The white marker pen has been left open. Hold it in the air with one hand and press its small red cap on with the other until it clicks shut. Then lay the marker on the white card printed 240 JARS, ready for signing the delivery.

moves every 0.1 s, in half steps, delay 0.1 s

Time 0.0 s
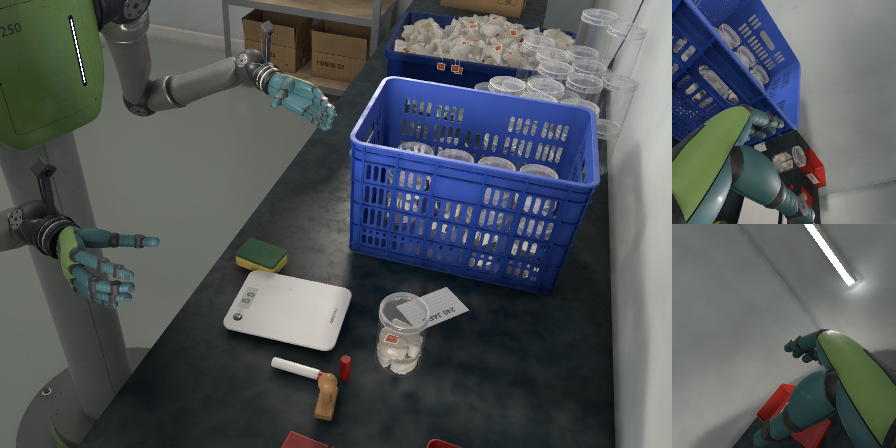C539 R435650414600508495497476403096t515488623i521606624m504606625r487607622l472604602e316690466 L488649533511501401403480489096t515512623i521394624m504394625r487393622l472396602e385681602

hold
Lm500502500
Li498500500m500519499r500511501l500502501
Li496500500m500544485r500542494l502524507
Li495500500m502556462r502564467l506554496
Lm502543456r503553448l507562468
Li498500500m502519467r502525453l504539454
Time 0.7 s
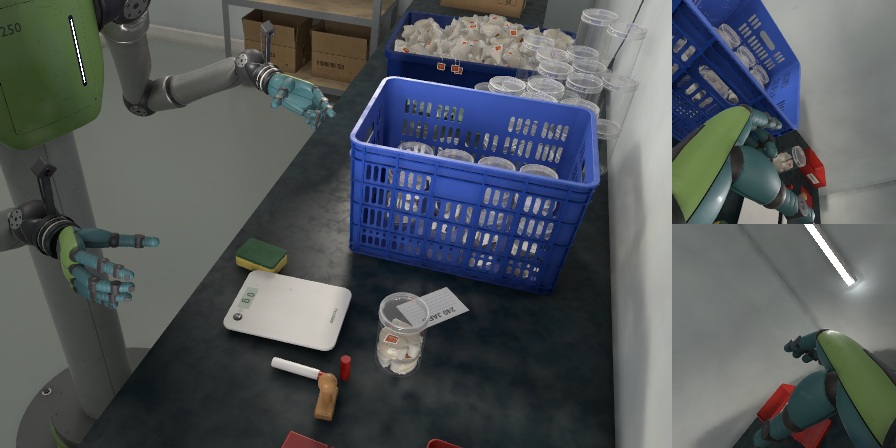C539 R435650414600508495497476403096t515488623i521606624m504606625r487607622l472604602e316690466 L488649533511501401403480489077t515512623i517395624m505446601r488448605l476435606e385681602

Ll501513464
Lm500501493r500500492l501500483
Lm500500496l501500495
Rm500498500 Lr500500498l501500496
Ri498500500m500481499r500489501l500498501 Ll500500498
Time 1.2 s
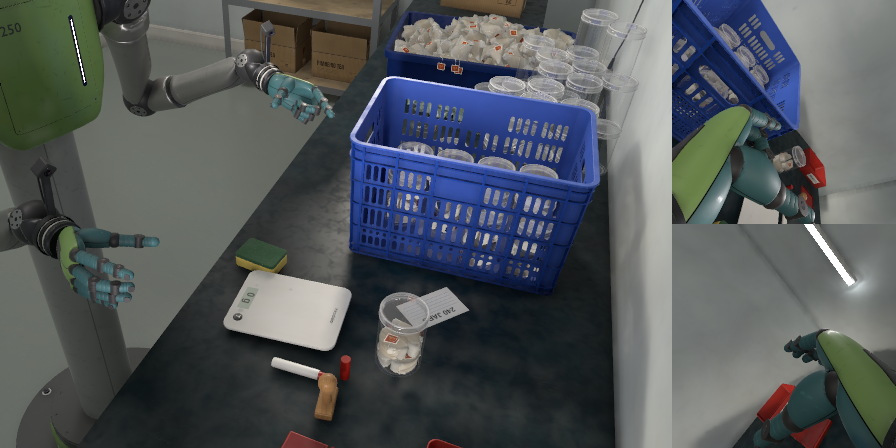C539 R435650414600508495497476403096t515488623i521606624m504606625r487607622l472604602e316690466 L488649533511501401403480489072t515512623i516395624m506456575r490460567l479461561e385681602

Ri496500500m500456485r500458494l502476507
Ri495500500m502444462r502436467l506446496
Rm502457456r503447447l507438468
Ri498500500m502481467r502475452l504461454
Rm501495486l501487464
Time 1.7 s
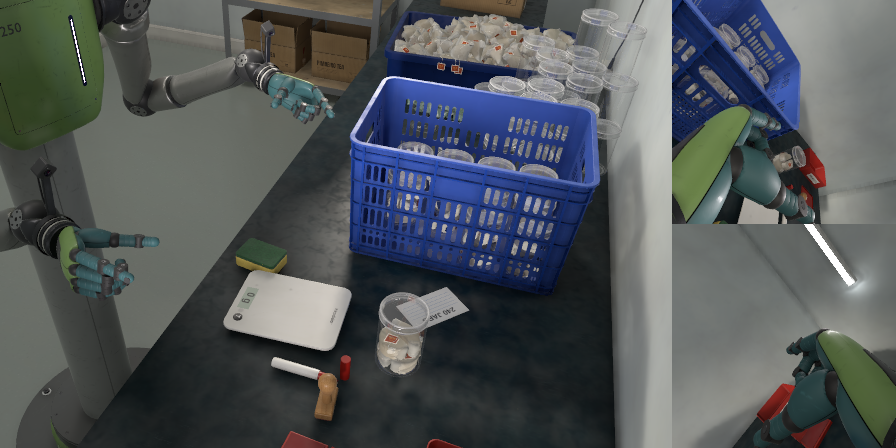C539 R435650414600508495497476403072t515488623i516604624m506546586r490540582l478542588e316690466 L488649533511501401403480489072t515512623i516395624m506456575r490460566l478461560e385681602

Rm500498493l501500485
Ri499499500m500500495r500500498l501500494
R500506506503500503500t500506501i499494501l501500496e493498488 L501504491502504495500t500494501i499506501
R498514516512498508500t500511501i500489501e482494466 L501508480508508488500t500489501i499511501
R496522523519496514500t500512501i500486499e480494461 L500512468514512481500t500488501i500511501
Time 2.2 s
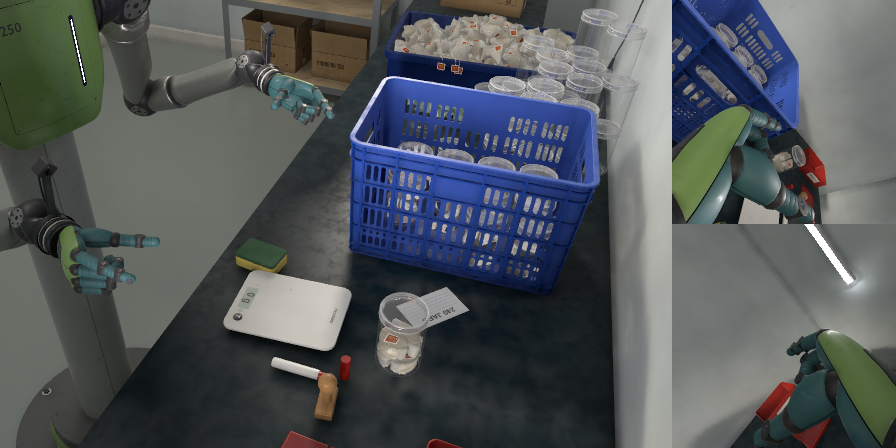C539 R435651415599509495497478403066t515491624i515601625m506544574r490540567l479539560e316689465 L488650532509502400402482490067t515509624i515398625m506456575r490460566l478461560e385681602

R496528528523496519500t500511499i500487493 L500516459517514478500t500487500i500512500
R496532532525494520500t500510494i500487486 L501520456518516475500t500487500i500513500
R497534534528494521500t500512486i501488484 L501520454519518473500t500487500i500513500
R497536534528494521500t500511484i501489489 L501518454519518473500t500486500i500513500
R497536536529494523500t501510487i502490495 L500518452519516473500t500488500i500512500
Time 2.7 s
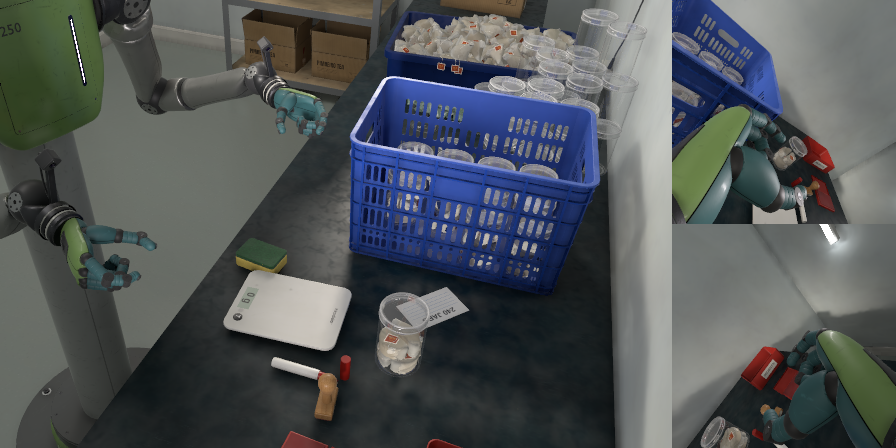C539 R434660423596526503503501400035t516511616i516578610m506544574r490540567l479539560e313688459 L488655521497518402400505504037t515489624i515418625m506456575r490460566l478461560e392681604

R497536534527494524500t501511494i501494499e511502491 L500518452520516475500t500490500i500512500
R495534535526494522500t501510498i500495500e514502492 L500518452520518475500t500492500i500505500
R496534532526494522500t500502499i500497499r500501499e516502498 L501518454520518475500t500499500i500504500
R497534534528494521500t500505498i501492497m500500498r500500497l500500498e522504502 L501518454519516473500t500497500i500502500
R498534533528494521500t501500500i500499500m500500501r500501500l501500500e520502492 L500518452519516473500t500498499i500504499m500500499
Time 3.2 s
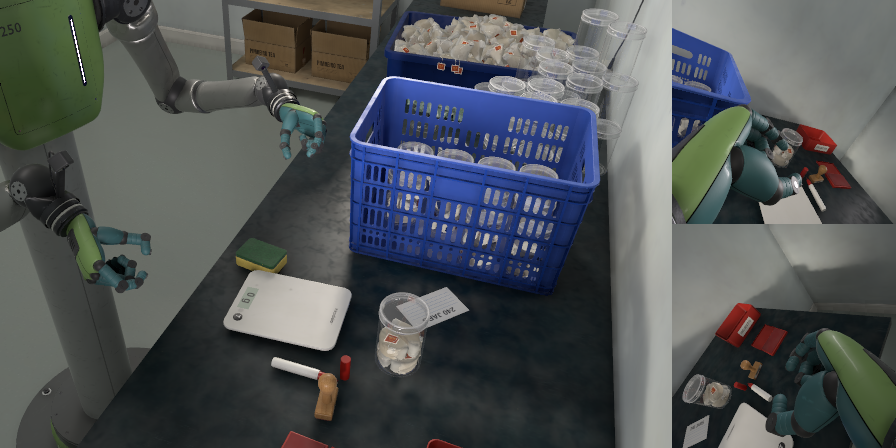C539 R432670433589543517505527404019t517522606i517569607m506544574r490540566l479539560e316689459 L487660508488537408407527523019t515477624i515430625m506456575r490460566l478461560e404680604

R497536534528494521500m500500501r500500501e517498473 L498518453520518475500t501486497i502514497m500500497r500499498l501499498
R496536532526494522500t500501500i500499501m500500501r500500501e517498473 L498518453520518475500t500498500i500502500m500500499r500499500l501500500
R496536532526494522500t500508498i501492498m500500497r500500497l500500498e521502489 L500520452519516473500t501490498i501509498m500500499r500500498l500500498
R498536533529494523500t499502500i500499500m500499500r500500499l500500499e524502490 L499518451519518473500t499506502i498493502m500500502r500500501l500500501
R498536531528494521500t500499501i499503501m500500501r500500501l499500500e521498476 L498518453520518475500
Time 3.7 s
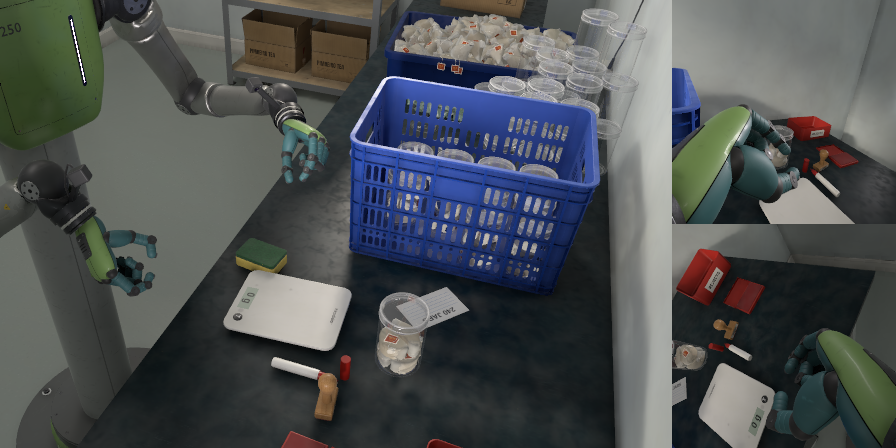C539 R431681444577553535501554416009t517529605i518563606m506543572r490540564l479539558e322689455 L487667494486558420423544545006t516468623i516439624m506456573r490460565l479461558e419678601

R498534531525494520500t500497501r500500502l500500501e517498478 L498518453519516473500
R497532529523496519500e517500493 L497518451519516473500i500497500
R497526525519496516500i500501500e517500493 L498518453518518475500
R498524520519496514500e511496478 L497520451520518475500
R498520516516496513500e508496477 L497518451519516473500
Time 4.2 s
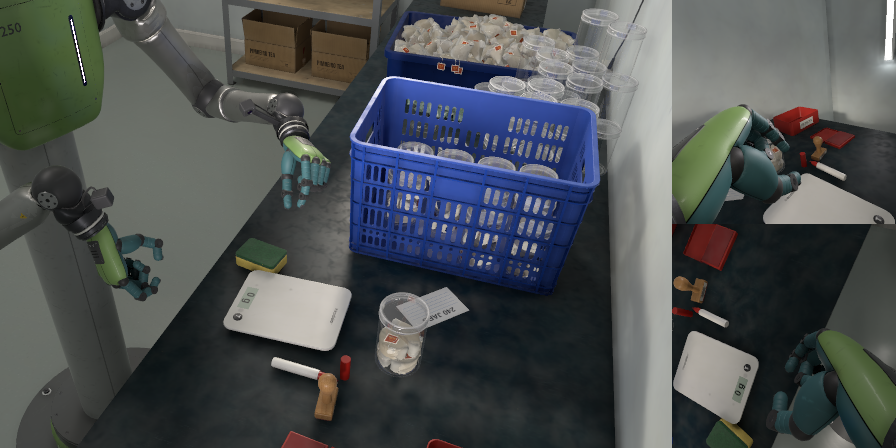C539 R430689451568556548495569428015t517526606i517568608m506544574r490540566l479539559e326689452 L487672483490573432442551563016t515475625i515432625m506456574r490460566l479461560e428677596

R498516512513498510500e509498490 L497518451519516473500
R499510509507498506500 L497520451519518473500
L496520452520518475500
L496520452518516475500
L497518451517516473500
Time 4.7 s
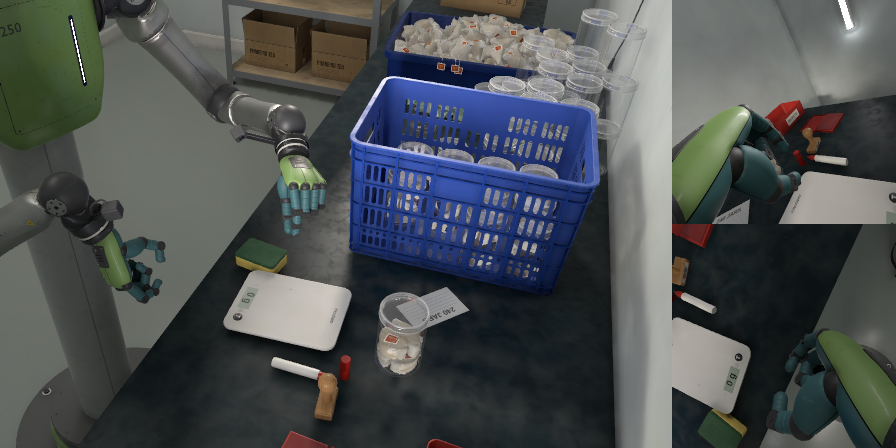C539 R429692454564556553491574433015t517526606i517568608m506544574r490540566l479539559e327688449 L486678470500585448466549580016t515475625i515432625m506456574r490460566l479461560e438675586

R500500500 L496520452519518473500
L496520452520518475500
L496520452518516475500
L496520452517516473500
L496520452519518473500
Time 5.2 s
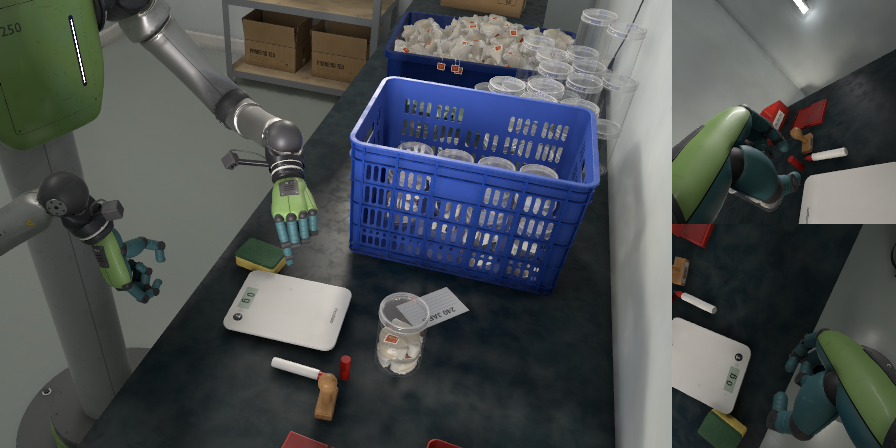C539 R430692454564556553491574433015t517526606i517568608m506544574r490540566l479539559e327688449 L486684457515591462491539592016t515475625i515432625m506456574r490460566l479461560e446672574

L496520452520518475500
L496520452520516475500
L496522452519516473500
L496524452517518473500
L496528452517518473500
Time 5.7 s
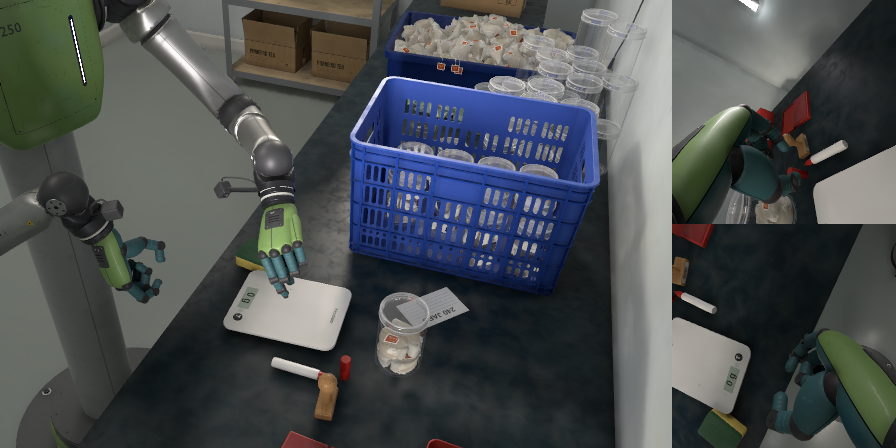C539 R429692454564556553491574433015t517526606i517568608m506544574r490540566l479539559e327688449 L485690445534591475514521597016t515475625i515432625m506456574r490460566l479461560e452669560

L496532454518516475500
L498536458517516478500
L503542464514512481500
L506546474509508485500
L506546482505506491500
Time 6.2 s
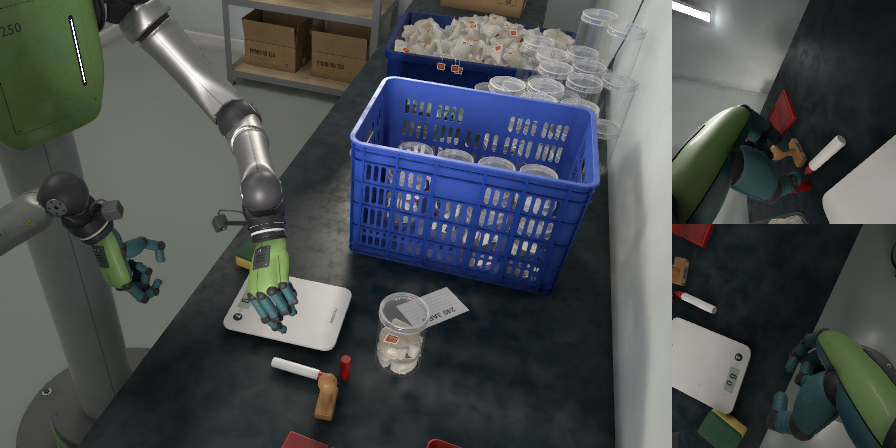C539 R429692454564556553491574433015t517526606i517568608m506544574r490540566l479539559e327688449 L486701433550585483530501595016t515475625i515432625m506456574r490460566l479461560e453666545

L508540493
L504526498
L503512501
hold
hold
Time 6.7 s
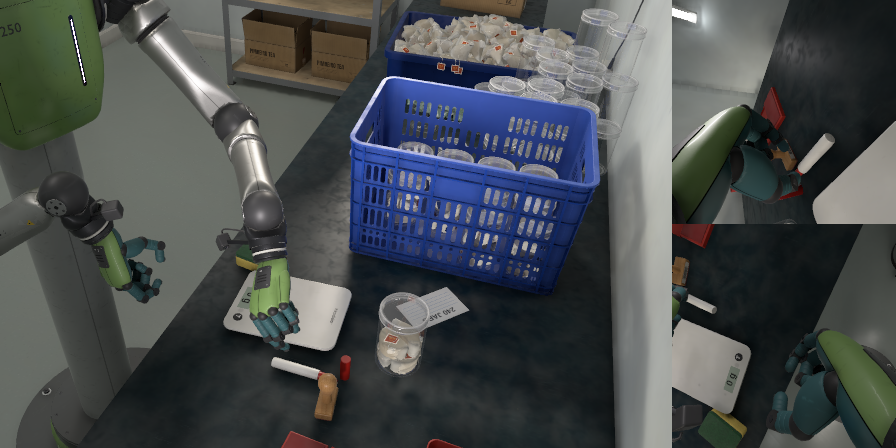C539 R430692454564556553491574433015t517526606i517568608m506544574r490540566l479539559e327688449 L487707432551585483531500595016t515475625i515432625m506456574r490460566l479461560e452666544

L510510492
L519522484
L526528479
L528532478
L525534481500498500500
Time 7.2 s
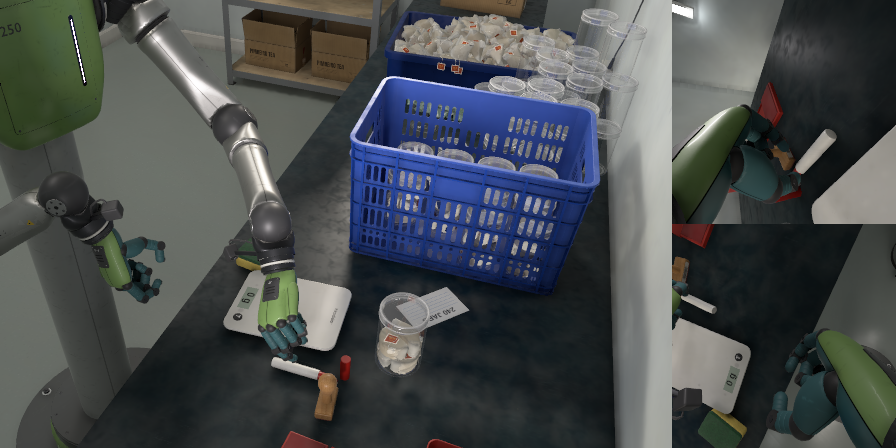C539 R429692454564556553491574433015t517526606i517568608m506544574r490540566l479539559e327688449 L492712429551585484531500595016t515475625i515432625m506456574r490460566l479461560e452665540

L518532486
L511530491
L507526495t500495500i499502500
L504520498t501493500i500504500
L502514499t500493499i500504500
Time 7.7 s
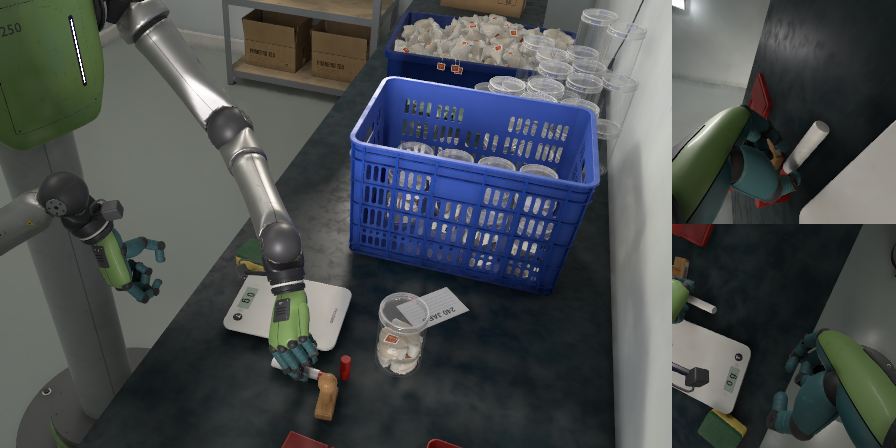C539 R430692454564556553491574433015t517526606i517568608m506544574r490540566l479539559e327688449 L496720426551585484530500595014t515473625i515432625m506456574r490460566l479461560e450663533

L502508499t500494499i500505500
Lt500495500i500505500
Li500505500
Lt500499499i500503499
L501496502t501494497i501507497m500500498r500500498l500500498
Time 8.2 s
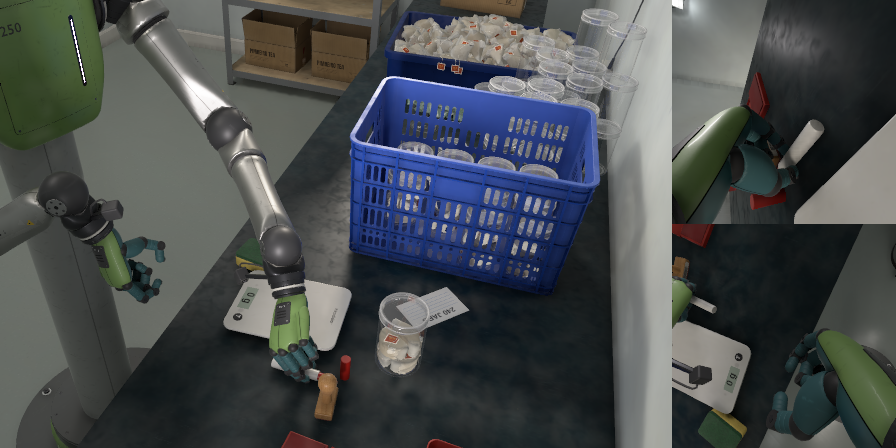C539 R429692454564556553491574433015t517526606i517568608m506544574r490540566l479539559e327688449 L496721426551585484530500595005t515467625i515437626m506456574r490460566l479461560e450663532

L499480503t501489496i502511496m500500497r500500497
L493458503t501488496l501500497
L480436508499498503500m500500497r500500497
L467424520497496503500i502510497m500500497r500500497l501499498
L446434537493494505500m500500497l501500498
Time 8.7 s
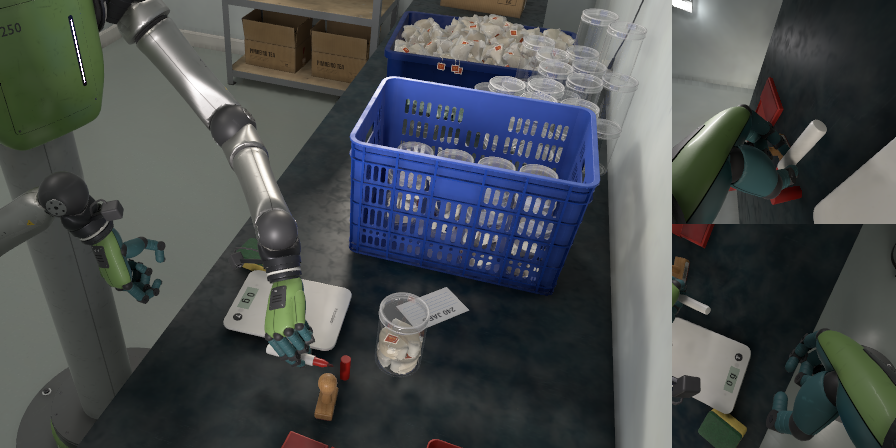C539 R429692453564556553491574433015t517526606i517568608m506544574r490540566l479539559e327688449 L493710428550585484529501596004t515466624i516438625m506456571r490460562l479461557e451664536

L425456550492490506500i501511497m500500497r500500497l500500498
L414474559488486507500
L413486562486484508500m500500497r500499497l500500498
L418494558483480511500
L426492552480476515500m500500497r500499498l500499498e420552557
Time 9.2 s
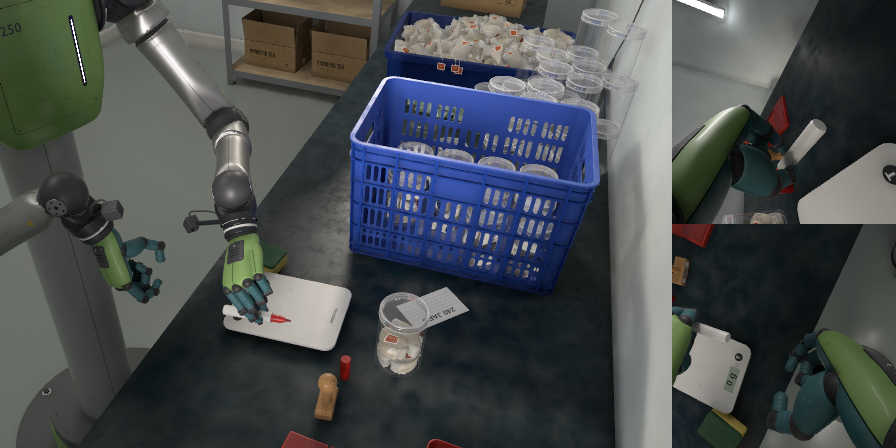C539 R430692454564556553491574433015t517526606i517568608m506544574r490540566l479539559e327688449 L472701442547586480518513597004t515466624i515439625m506456567r490459559l479460554e445674555

L438492545478474515500
L450490536477472514500m500500497r500499498l500499498
L460490529477472514500
L465490525477474514500
L470492523479476513500m500499499r499499499l500499499
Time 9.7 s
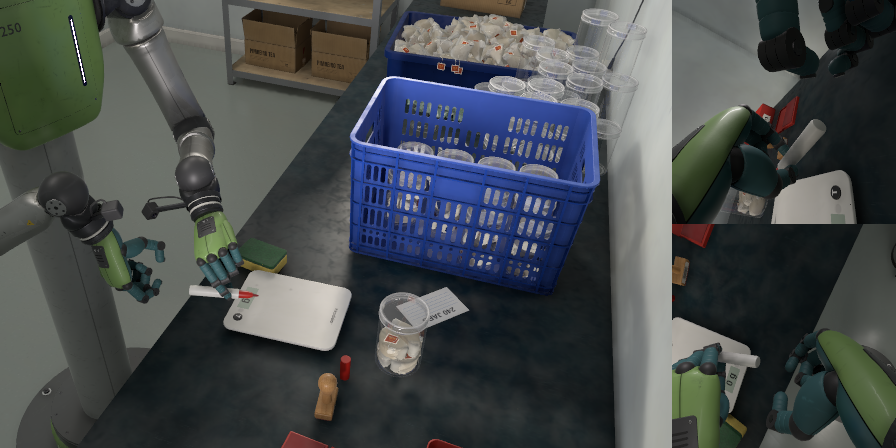C539 R429692454564556553491574433015t517526606i517568608m506544574r490540566l479539559e327688449 L457698452540587472490535593004t515466624i515439625m506456563r490458556l478459551e422686568

L475492519483478511500e440512518
L481494516485482511500e460506519
L484494513486484508500e463504515
L487496510490488506500e469504508
L488496507493490505500e479502506
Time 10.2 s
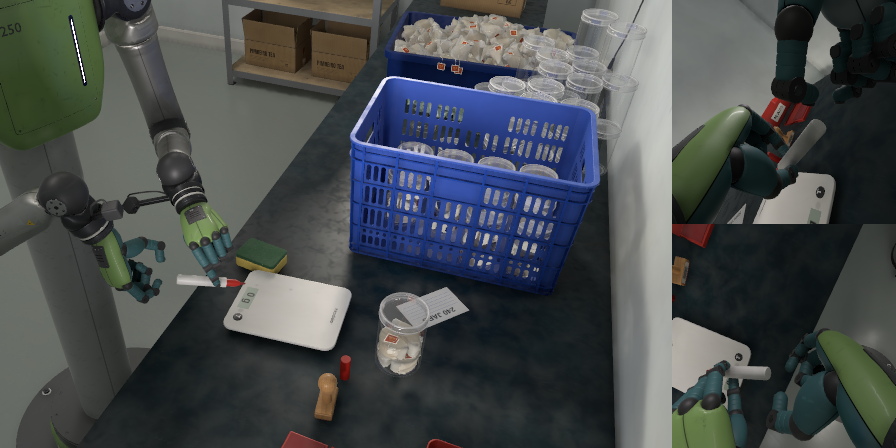C539 R429692454564556553491574433015t517526606i517568608m506544574r490540566l479539559e327688449 L451696457538586465470547583005t515466624i515439625m506455562r490457555l478458550e407689573

L495498504496494502500
hold
hold
R508510499501500497500
R519518499502498495500
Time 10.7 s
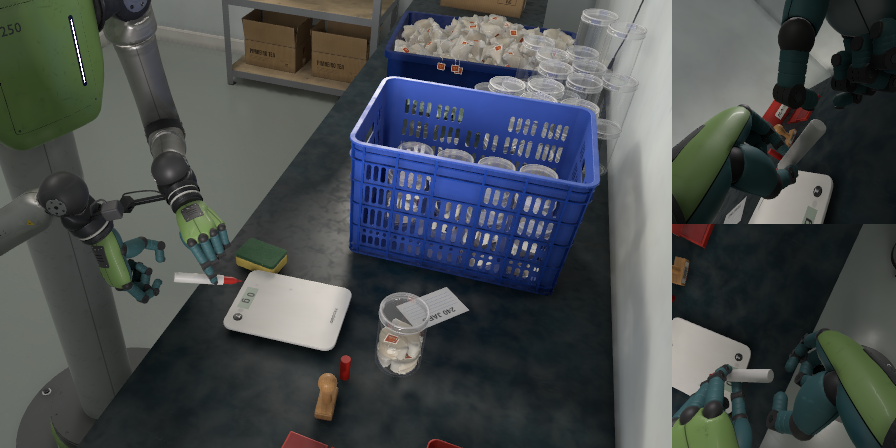C539 R430692454564556553492574433015t517526606i517568608m506544574r490540566l479539559e327688449 L450696457538586464467548581005t515466624i515439625m506455562r490457555l478458550e404690574

R526518500502498495500
R526514500
R523510504501500497500
R521506504t500502500i500498500
R517504504t500503499i500497499m500500499r500500499e512498493
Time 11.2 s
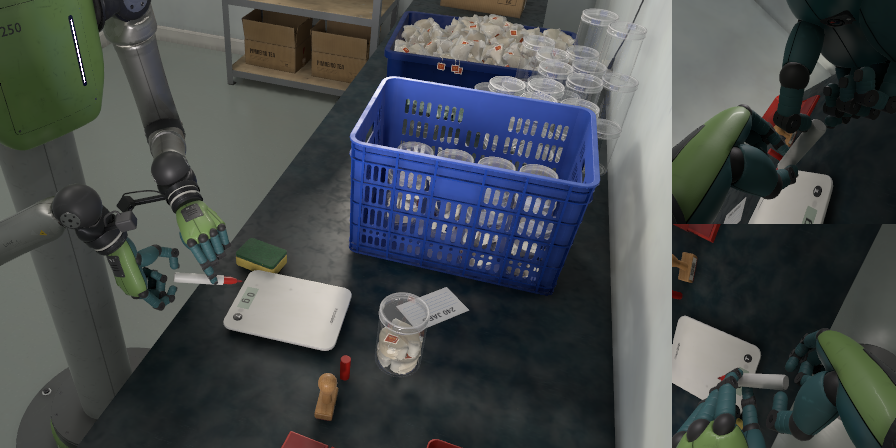C539 R436696454565553555495575434015t517526606i517568608m506544574r490540566l479539559e329689451 L450696457538586464467548581005t515466624i515439625m506455562r490457555l478458550e404690574

R512502502t500501500i500499500m501500500r500501500e508496482
R504502500t500503499i500497499m500500499r500500499e503496486
Rt500500501i500500501m500500501r500500501
hold
Rt500501501i500498501
Rt501504500i501495500
hold
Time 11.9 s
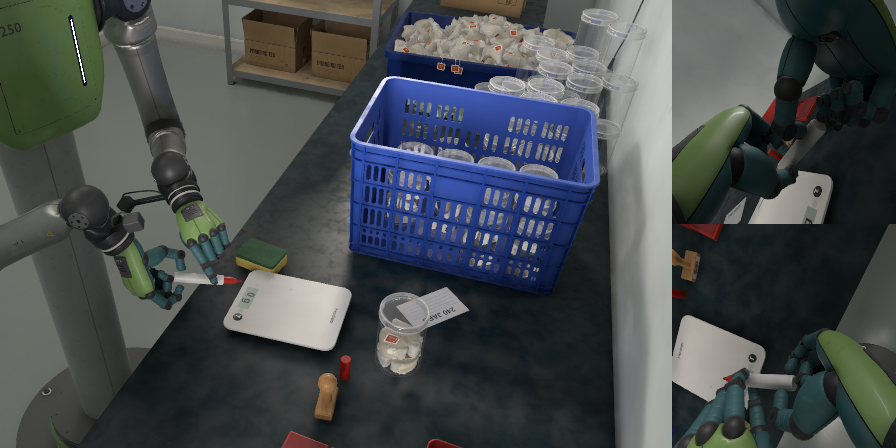C539 R438696454565553555495575434011t517528607i517566608m506543574r490540566l479539559e331688448 L450696457538586464467548581005t515466624i515439625m506455562r490457555l478458550e404690574

Rt500504500i500494500
Ri500495500
Rt500500499i500498499m500500499r500500499
Rt500504497i501495496m500500497r500500497l500500498
Rt501508495i502491494l501500497
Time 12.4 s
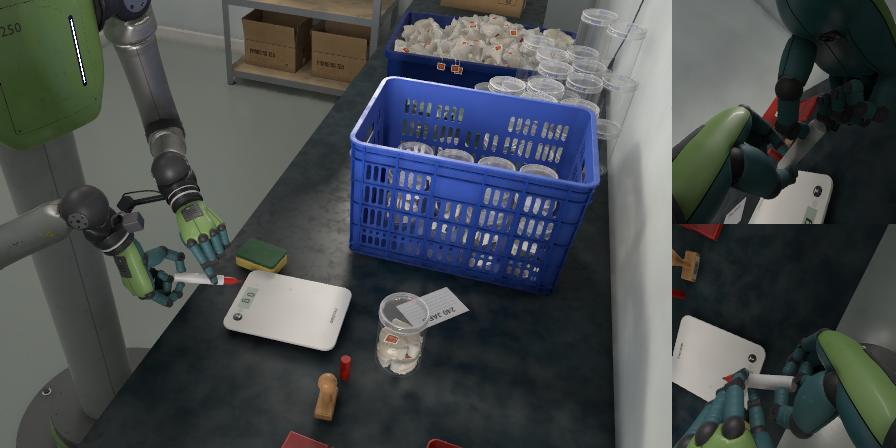C539 R438696454565553555495575434005t517531607i518560609m506543574r490540566l479539559e331688448 L450696457538586464467548581005t515466624i515439625m506455562r490457555l478458550e404690574

Rt501509495m500500497r500500497
Rt501511495i502489494m500500497r500500497l501501497
Rt500507497i501492496m500500497r500500497
Rt500504499i501494498m500500497r500500497l500500498
Rt500504498m500500497r500500497l500500498
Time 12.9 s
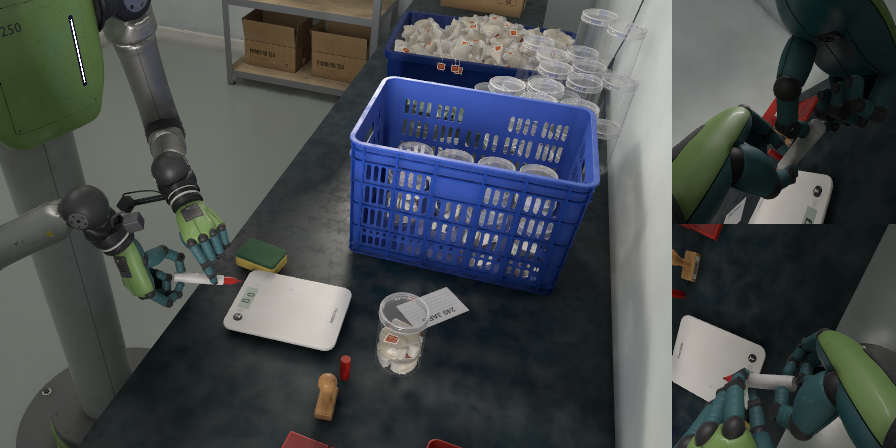C539 R438696454565553555495575434005t518532606i518560608m506544570r490540562l479540555e331688448 L450696457538586464467548581005t515466624i515438625m506455562r490457555l478458550e404690574

Rm500500497l500500498 Lt501492498i502508498
Ri501494497m500500497r500501497l500501498 Lt500497499i500503499
Lt500501500i500499500
Rm500501497l500501499 Lt500501500
Lt500502500i500498500
Rr499501499l500501499 Lt500502500i500498500
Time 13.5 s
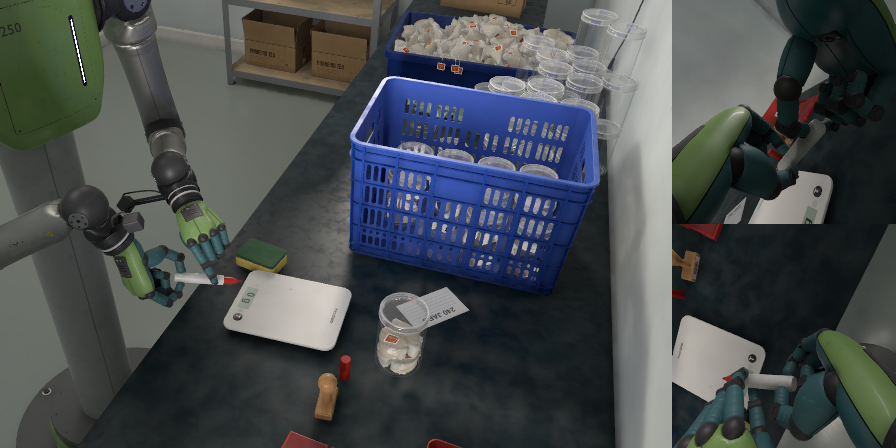C539 R438696454565553555495575434005t518532606i518560608m506545563r490541557l478541552e331688448 L450696457538586464467548581008t515468624i515436625m506455562r490457555l478458550e404690574

Lt500504500i500497500
Lm500500502r500501502l500501501
Rr500502499 Lm500501506r500501504l500501503
Lt500502500r500502507l501502506
L501498502t500503500i499498500l501501504
L502484510m500502505
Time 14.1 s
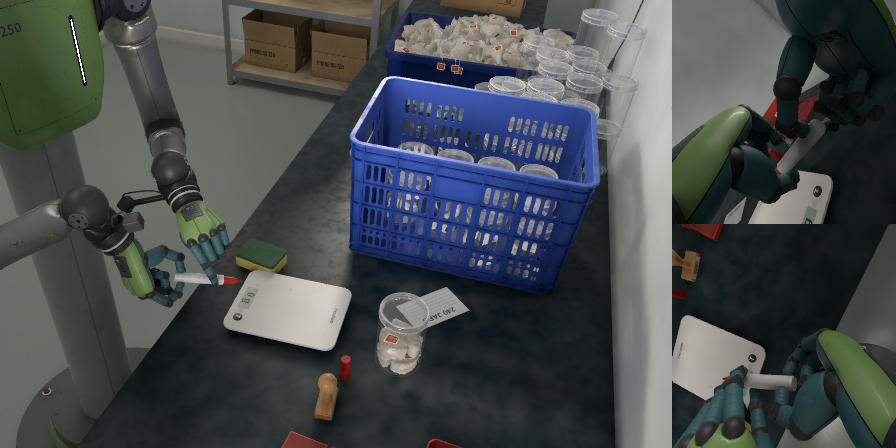C539 R438696454565553555495575434005t518532606i518560608m506545563r490543556l478542551e331688448 L450696457538586464467548581013t515472624i515433625m507456567r490459561l478460555e404690574

L504466520i500499500r500500502l500500502
L515452526497498503500m500501504r500500502
L526448526493492509500
L539466512490484517500m500499502r500500502l501500502
L550490495487480521500r500500502e514502475
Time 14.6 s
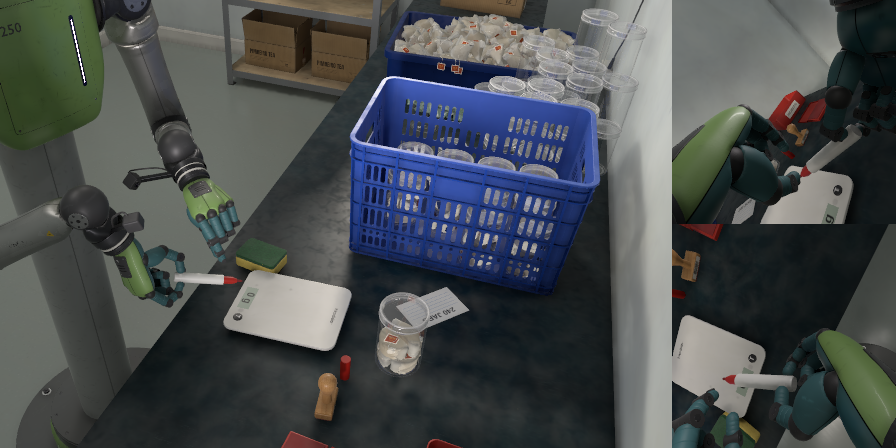C539 R438696454565553555495575434005t518532606i518560608m506545563r490543556l478542551e331688448 L454685463535586463462549578015t515474624i515432626m507458572r490460564l478460557e407689576

L556504484486476523500e524498475
R502500499 L553508482486476523500m500499501l500501501e526498474
R505500491501496491500 L551506481485476521500e525498472
R509500481501492482500 L553506481485476521500e526496474
R515500472502490473500 L555506482486476523500e527494472
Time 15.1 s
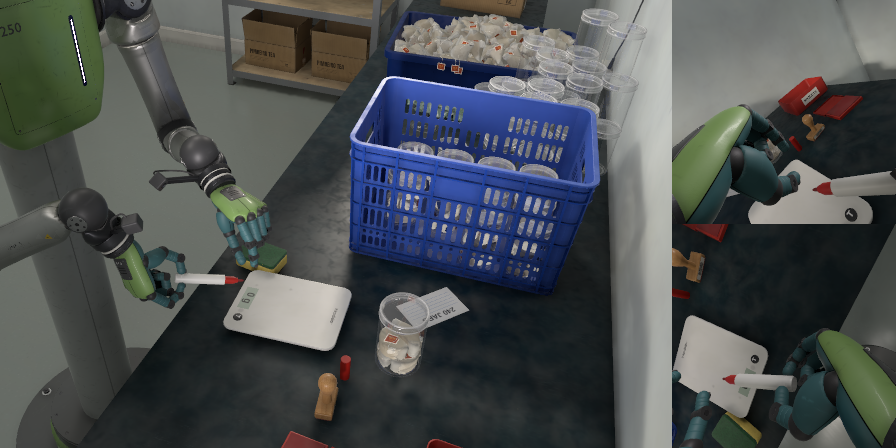C539 R439696453566550556499575434005t518532606i518560608m506545563r490543556l478542551e330688448 L468686458525587457436548560016t515475624i515432626m507456574r490460566l478461559e413689569

R518498471502488469500 L555508482484476524500e527494472
R519500468502486467500 L553508482484476524500e528492473
R521498466502488467500t500506497i501492496 L551506481485478521500e528492473
R521500466503488466500t501507497i502491495 L553506481485478521500e529490471
R521500466503486464500t501508496i502490494 L553506481486476523500e529490471
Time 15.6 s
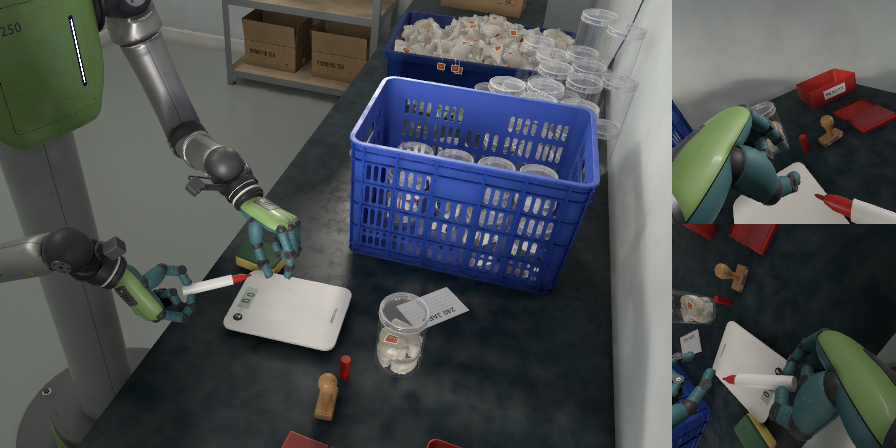C539 R444695445570529565529572437005t518532606i518560608m506545563r490543556l478542551e322686443 L482688453516585449416539538016t515475624i515432626m507456574r490460566l478461560e420687562

R519500468503486466500t500509496i502489494 L551508483486476523500e530488473
R521498466503488466500t500510495i502488493 L551508483485476521500e530486473
R521498466502488467500t500509496i502490495 L553508482485476521500e530484473
R522498465501486465500t501510495i502489494 L553508481486476523500e532482472
R523500467502486467500t501509496i502490494 L551510481486478523500e532482472
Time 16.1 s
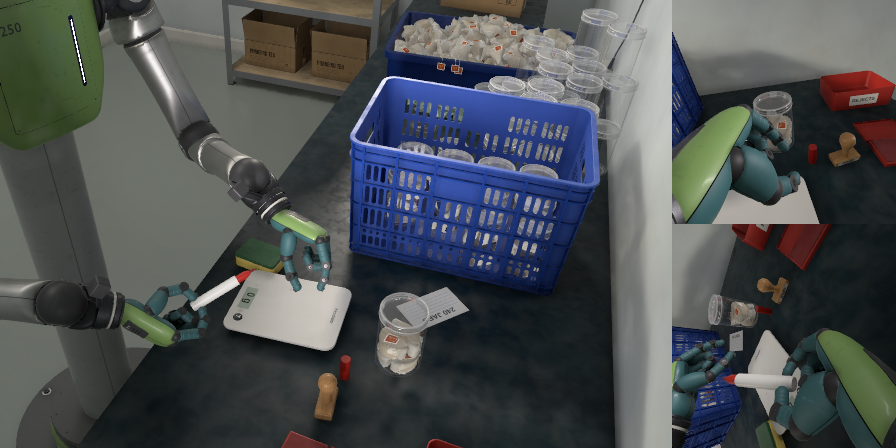C539 R450694437566505575558560444005t518532606i518560608m506545563r490543556l478542551e320683435 L497690448510579440403522513016t515475624i515432626m507456574r490460566l478461560e429683554

R523500467503488466500t500505497i501493496 L551514481485478521500e530480473
R521498468503488466500t500504498i501494497 L548518480487478521500e530480473
R523498467501486465500 L542522481488480518500e529480475
R524496469501486465500 L531532481491486515500e525482481
R525496470502488467500 L523542482493490509500e521484487
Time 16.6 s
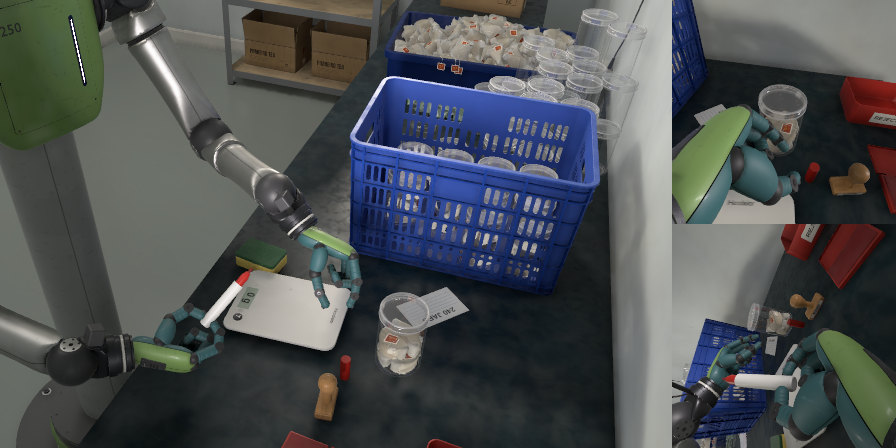C539 R456693428554484582580539455005t518532606i518560608m506545563r490543556l478542551e332684436 L509695442508573432400504493016t515475624i515432626m507456574r490460566l478461560e437678547

R523498471502488469500 L513540484e519488494
R521498472501488471500 L504532490e509492496
R517498478500490474500 L500520496
R514498481500492478500i501493496
R513500484500494485500i501494497
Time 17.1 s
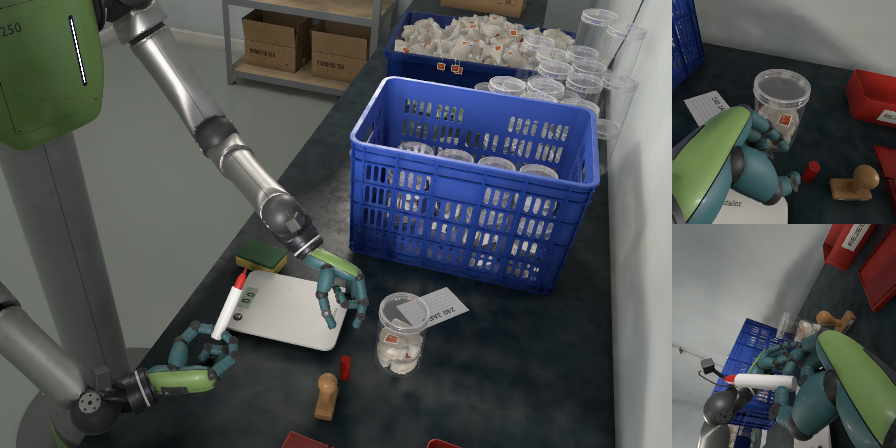C539 R460692421539470587592516464005t518532606i518560608m506545563r490543556l478542551e352681436 L511703439508572431401501490016t515475624i515432626m507456574r490460566l478461560e441675545

R512498487502494488500
R504500494501496493500
hold
hold
hold
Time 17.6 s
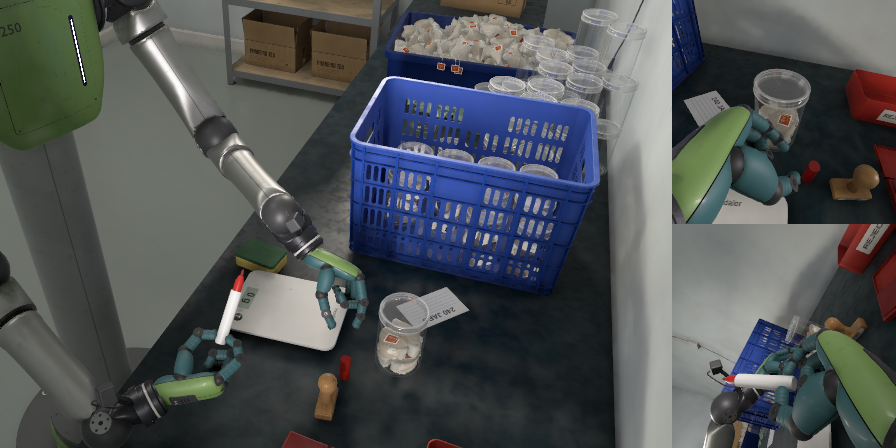C539 R462692419534466588594509468005t518532606i518560608m506545563r490543556l478542551e362676433 L511703439508572431401501490016t515475624i515432626m507456574r490460566l478461560e441675545

L503512490
L502524480501498502500
L503532471
L505534470
L504534472
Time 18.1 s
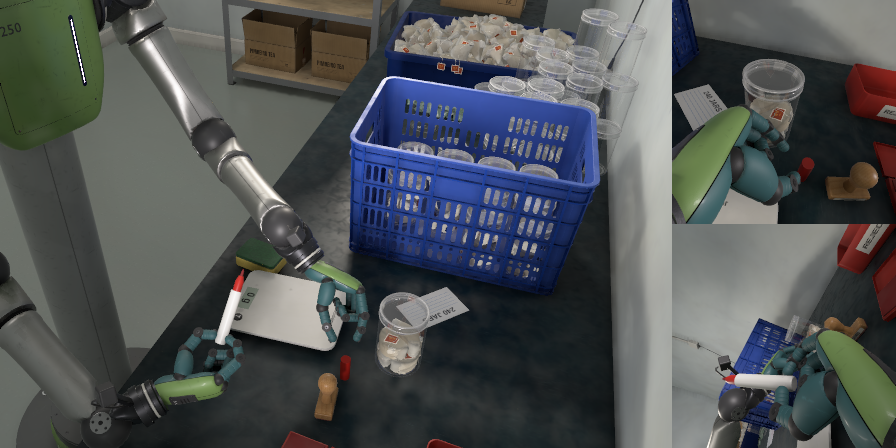C539 R462692419534467588594510468005t518532606i518560608m506545563r490543556l478542551e362677433 L512708434507572431401500489016t515475624i515432626m507456574r490460566l478461560e440674540

L502528473
L502524478
L501520482t501499501i500503500
L501514487t501497501i500505500
L501510491t500496500i500505500
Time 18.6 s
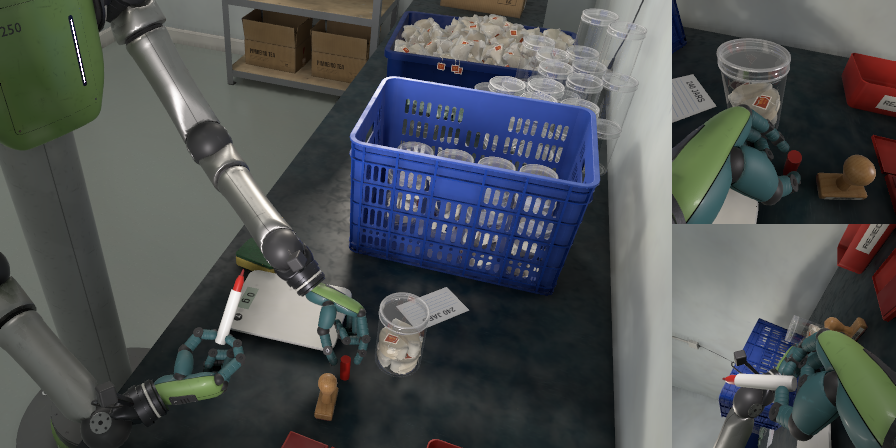C539 R462692419534467588594510468005t518532606i518560608m506545563r490543556l478542551e362677433 L513715428507572431401500489015t515474624i515433626m507456574r490460566l478461560e439671531

L500506496t500495500i500506500
Lt500495500i501506500
Lt500496500i500506500
Lt500499500i500503500
Lt500495498i500506498r500500499
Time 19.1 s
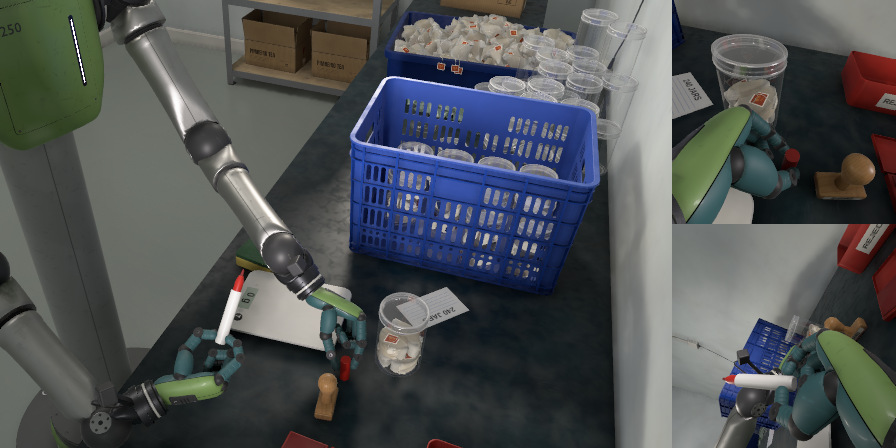C539 R462692419534467588594510468005t518532606i518560608m506545563r490543556l478542551e362677433 L513716427508572431401500489007t515469625i515440626m507456574r490460566l478461560e439670529

Lt501490497i502510496m500500497r500500497l501499498
L500496500t501486496i502513495l501499497
L501480502i502512496m500500497r500500497
L500462506t501486496m500500497r500500497l501500498
L496442512498502501500m500500497l501500498e513506531
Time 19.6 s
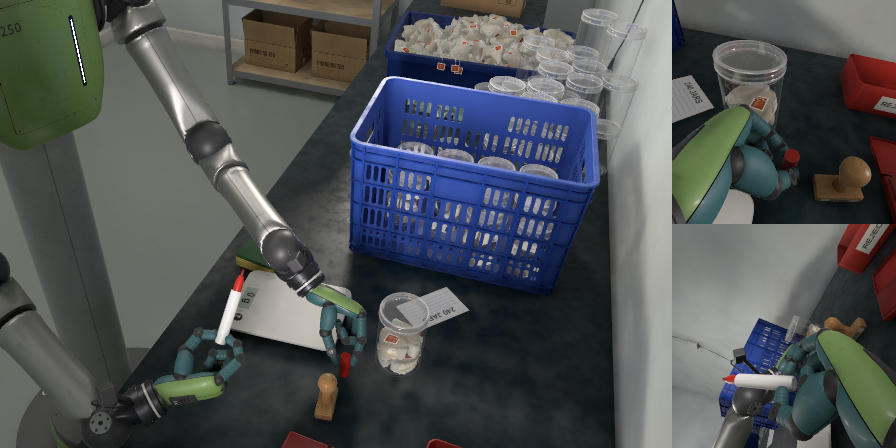C539 R462692419534467588594510468005t518532606i518560608m506545563r490543556l478542551e362677433 L513713427508572431401500489005t515469624i516441625m507456571r490460563l479460557e439671530

L491426519493504503500i502512496m500500497r500500497l500500498e514510546
L482416529486508503500e512516560
L473412539480512504500t502487496m500500497r500499497l500500498e517514577
L466422544474516506500e517510588
L462428546471518508500m500500497r500499497l500499498e512508588
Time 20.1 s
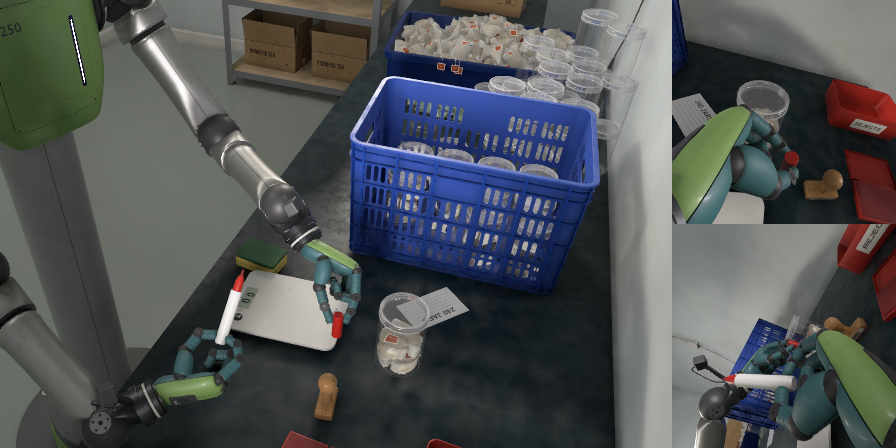C539 R462692419534467588594510468005t518532606i518560608m506545563r490543556l478542551e362677433 L508692435501563423400496496005t515468624i516441625m507456567r490459559l479460554e442674544

L462434544471518508500
L461436546468518507500m500500497r500499498l500499498
L460440545468518507500
L461438546468520507500
L462440544471518508500m500499499r500498499l500499499
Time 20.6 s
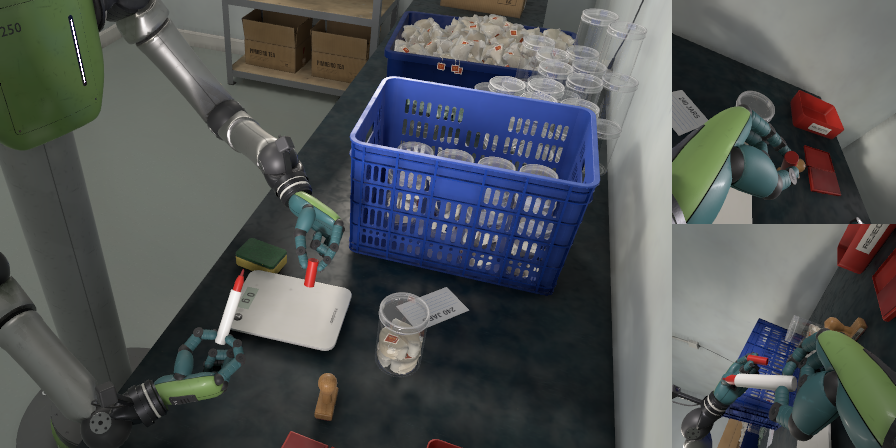C539 R462692419534467588594510468005t518532606i518560608m506545563r490543556l478542551e362677433 L496673446484539410401491514005t515468624i516441625m507456563r490458556l478459551e443675566

R503500503 L463442541471518508500e513478575
R515500520 L465450536473516507500e515474567
R529500538501500497500 L469460530474514506500
R534500547 L471476518480512504500
R532500541501500497500 L474490506484510502500
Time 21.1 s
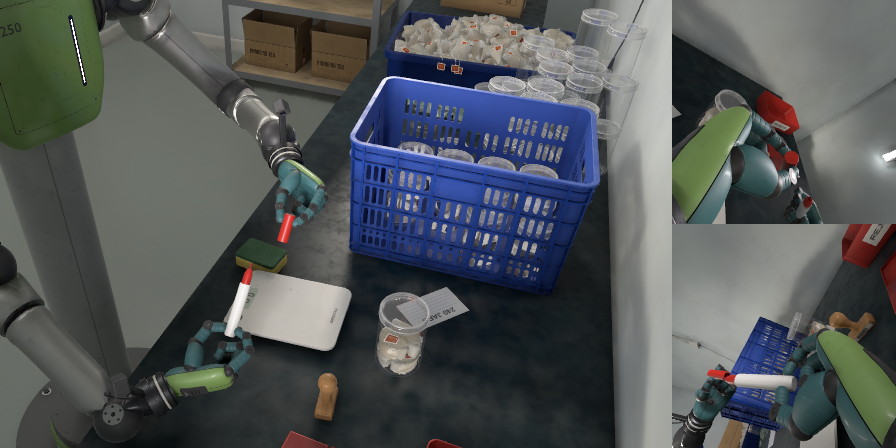C539 R466692424533466588594509468005t518532606i518560608m506545563r490543556l478542551e364677435 L486659456469515406405491530005t515468624i516441625m507455562r490457555l478458550e446671584

R524500533 L480504493
R519500525502500499500 L488516487
R510500513 L494512490
L498506496
hold
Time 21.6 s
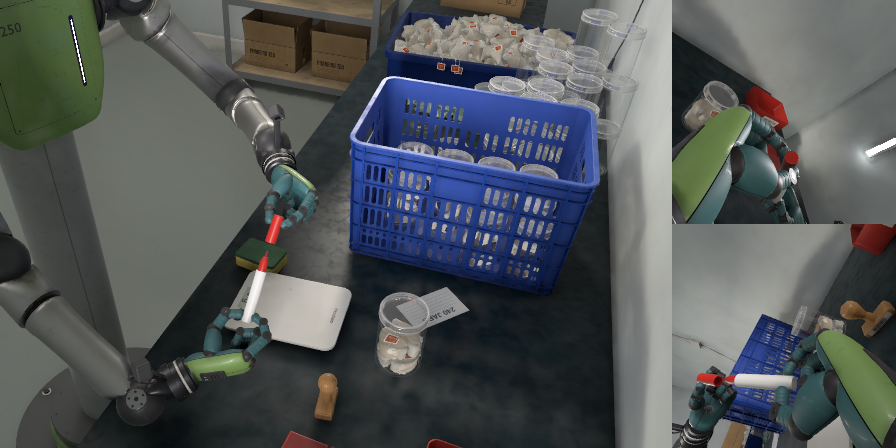C539 R471692431533464588594508468005t518532606i518560608m506545563r490543556l478542551e368677439 L482660455465510407406492534005t515468624i516441625m507455562r490457555l478458550e445671586

hold
R500500504 L499500498497500499500
R500500506501502502500 L498502496497498499500
R500498506 L496504495499498498500
R500496506 L495504493499498498500
R501492508 L497506493
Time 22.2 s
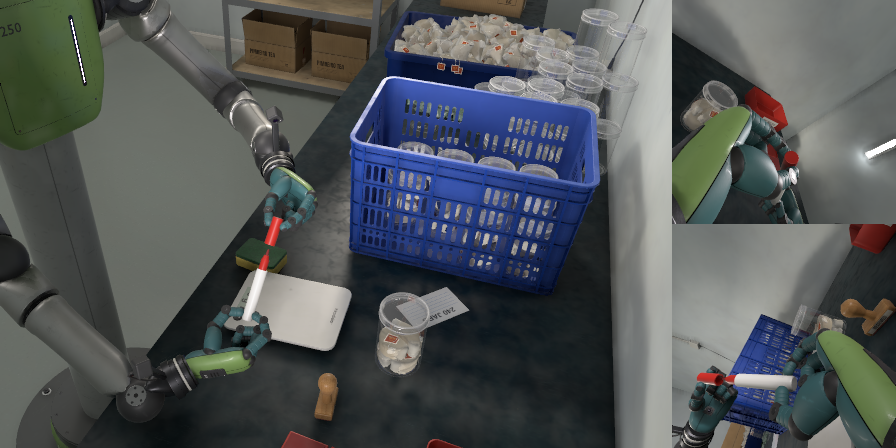C539 R471691432534465587594509467005t518532606i518560608m506545563r490543556l478542551e366678441 L481661454466509406406494533005t515468624i516441625m507455562r490457555l478458550e443673584

R504490509 L497510493
R503490507 L495512493
R503488507 L496512491
R503488507 L496510491
R506488508 L497510493
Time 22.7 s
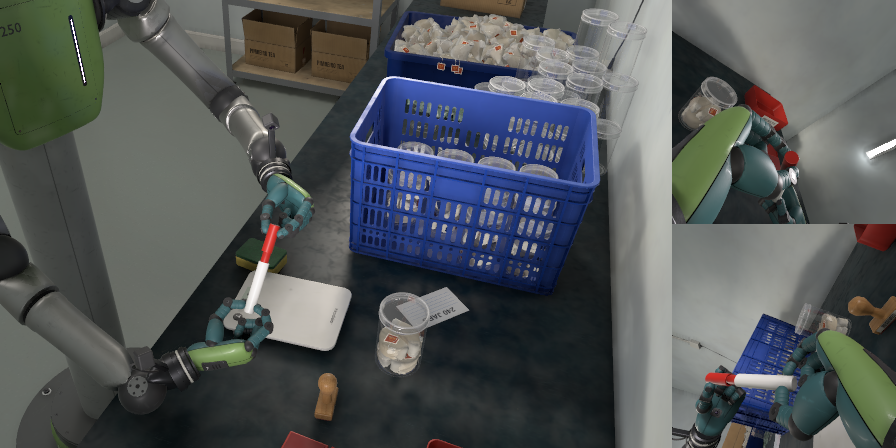C539 R472689434534465587594509467005t518532606i518560608m506545563r490543556l478542551e365679442 L480664452467509406406494533005t515468624i516441625m507455562r490457555l478458550e442674583

hold
R501498502 L499502498
hold
hold
Lt501490498i502510497
Lt500497499i500503499
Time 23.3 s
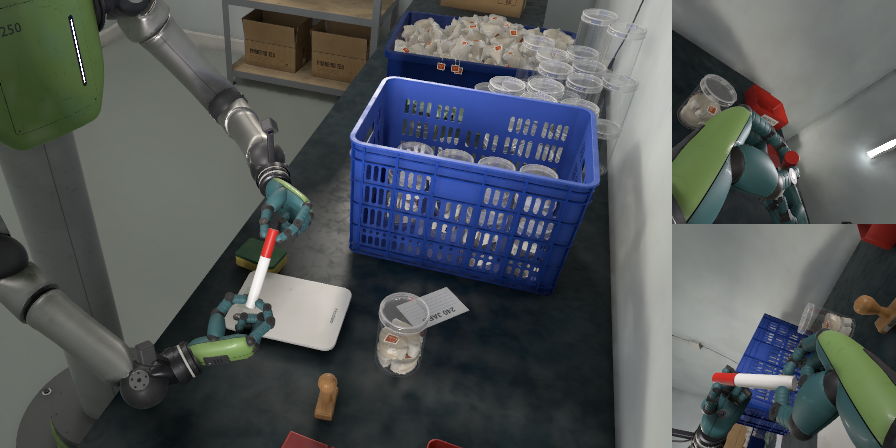C539 R472688435534465587594509467005t518532606i518560608m506545563r490543556l478542551e364680443 L480665451467509406406494533005t515468624i516441625m507455562r490457555l478458550e441674582

Lt500501500i500499500
Rt500503499i502493496 Lt500501500
Lt500502500i500498500
Lt500502500i500498500
Lt500504500i499496500
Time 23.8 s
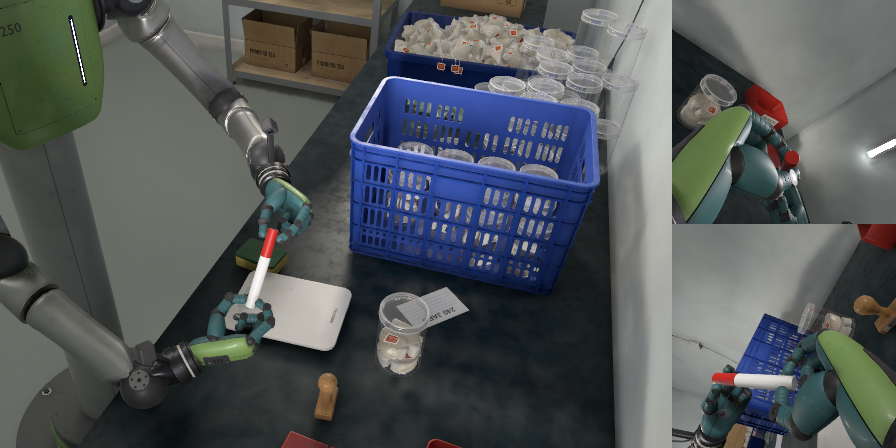C539 R472688435534465587594509467005t518532607i519560608m506545563r490543556l478542551e365680443 L480665451467509406406494533008t515470624i516439626m507455562r490457555l478458550e441674582

Lt500503500i499495500m500500502r500501501l500501501
L500500500t500501500r500501502l501503503
Lm499501507r500502506l500501504
Lt500501500i500498500m500503506r500501504l501502504
R500500500494500502500 L502502506506500498500t500507500i500493500m499501507r500502507l501501505
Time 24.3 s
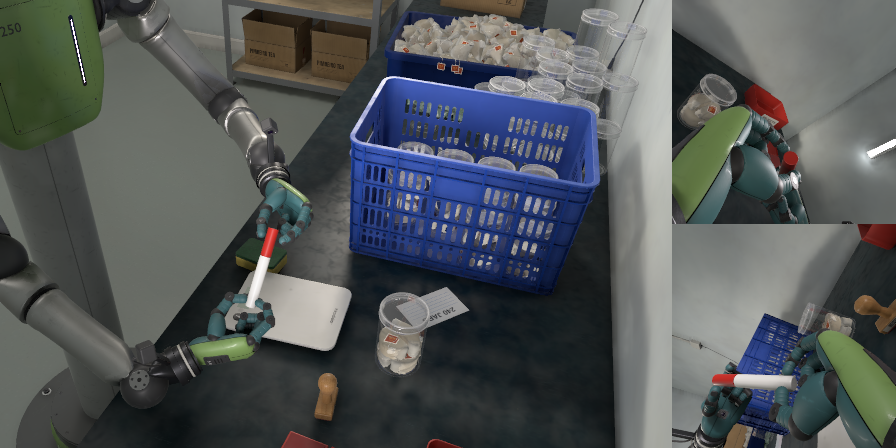C539 R472687435534465587594509467005t518532607i519560608m506545563r490543556l478542551e365680443 L480665451467509406406494533014t515473624i515433626m507455565r490458558l478460553e441675582

R500500500488500507500e483502485 L505504513513500495500t500509500i500492500m500499504l501501504
R499498498480500510500 L508506519523500493500t500507500m500499504r500501505l500500503
R499498498475500512500 L510510520531498492500l500500502
R500500500473500513500 L511512521533498491500
R498500501472500511500 L508516520533500491500m500500501
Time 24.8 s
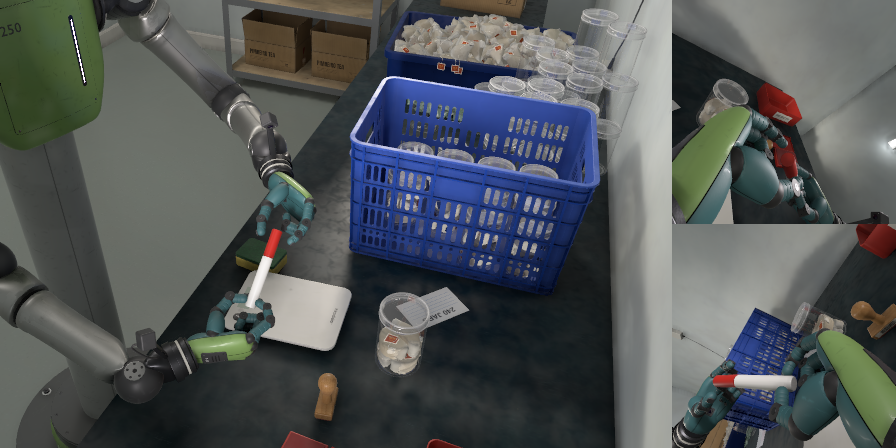C539 R472688435536479591593511466005t518532607i519560608m506545563r490543556l478542551e360680439 L481667454468525409405494531026t515481624i515425626m507456573r490460566l478461559e443673584

R500498500472500511500 L507520517533500491500
R499498498471500514500 L506524515533500491500
R499498498471500514500 L505524513532500489500
R500498500472500511500 L506524510530500490500
R500498500478500509500 L506520508527500493500
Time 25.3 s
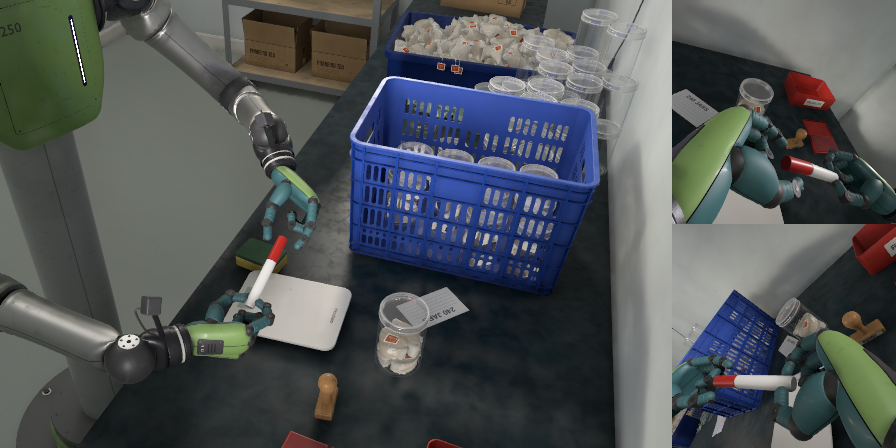C539 R472689435536508593592513463005t518532607i519560608m506545563r490543556l478542551e355679432 L484674459473554421404493528026t515482624i515425626m507456574r490460566l479461559e448669584

R500498500482500509500 L506516508521500494500
L502508506511500495500
hold
L500500500
hold
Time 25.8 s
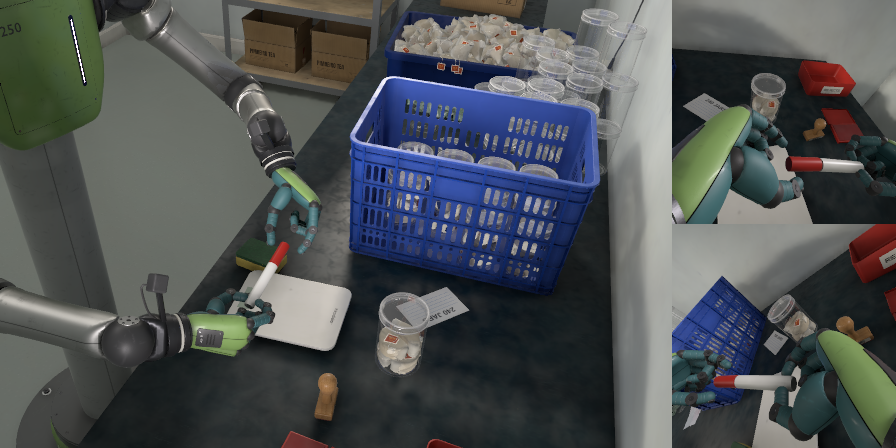C539 R472689435535522591591513461005t518532607i519560608m506545563r490543556l478542551e353677427 L485678461476567430404494527026t515482624i515425626m507456574r490460566l479461559e451667582

L499502498t500499500i500502500
Rt501504498i500494497 L493506494t500495499i501506499m500500499r500500499
L488510487496498502500t500498500i500502500m499500500r499500500
L485512485e490510491
L485514485496498502500m500500501
L489510485
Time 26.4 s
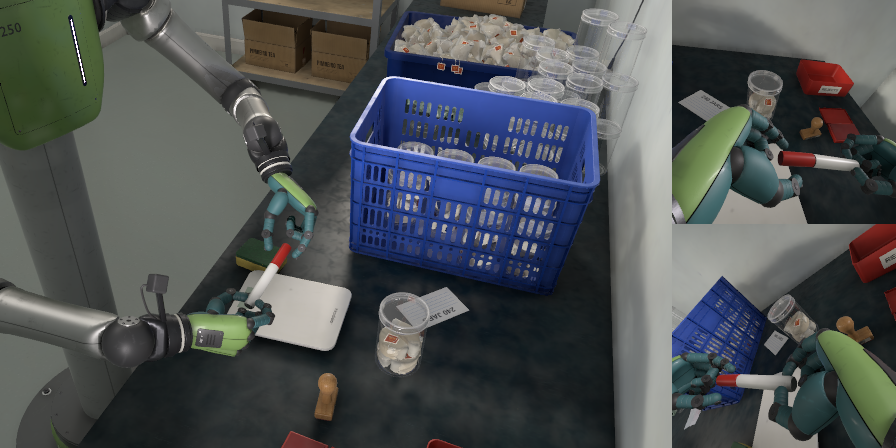C539 R472689435535522591591513461005t518532607i518560608m506545563r490543556l478542551e353677427 L483680459476566429404493527022t515479624i515428626m506456574r490460566l478461559e449669581

L492508486r501500500
R501500502 L495504489
R502500506 L497502493
R503498507t500505498 L497502493
R505496511t500506497i501492496 L494502492
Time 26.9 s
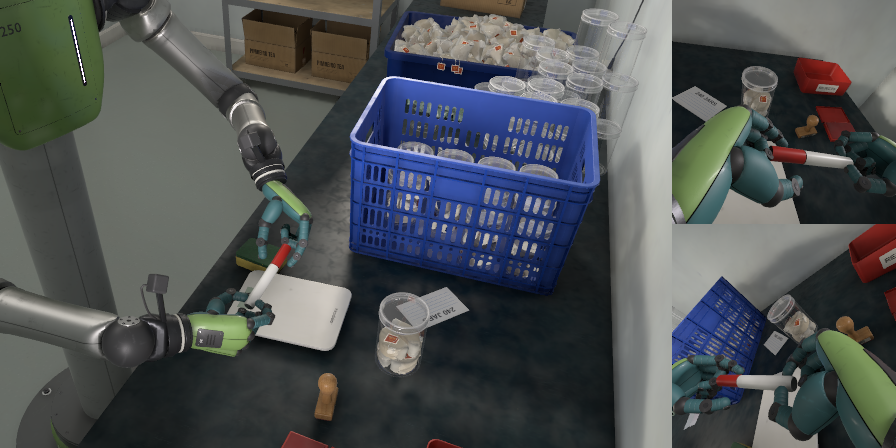C539 R472689435536522591591513461005t518532607i518560608m506545563r490543556l478542551e353677428 L481681456476565428404493526023t515480624i515427626m506456574r490460566l478461559e448670578

R505496511t501507497 L494504492
R505496511t501508496i502490495 L494504492
R505496513t501509496i502489494 L494504490
R505496517t501510495 L493504488m499500503
R506496519 L492504486
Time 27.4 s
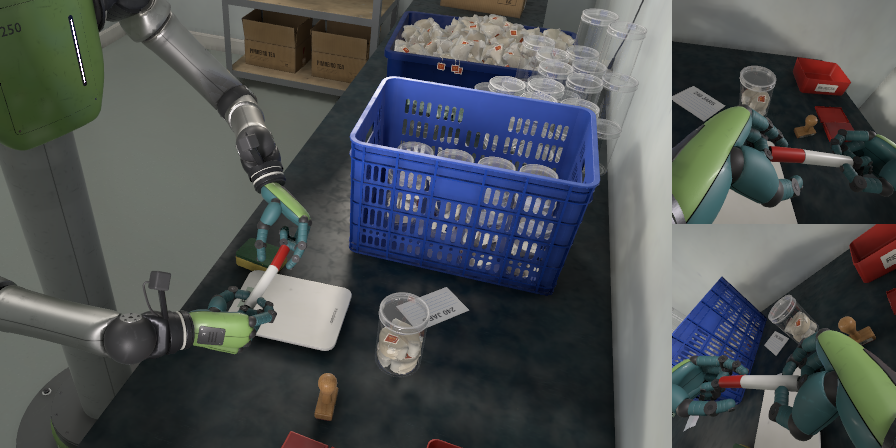C539 R473689436536522591591514461005t518532606i518560608m506545562r490543556l478542551e353677428 L481682455476565428404494526023t515480624i515427626m507457572r490460566l478461559e447671577

R506496521 L489506483
R508494525 L488506481m500499505
R510494529 L485506480m500500507
R510492530 L483508479
R511492532 L482508477m500500509
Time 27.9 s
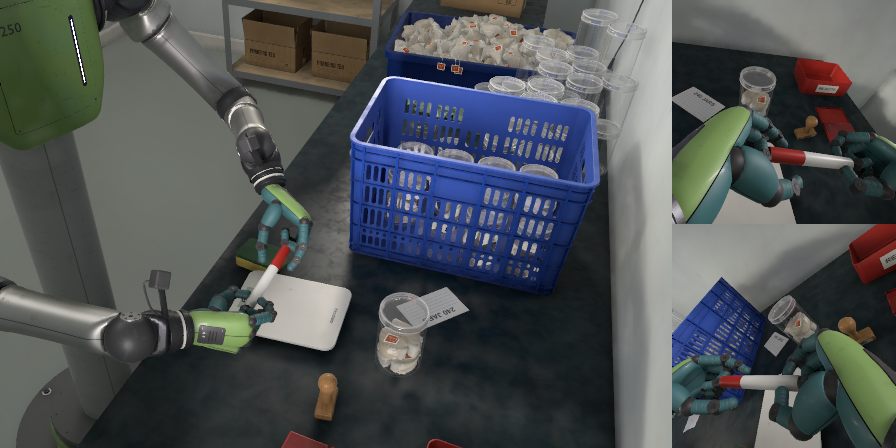C539 R473688436537522590591514460006t518532606i518560608m506546562r490543556l478542551e353677428 L481682454477565428403494525023t515480624i515427626m506456569r490460566l478461559e447671576

R512492534
Lm500500510
Lm500500511
hold
R509494533 Lm500499512
R508494529 L482506483m500499512
R505496524 L485506489m500498512
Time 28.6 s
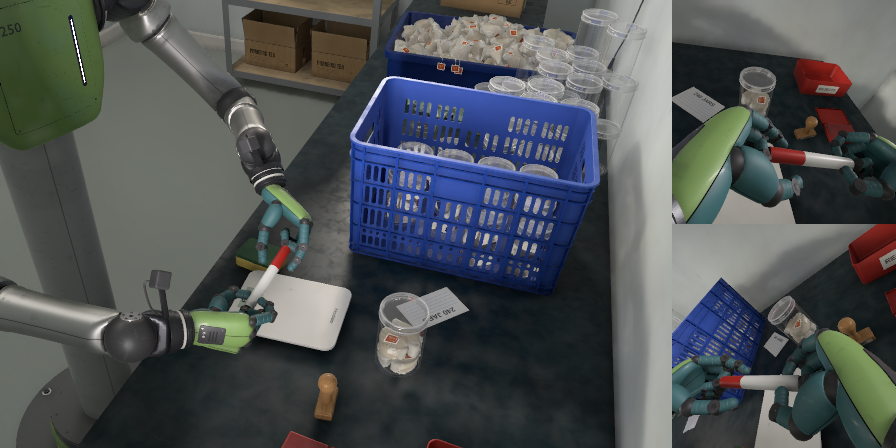C539 R473688436537522590591514460006t518532606i518560607m506546561r490543556l478542551e353677428 L481682454477565427403494525023t515480624i515427626m506457570r490460566l478461559e447671576

R503498518 L489504494m500498512
R502498514 L492502497m500498511
R502500510 L495502498
R501500508 L496502500t500499500i500502500m500499503
L500494504506502500500t500495499i500506499m500500497
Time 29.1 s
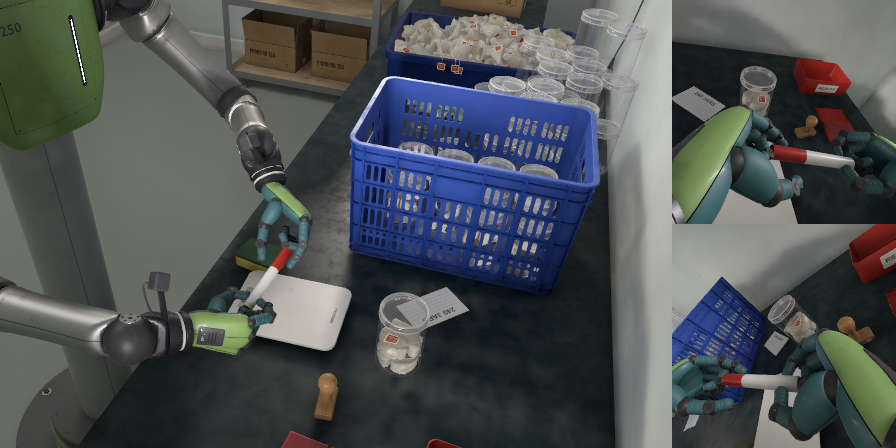C539 R473689435536522591591514461005t518532607i518560608m506545562r490543556l478542551e353677428 L481681455476565428404493526023t515480624i515427626m506457579r490460566l478461559e447671577

L504486509514504497500t500490498i501510498m500500495r500500497l501499498
L505478502524508495500t500499500i500500499m500501497r499500500l501500500
Rt500507496i502492496 L503474492532510493500i500497501m500500498l500500501
L498476486534510493500i499495501r500500502
L497478482536510492500e544460445
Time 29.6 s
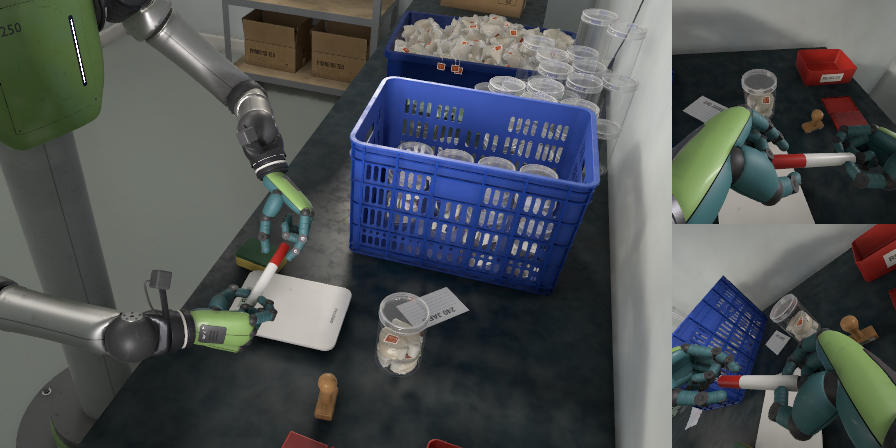C539 R473689437535522591591513461005t518532607i518560608m506545563r490543556l478542551e353677428 L481677456476578443405492530018t515476624i515430625m506457575r490460566l479461559e454666573

L495482478536512492500
L495486476534512493500
L493490477532510493500
L495490476529508492500
L496492480524506495500
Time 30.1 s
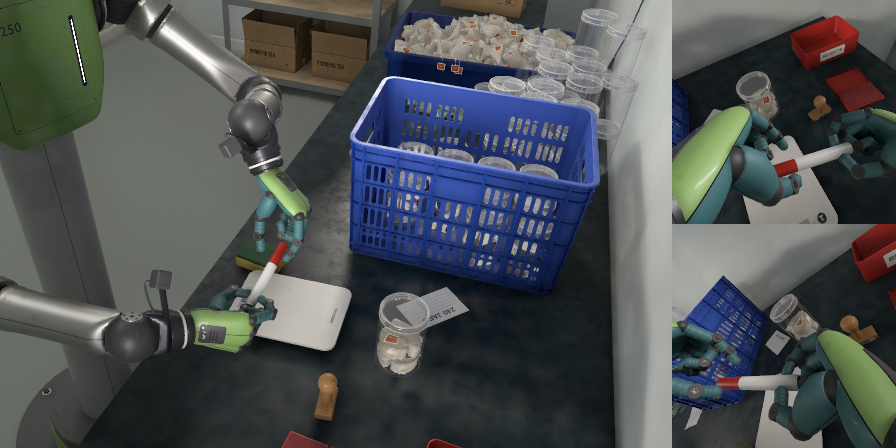C539 R473689437535522591591513461005t518532606i519560608m506545563r490543556l478542551e353677428 L480674451478593472407489536020t515477624i515429625m506456574r490460566l478461560e463656557

L496494484517506495500
L497496493510504498500
hold
hold
hold
L501514497497496499500t500498500i500502500
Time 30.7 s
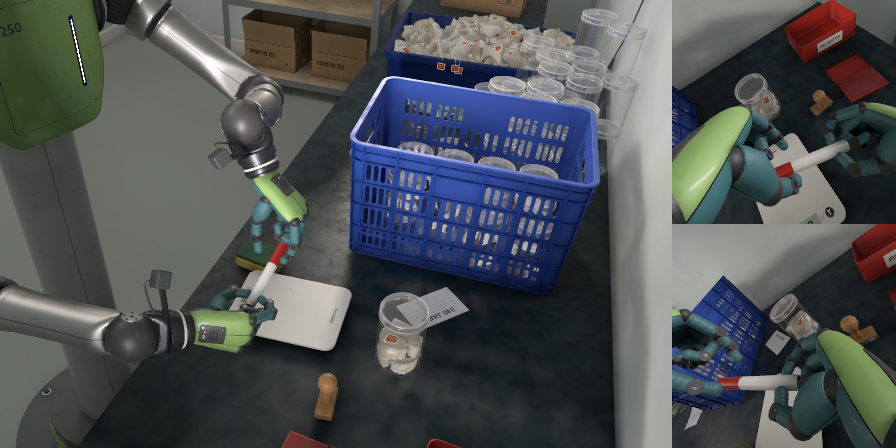C539 R473689437535522591591513461005t518532606i519560608m506545563r490543556l478542551e353677428 L479673449479596483408487537020t515477624i515429625m506456574r490460566l478461560e465652548

L500528496496494500500t501493499i501506499m500500499r500500499l500500499
L498532496497494499500t500498500i500501500m499500500l501500500
L498528501t500495499i500505499m500500499l501500499
L499522503t499500501i499500501m500500501r500500501l501500500
L500516504t500499500i500502500m500500501r499500500
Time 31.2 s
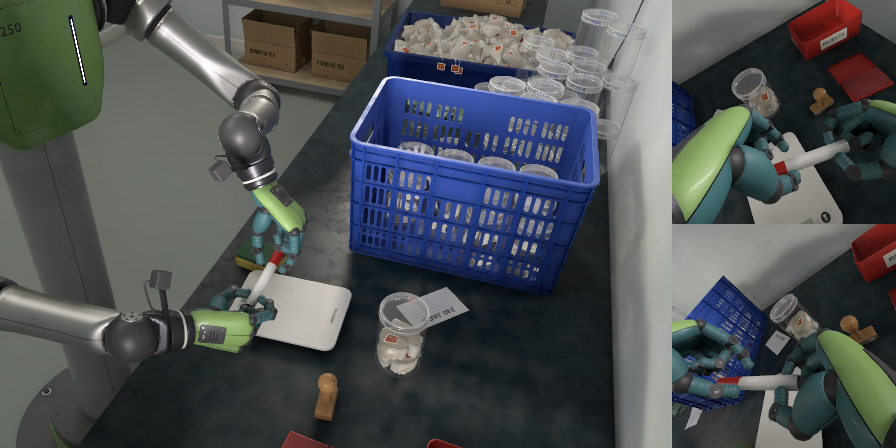C539 R473689437535522591591513461005t518532606i519560608m506545563r490543556l478542551e353677428 L479679448481596481407488534014t515473624i515432625m506456574r490460566l479461559e463655549

L502508504t500494499i501506499m500500499r500500499l500499499
Lt499500500i500501500m499500500r499500500l500500501
L500500500t500501500m500499500r500500501l500500501
Li500500501m500500501r500500501l500500501
Li500504500
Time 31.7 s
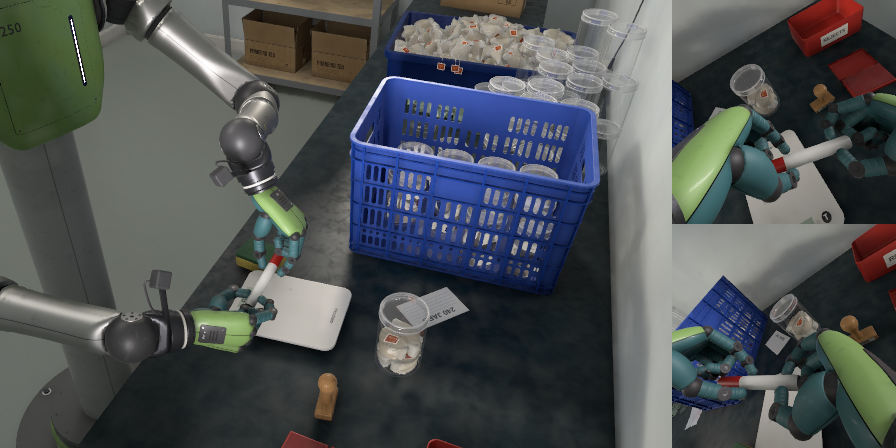C539 R473689437535522591591513461005t518532606i519560608m506545563r490543556l478542551e353677428 L479681449481596481407488534011t515471624i515435625m506457574r490460566l479461560e463656550

Li500505500
Li500506500
Li500505500
Li501506500
Li500502499
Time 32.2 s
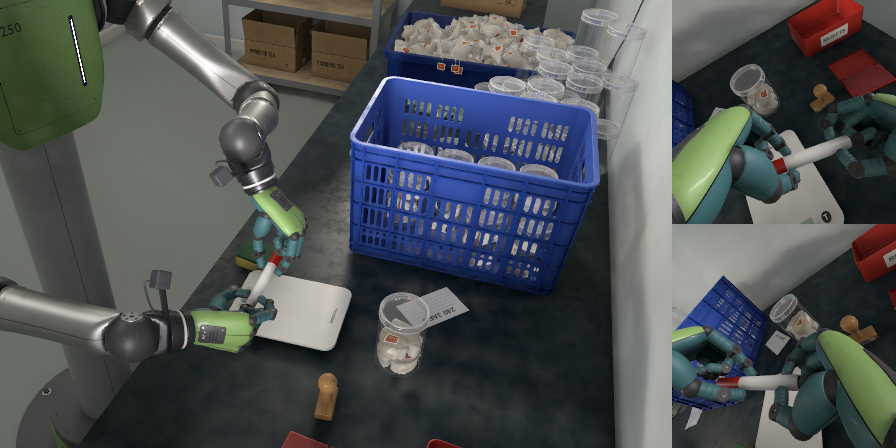C539 R473689437535522591591513461005t518532606i519560608m506545563r490543556l478542551e353677428 L479681449481596481407488534009t515472624i516441626m506457574r490460566l479461560e463656550

Lt500495499i501506498m500500499r500500499l500500499
Lt501489498i502510496m500500497r500500497l500500497
Lt501487497i502512496l501500497
Rt501506498i501491495 Lm500500497r500500497
Lt501488497i502513496m500500497r500500497l501499497
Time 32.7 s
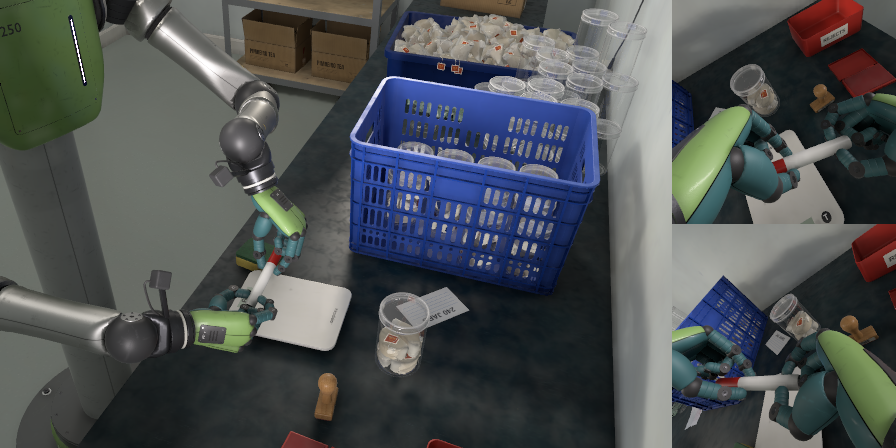C539 R473689437535522591591513461005t518532606i519560608m506545563r490543556l478542551e353677428 L479681449481596481407488534007t515471624i516443625m506456572r490460564l479461557e463656550

Lm500500497
Rt501505498i501493496 Lm500500497r500500497
Rt501504498i501494496 Lm500500497r500500497l500500498
Rt501503498i501495497
Rt500501499i500498499 Lm500500497r500499497l500500498
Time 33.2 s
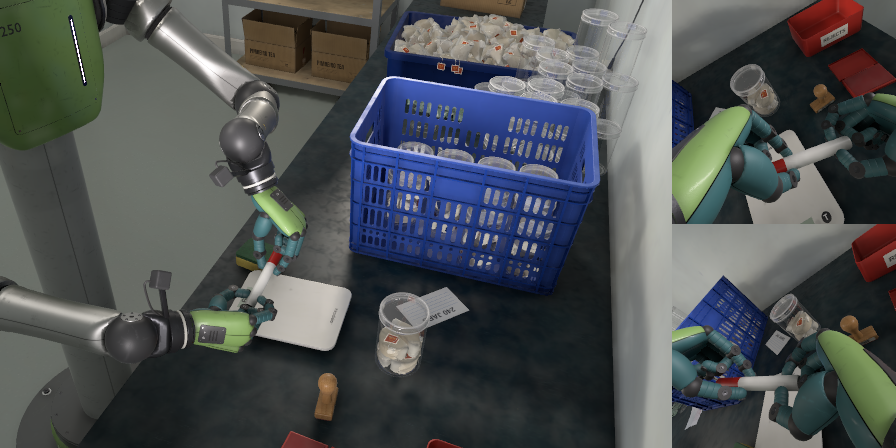C539 R473689437535522591591513461005t518532607i519560608m506545563r490543556l478542551e353677428 L479681449481596481407488534007t515471624i516443626m506456568r490460560l479460554e463656550

Rt500499500i500501500
Rt500498500 Lm500500497l500499498
Rt500497501i500502500
Rt500497500i500502500 Lt501487497m500499498r500499499
Rt500496500i500504500
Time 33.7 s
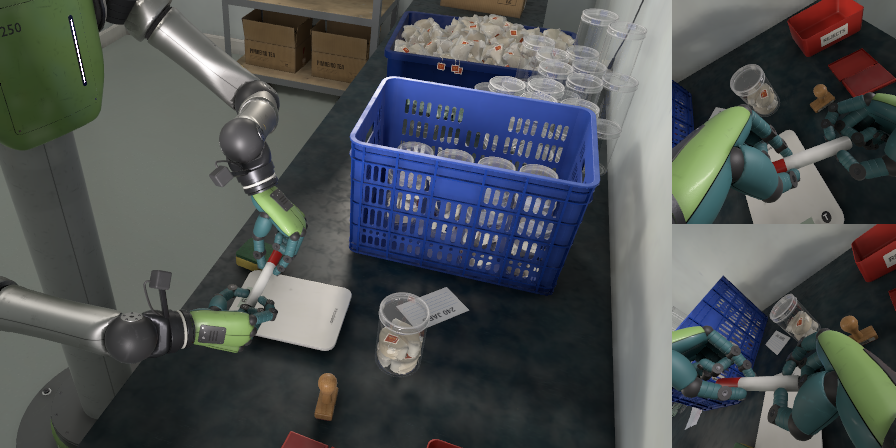C539 R473689437535522591591513461009t518530607i519562608m506545563r490543556l478542551e353677428 L479681449481596481407488534007t515471624i516443626m506456564r490459557l478459551e463656550

hold
Rt500499500m500500502r500499501l500499501 Lr499499499l500499500
Rt499501500i499501500m500499505r500500503l500499503
R499500498t499499500i499504500m500499505r500500503l500499504
R494504485t499493501i498508499m500500505r500499503
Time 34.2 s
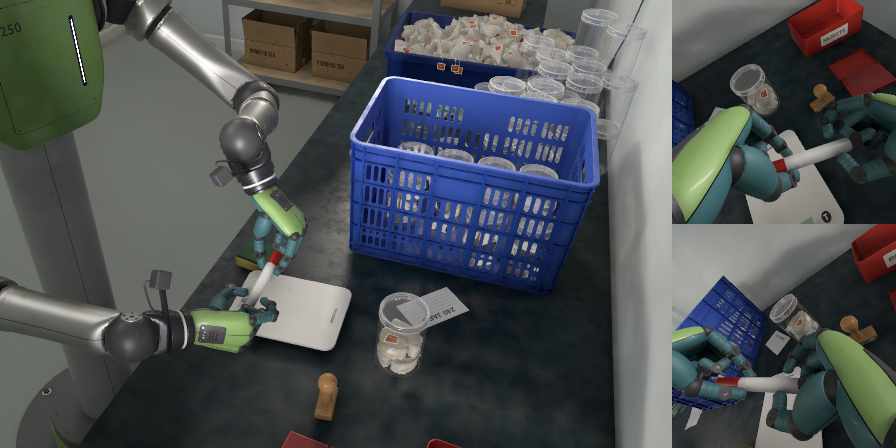C539 R473689437535522591591513461013t518527607i518565608m506544566r490543558l478541553e353677428 L479681449481596481407488534007t515471624i516443626m506455563r490458556l478458551e463656550

R486508467498500501500m500501506r500499503l501498503
R478512446496502502500t499495500m500500506r500497504l501499503e486490477
R471510439494504502500t500499499r500498504l501499504e478490472 L503500501498498501500
R468498448487510505500r500499504e461490468 L510504509497494499500
R468482463480514508500t500500499r500500502e445490466 L521508520497488497500
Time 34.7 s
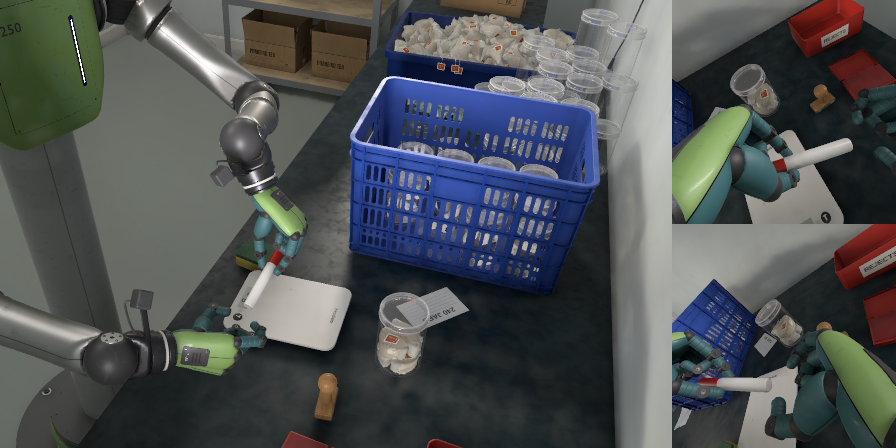C539 R468691425537526589590513459023t517520607i517573607m506544574r490540563l479539558e350675424 L480681449481596480406488533007t515471624i516443626m506455563r490458556l478458551e463656550

R469472476474516511500r500500502 L534512529497480497500
R471470482474518511500 L545514536494474496500
R472472485478516509500 L552518543494470496500e498506538
R475474486480514508500 L556518548493466494500e498506538
R480482489481512508500 L558520547493466494500e495508535
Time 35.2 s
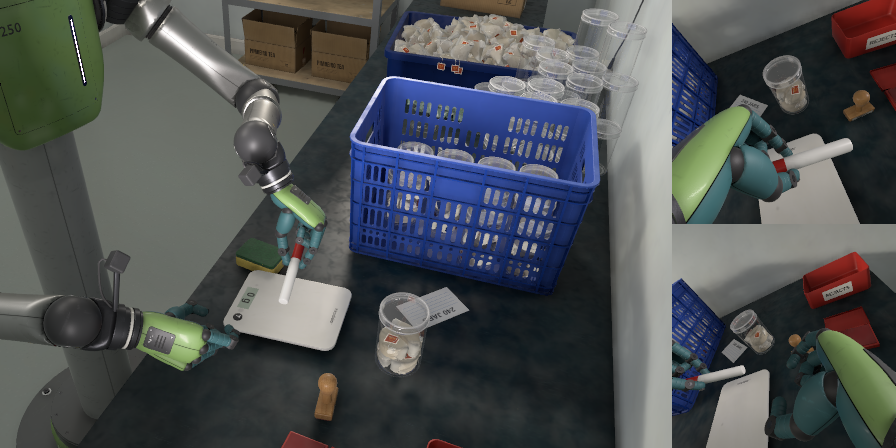C539 R460684418547548574581510443023t517520606i517573607m506544574r490540566l479539559e336672415 L491685458490595472401493512007t515471624i516443626m506455563r490458556l478458551e462658557

R485484491485510506500 L561520544491466495500
R488486492489508505500 L567520542491466495500
R491488493493506503500 L568520539493466494500
R494494496494504502500 L573520537493466494500
L578520531493466494500
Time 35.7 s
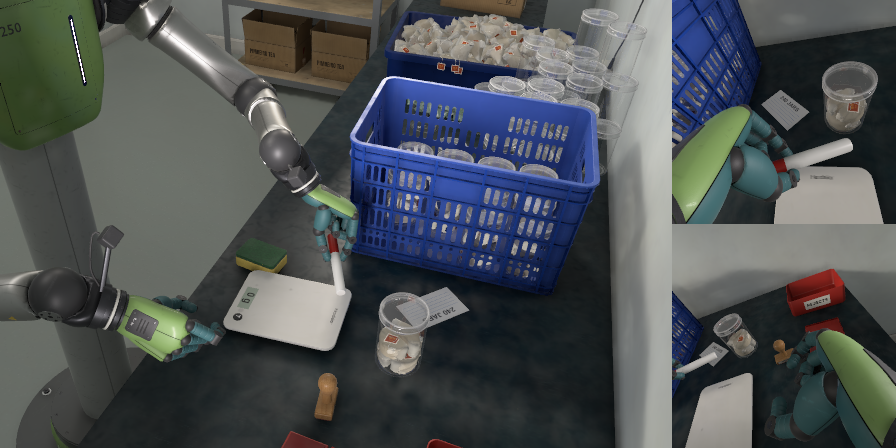C539 R457681415550558564576506435023t517520606i517573607m506544574r490540566l479539559e331670412 L509690469504593464402497481007t515471624i516443626m506455563r490458556l478458551e460660564

L587520527493466494500e505494487
L590518524493466492500
L592520523493466492500
L590522519493466494500
L583524518493470494500t503487496i502512495r500499500
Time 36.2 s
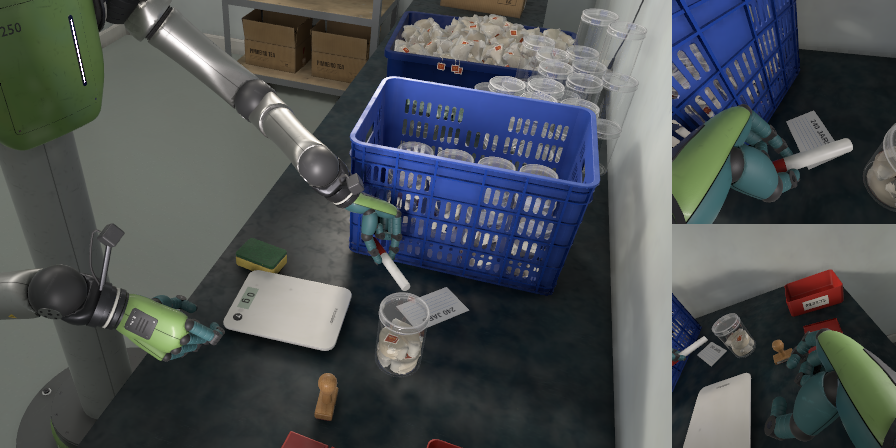C539 R457681415550559564576506435023t517520606i517573607m506544574r490540566l479539559e331670412 L534696476521590461413500451007t515471624i516443626m506455563r490458556l478458551e461659560

L571526514494474496500
L557532507496480495500
L540536499497486497500
L524536495
L508530494
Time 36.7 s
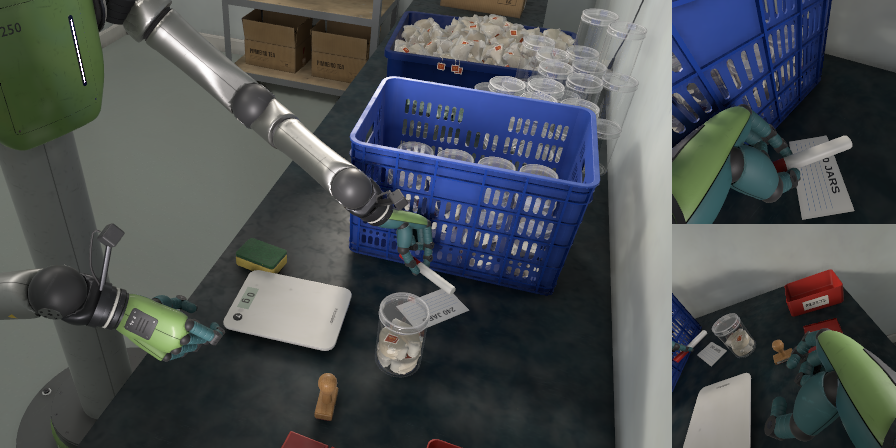C539 R457681415550559564576506435023t517520606i517573607m506544574r490540566l479539559e331670412 L550704478531587462423499436007t516471624i516443625m506455563r490457556l478458551e462657548

L502518495
hold
L500500500
hold
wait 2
L505514496
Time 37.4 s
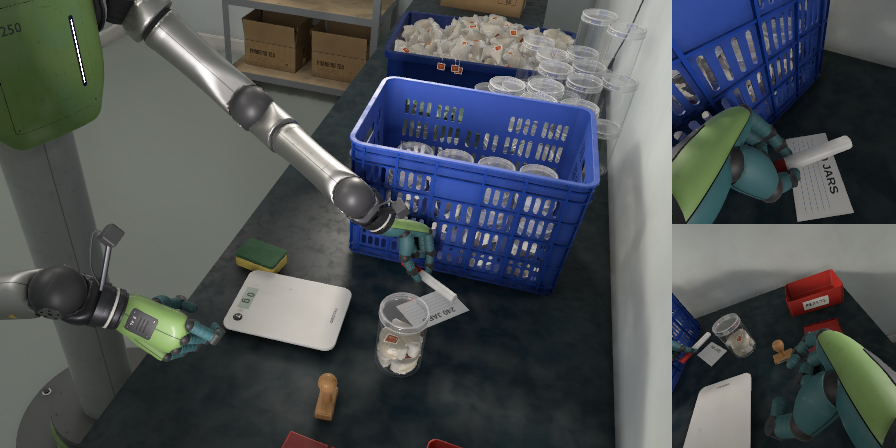C539 R457681415550559564576506435023t517520606i517573607m506544574r490540566l479539559e331670412 L551707478531587462423500436007t516471624i516443625m506455563r490457556l478458551e461656545

L511528491502502499500
L514534486
L514532486500502500500
L511530489500502500500
L506530493
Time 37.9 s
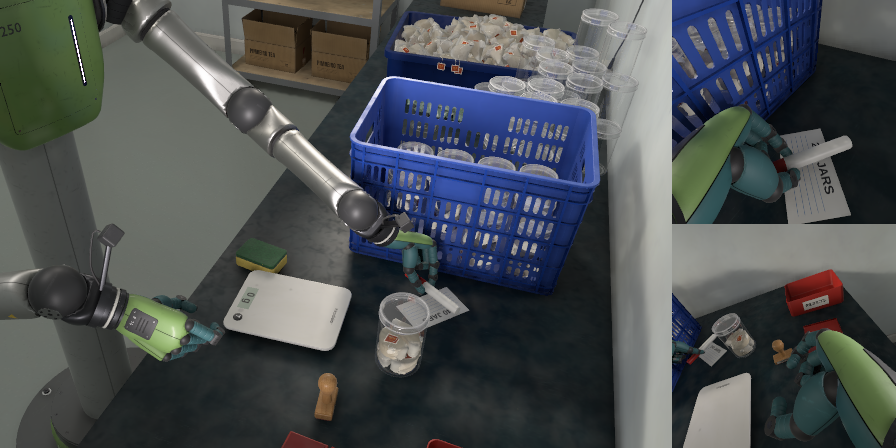C539 R457681415550559564576506435023t517520606i517573607m506544574r490540566l479539559e331670412 L554714475531587462422500437007t516471624i516443625m506455563r490457556l478458551e460654537

L503524497
L501520497
L502514499
L502510499
hold
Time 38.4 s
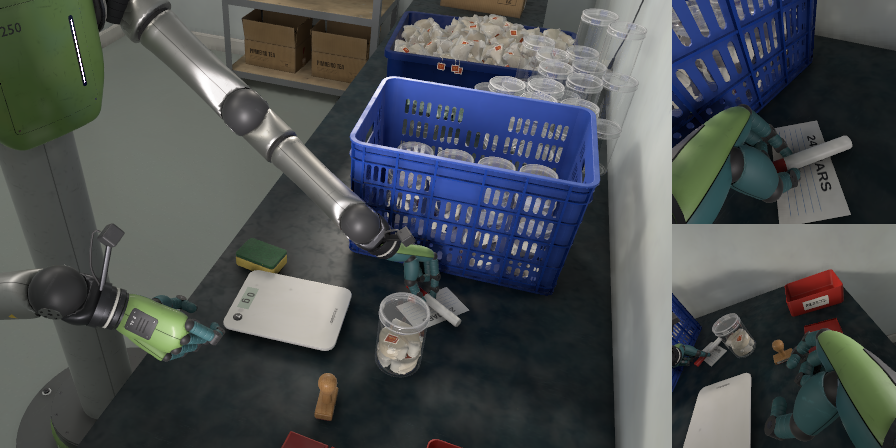C539 R457681415550559564576506435023t517520606i517573607m506544574r490540566l479539559e331670412 L555720474530587462422500437007t516471624i516443625m506455563r490457556l478458551e459651530

L500502500
hold
hold
hold
L500502500t500490497i501509497
Lt500497499i500503499
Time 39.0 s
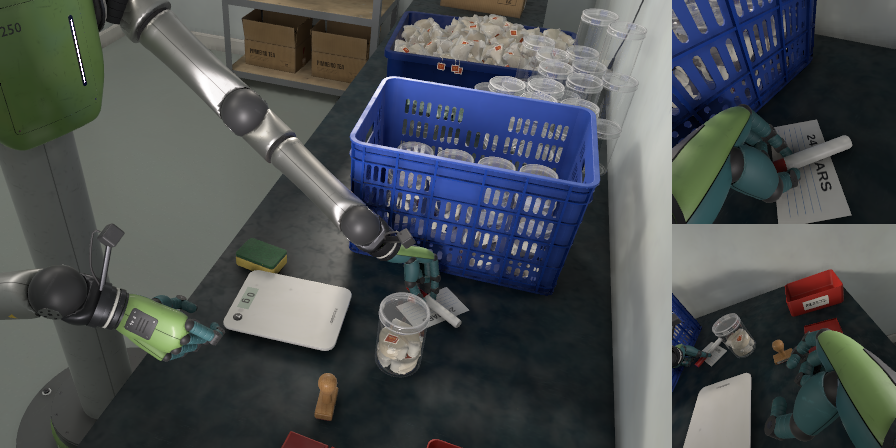C539 R457681415550559564576506435023t517520606i517573607m506544574r490540566l479539559e331670412 L555721474531587462422500437007t516471624i516443625m506455563r490457556l478458551e459651529

Lt500501500i500499500
Lt500501500
Lt500502500i500498500
Lt500502500i500497500
Lt500504500i499496500
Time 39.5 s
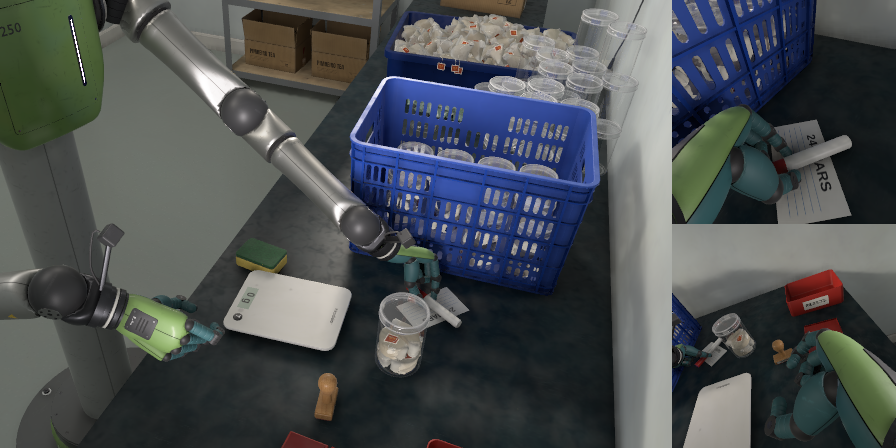C539 R457681415550559564576506435023t517520606i517573607m506544574r490540566l479539559e331670412 L555721474531587462422500437010t516473624i516441625m506455563r490457556l478458551e459650529

Li499496500
Lt500504500i499496500
Li500496500
L500500500t500504500i500492500m500500502r500501502l500501501
L500486500t499506500i499488500m500502504r500503503l501502503
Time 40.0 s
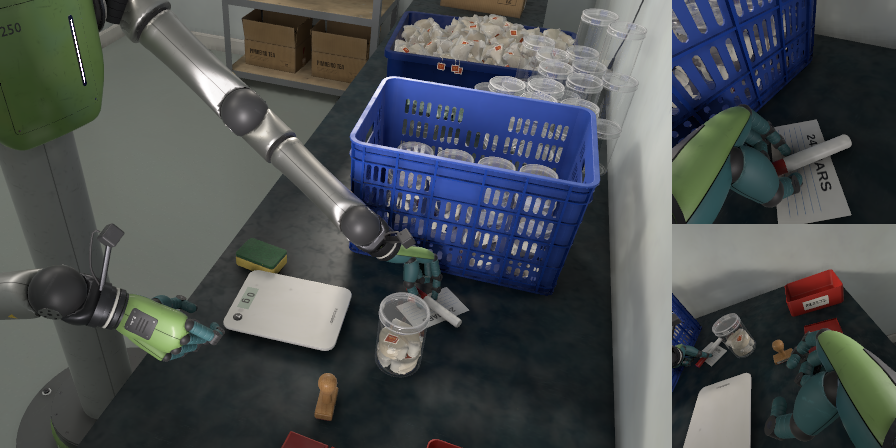C539 R457681415550559564576506435023t517520606i517573607m506544574r490540566l479539559e331670412 L555721474531587462422500437016t517477624i516437625m506455563r490457556l478458551e459650529

L497468499i499488500m500500506r500503504l501502506
L492446497500504500500t499500500i499496500m500500506r500501506l500501504e514514555
L484428493498510501500t499502500i500496500m500500506
L468418491496516500500m500501505r500501503l500500502
L455410486494522500500t500502500r500500502
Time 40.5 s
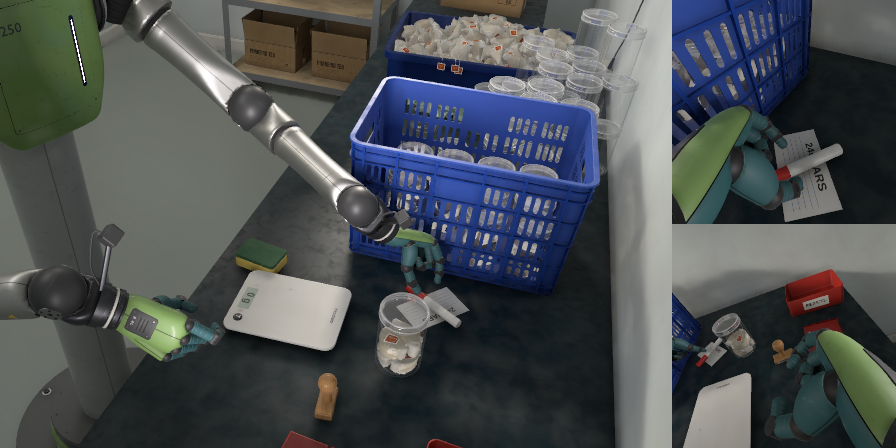C539 R457681415550559564576506435023t517520606i517573607m506544574r490540566l479539559e331670412 L552708473529587460419500441026t515482624i515425625m506456572r490460563l478460556e461654539

L450414484494526500500r500500502
L452420483494526500500m500500501l501500501
L460434486496522500500r500500502l501500501e510496539
L467444488496518500500r500500501e510492530
L475456491496512502500l500501501
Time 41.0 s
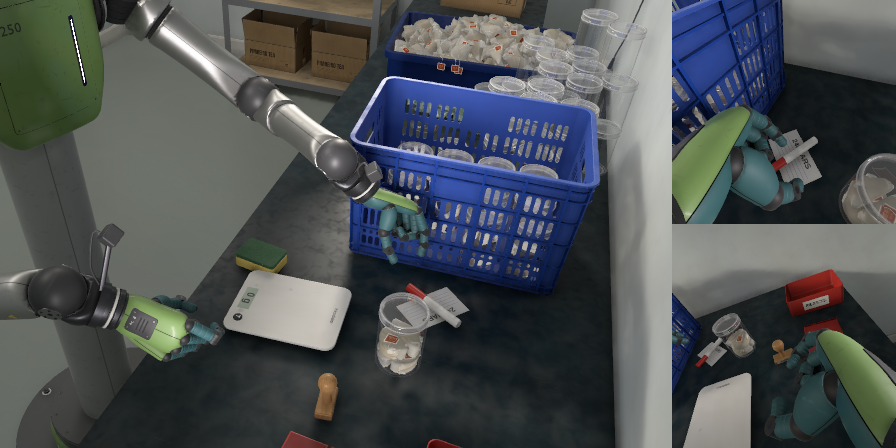C539 R457681415550559564576506435023t517520606i517573607m506544574r490540566l479539559e331670412 L539687469520585451409498459028t515483624i515424625m506457574r490460566l479460559e463656555

L480466493496510502500
L490482496
hold
hold
hold
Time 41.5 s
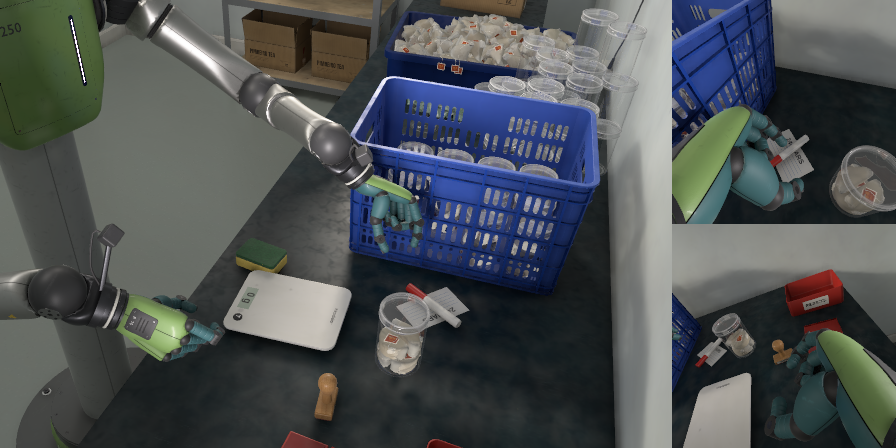C539 R457681415550559564576506435023t517520606i517573607m506544574r490540566l479539559e331670412 L536681468517584449407497464028t515483624i515424625m506457574r490460566l478461559e464655558

hold
hold
hold
hold
hold
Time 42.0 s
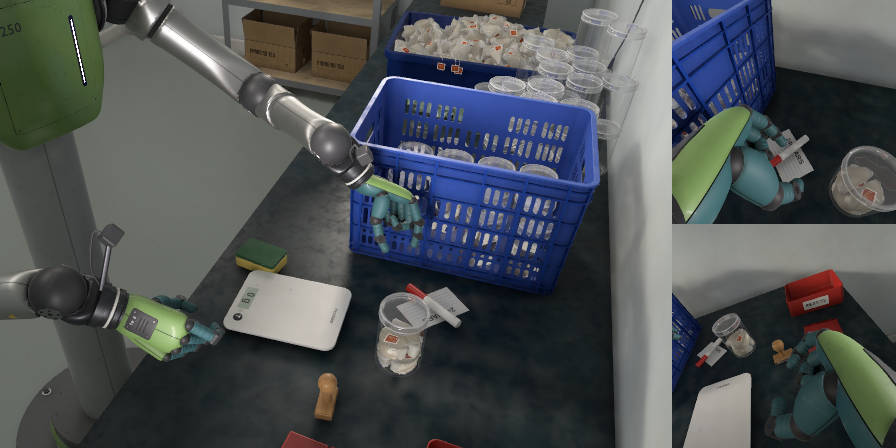C539 R457681415550559564576506435023t517520606i517573607m506544574r490540566l479539559e331670412 L536681468517584449407496464028t515483624i515424625m506457574r490460566l478461559e464655558

done
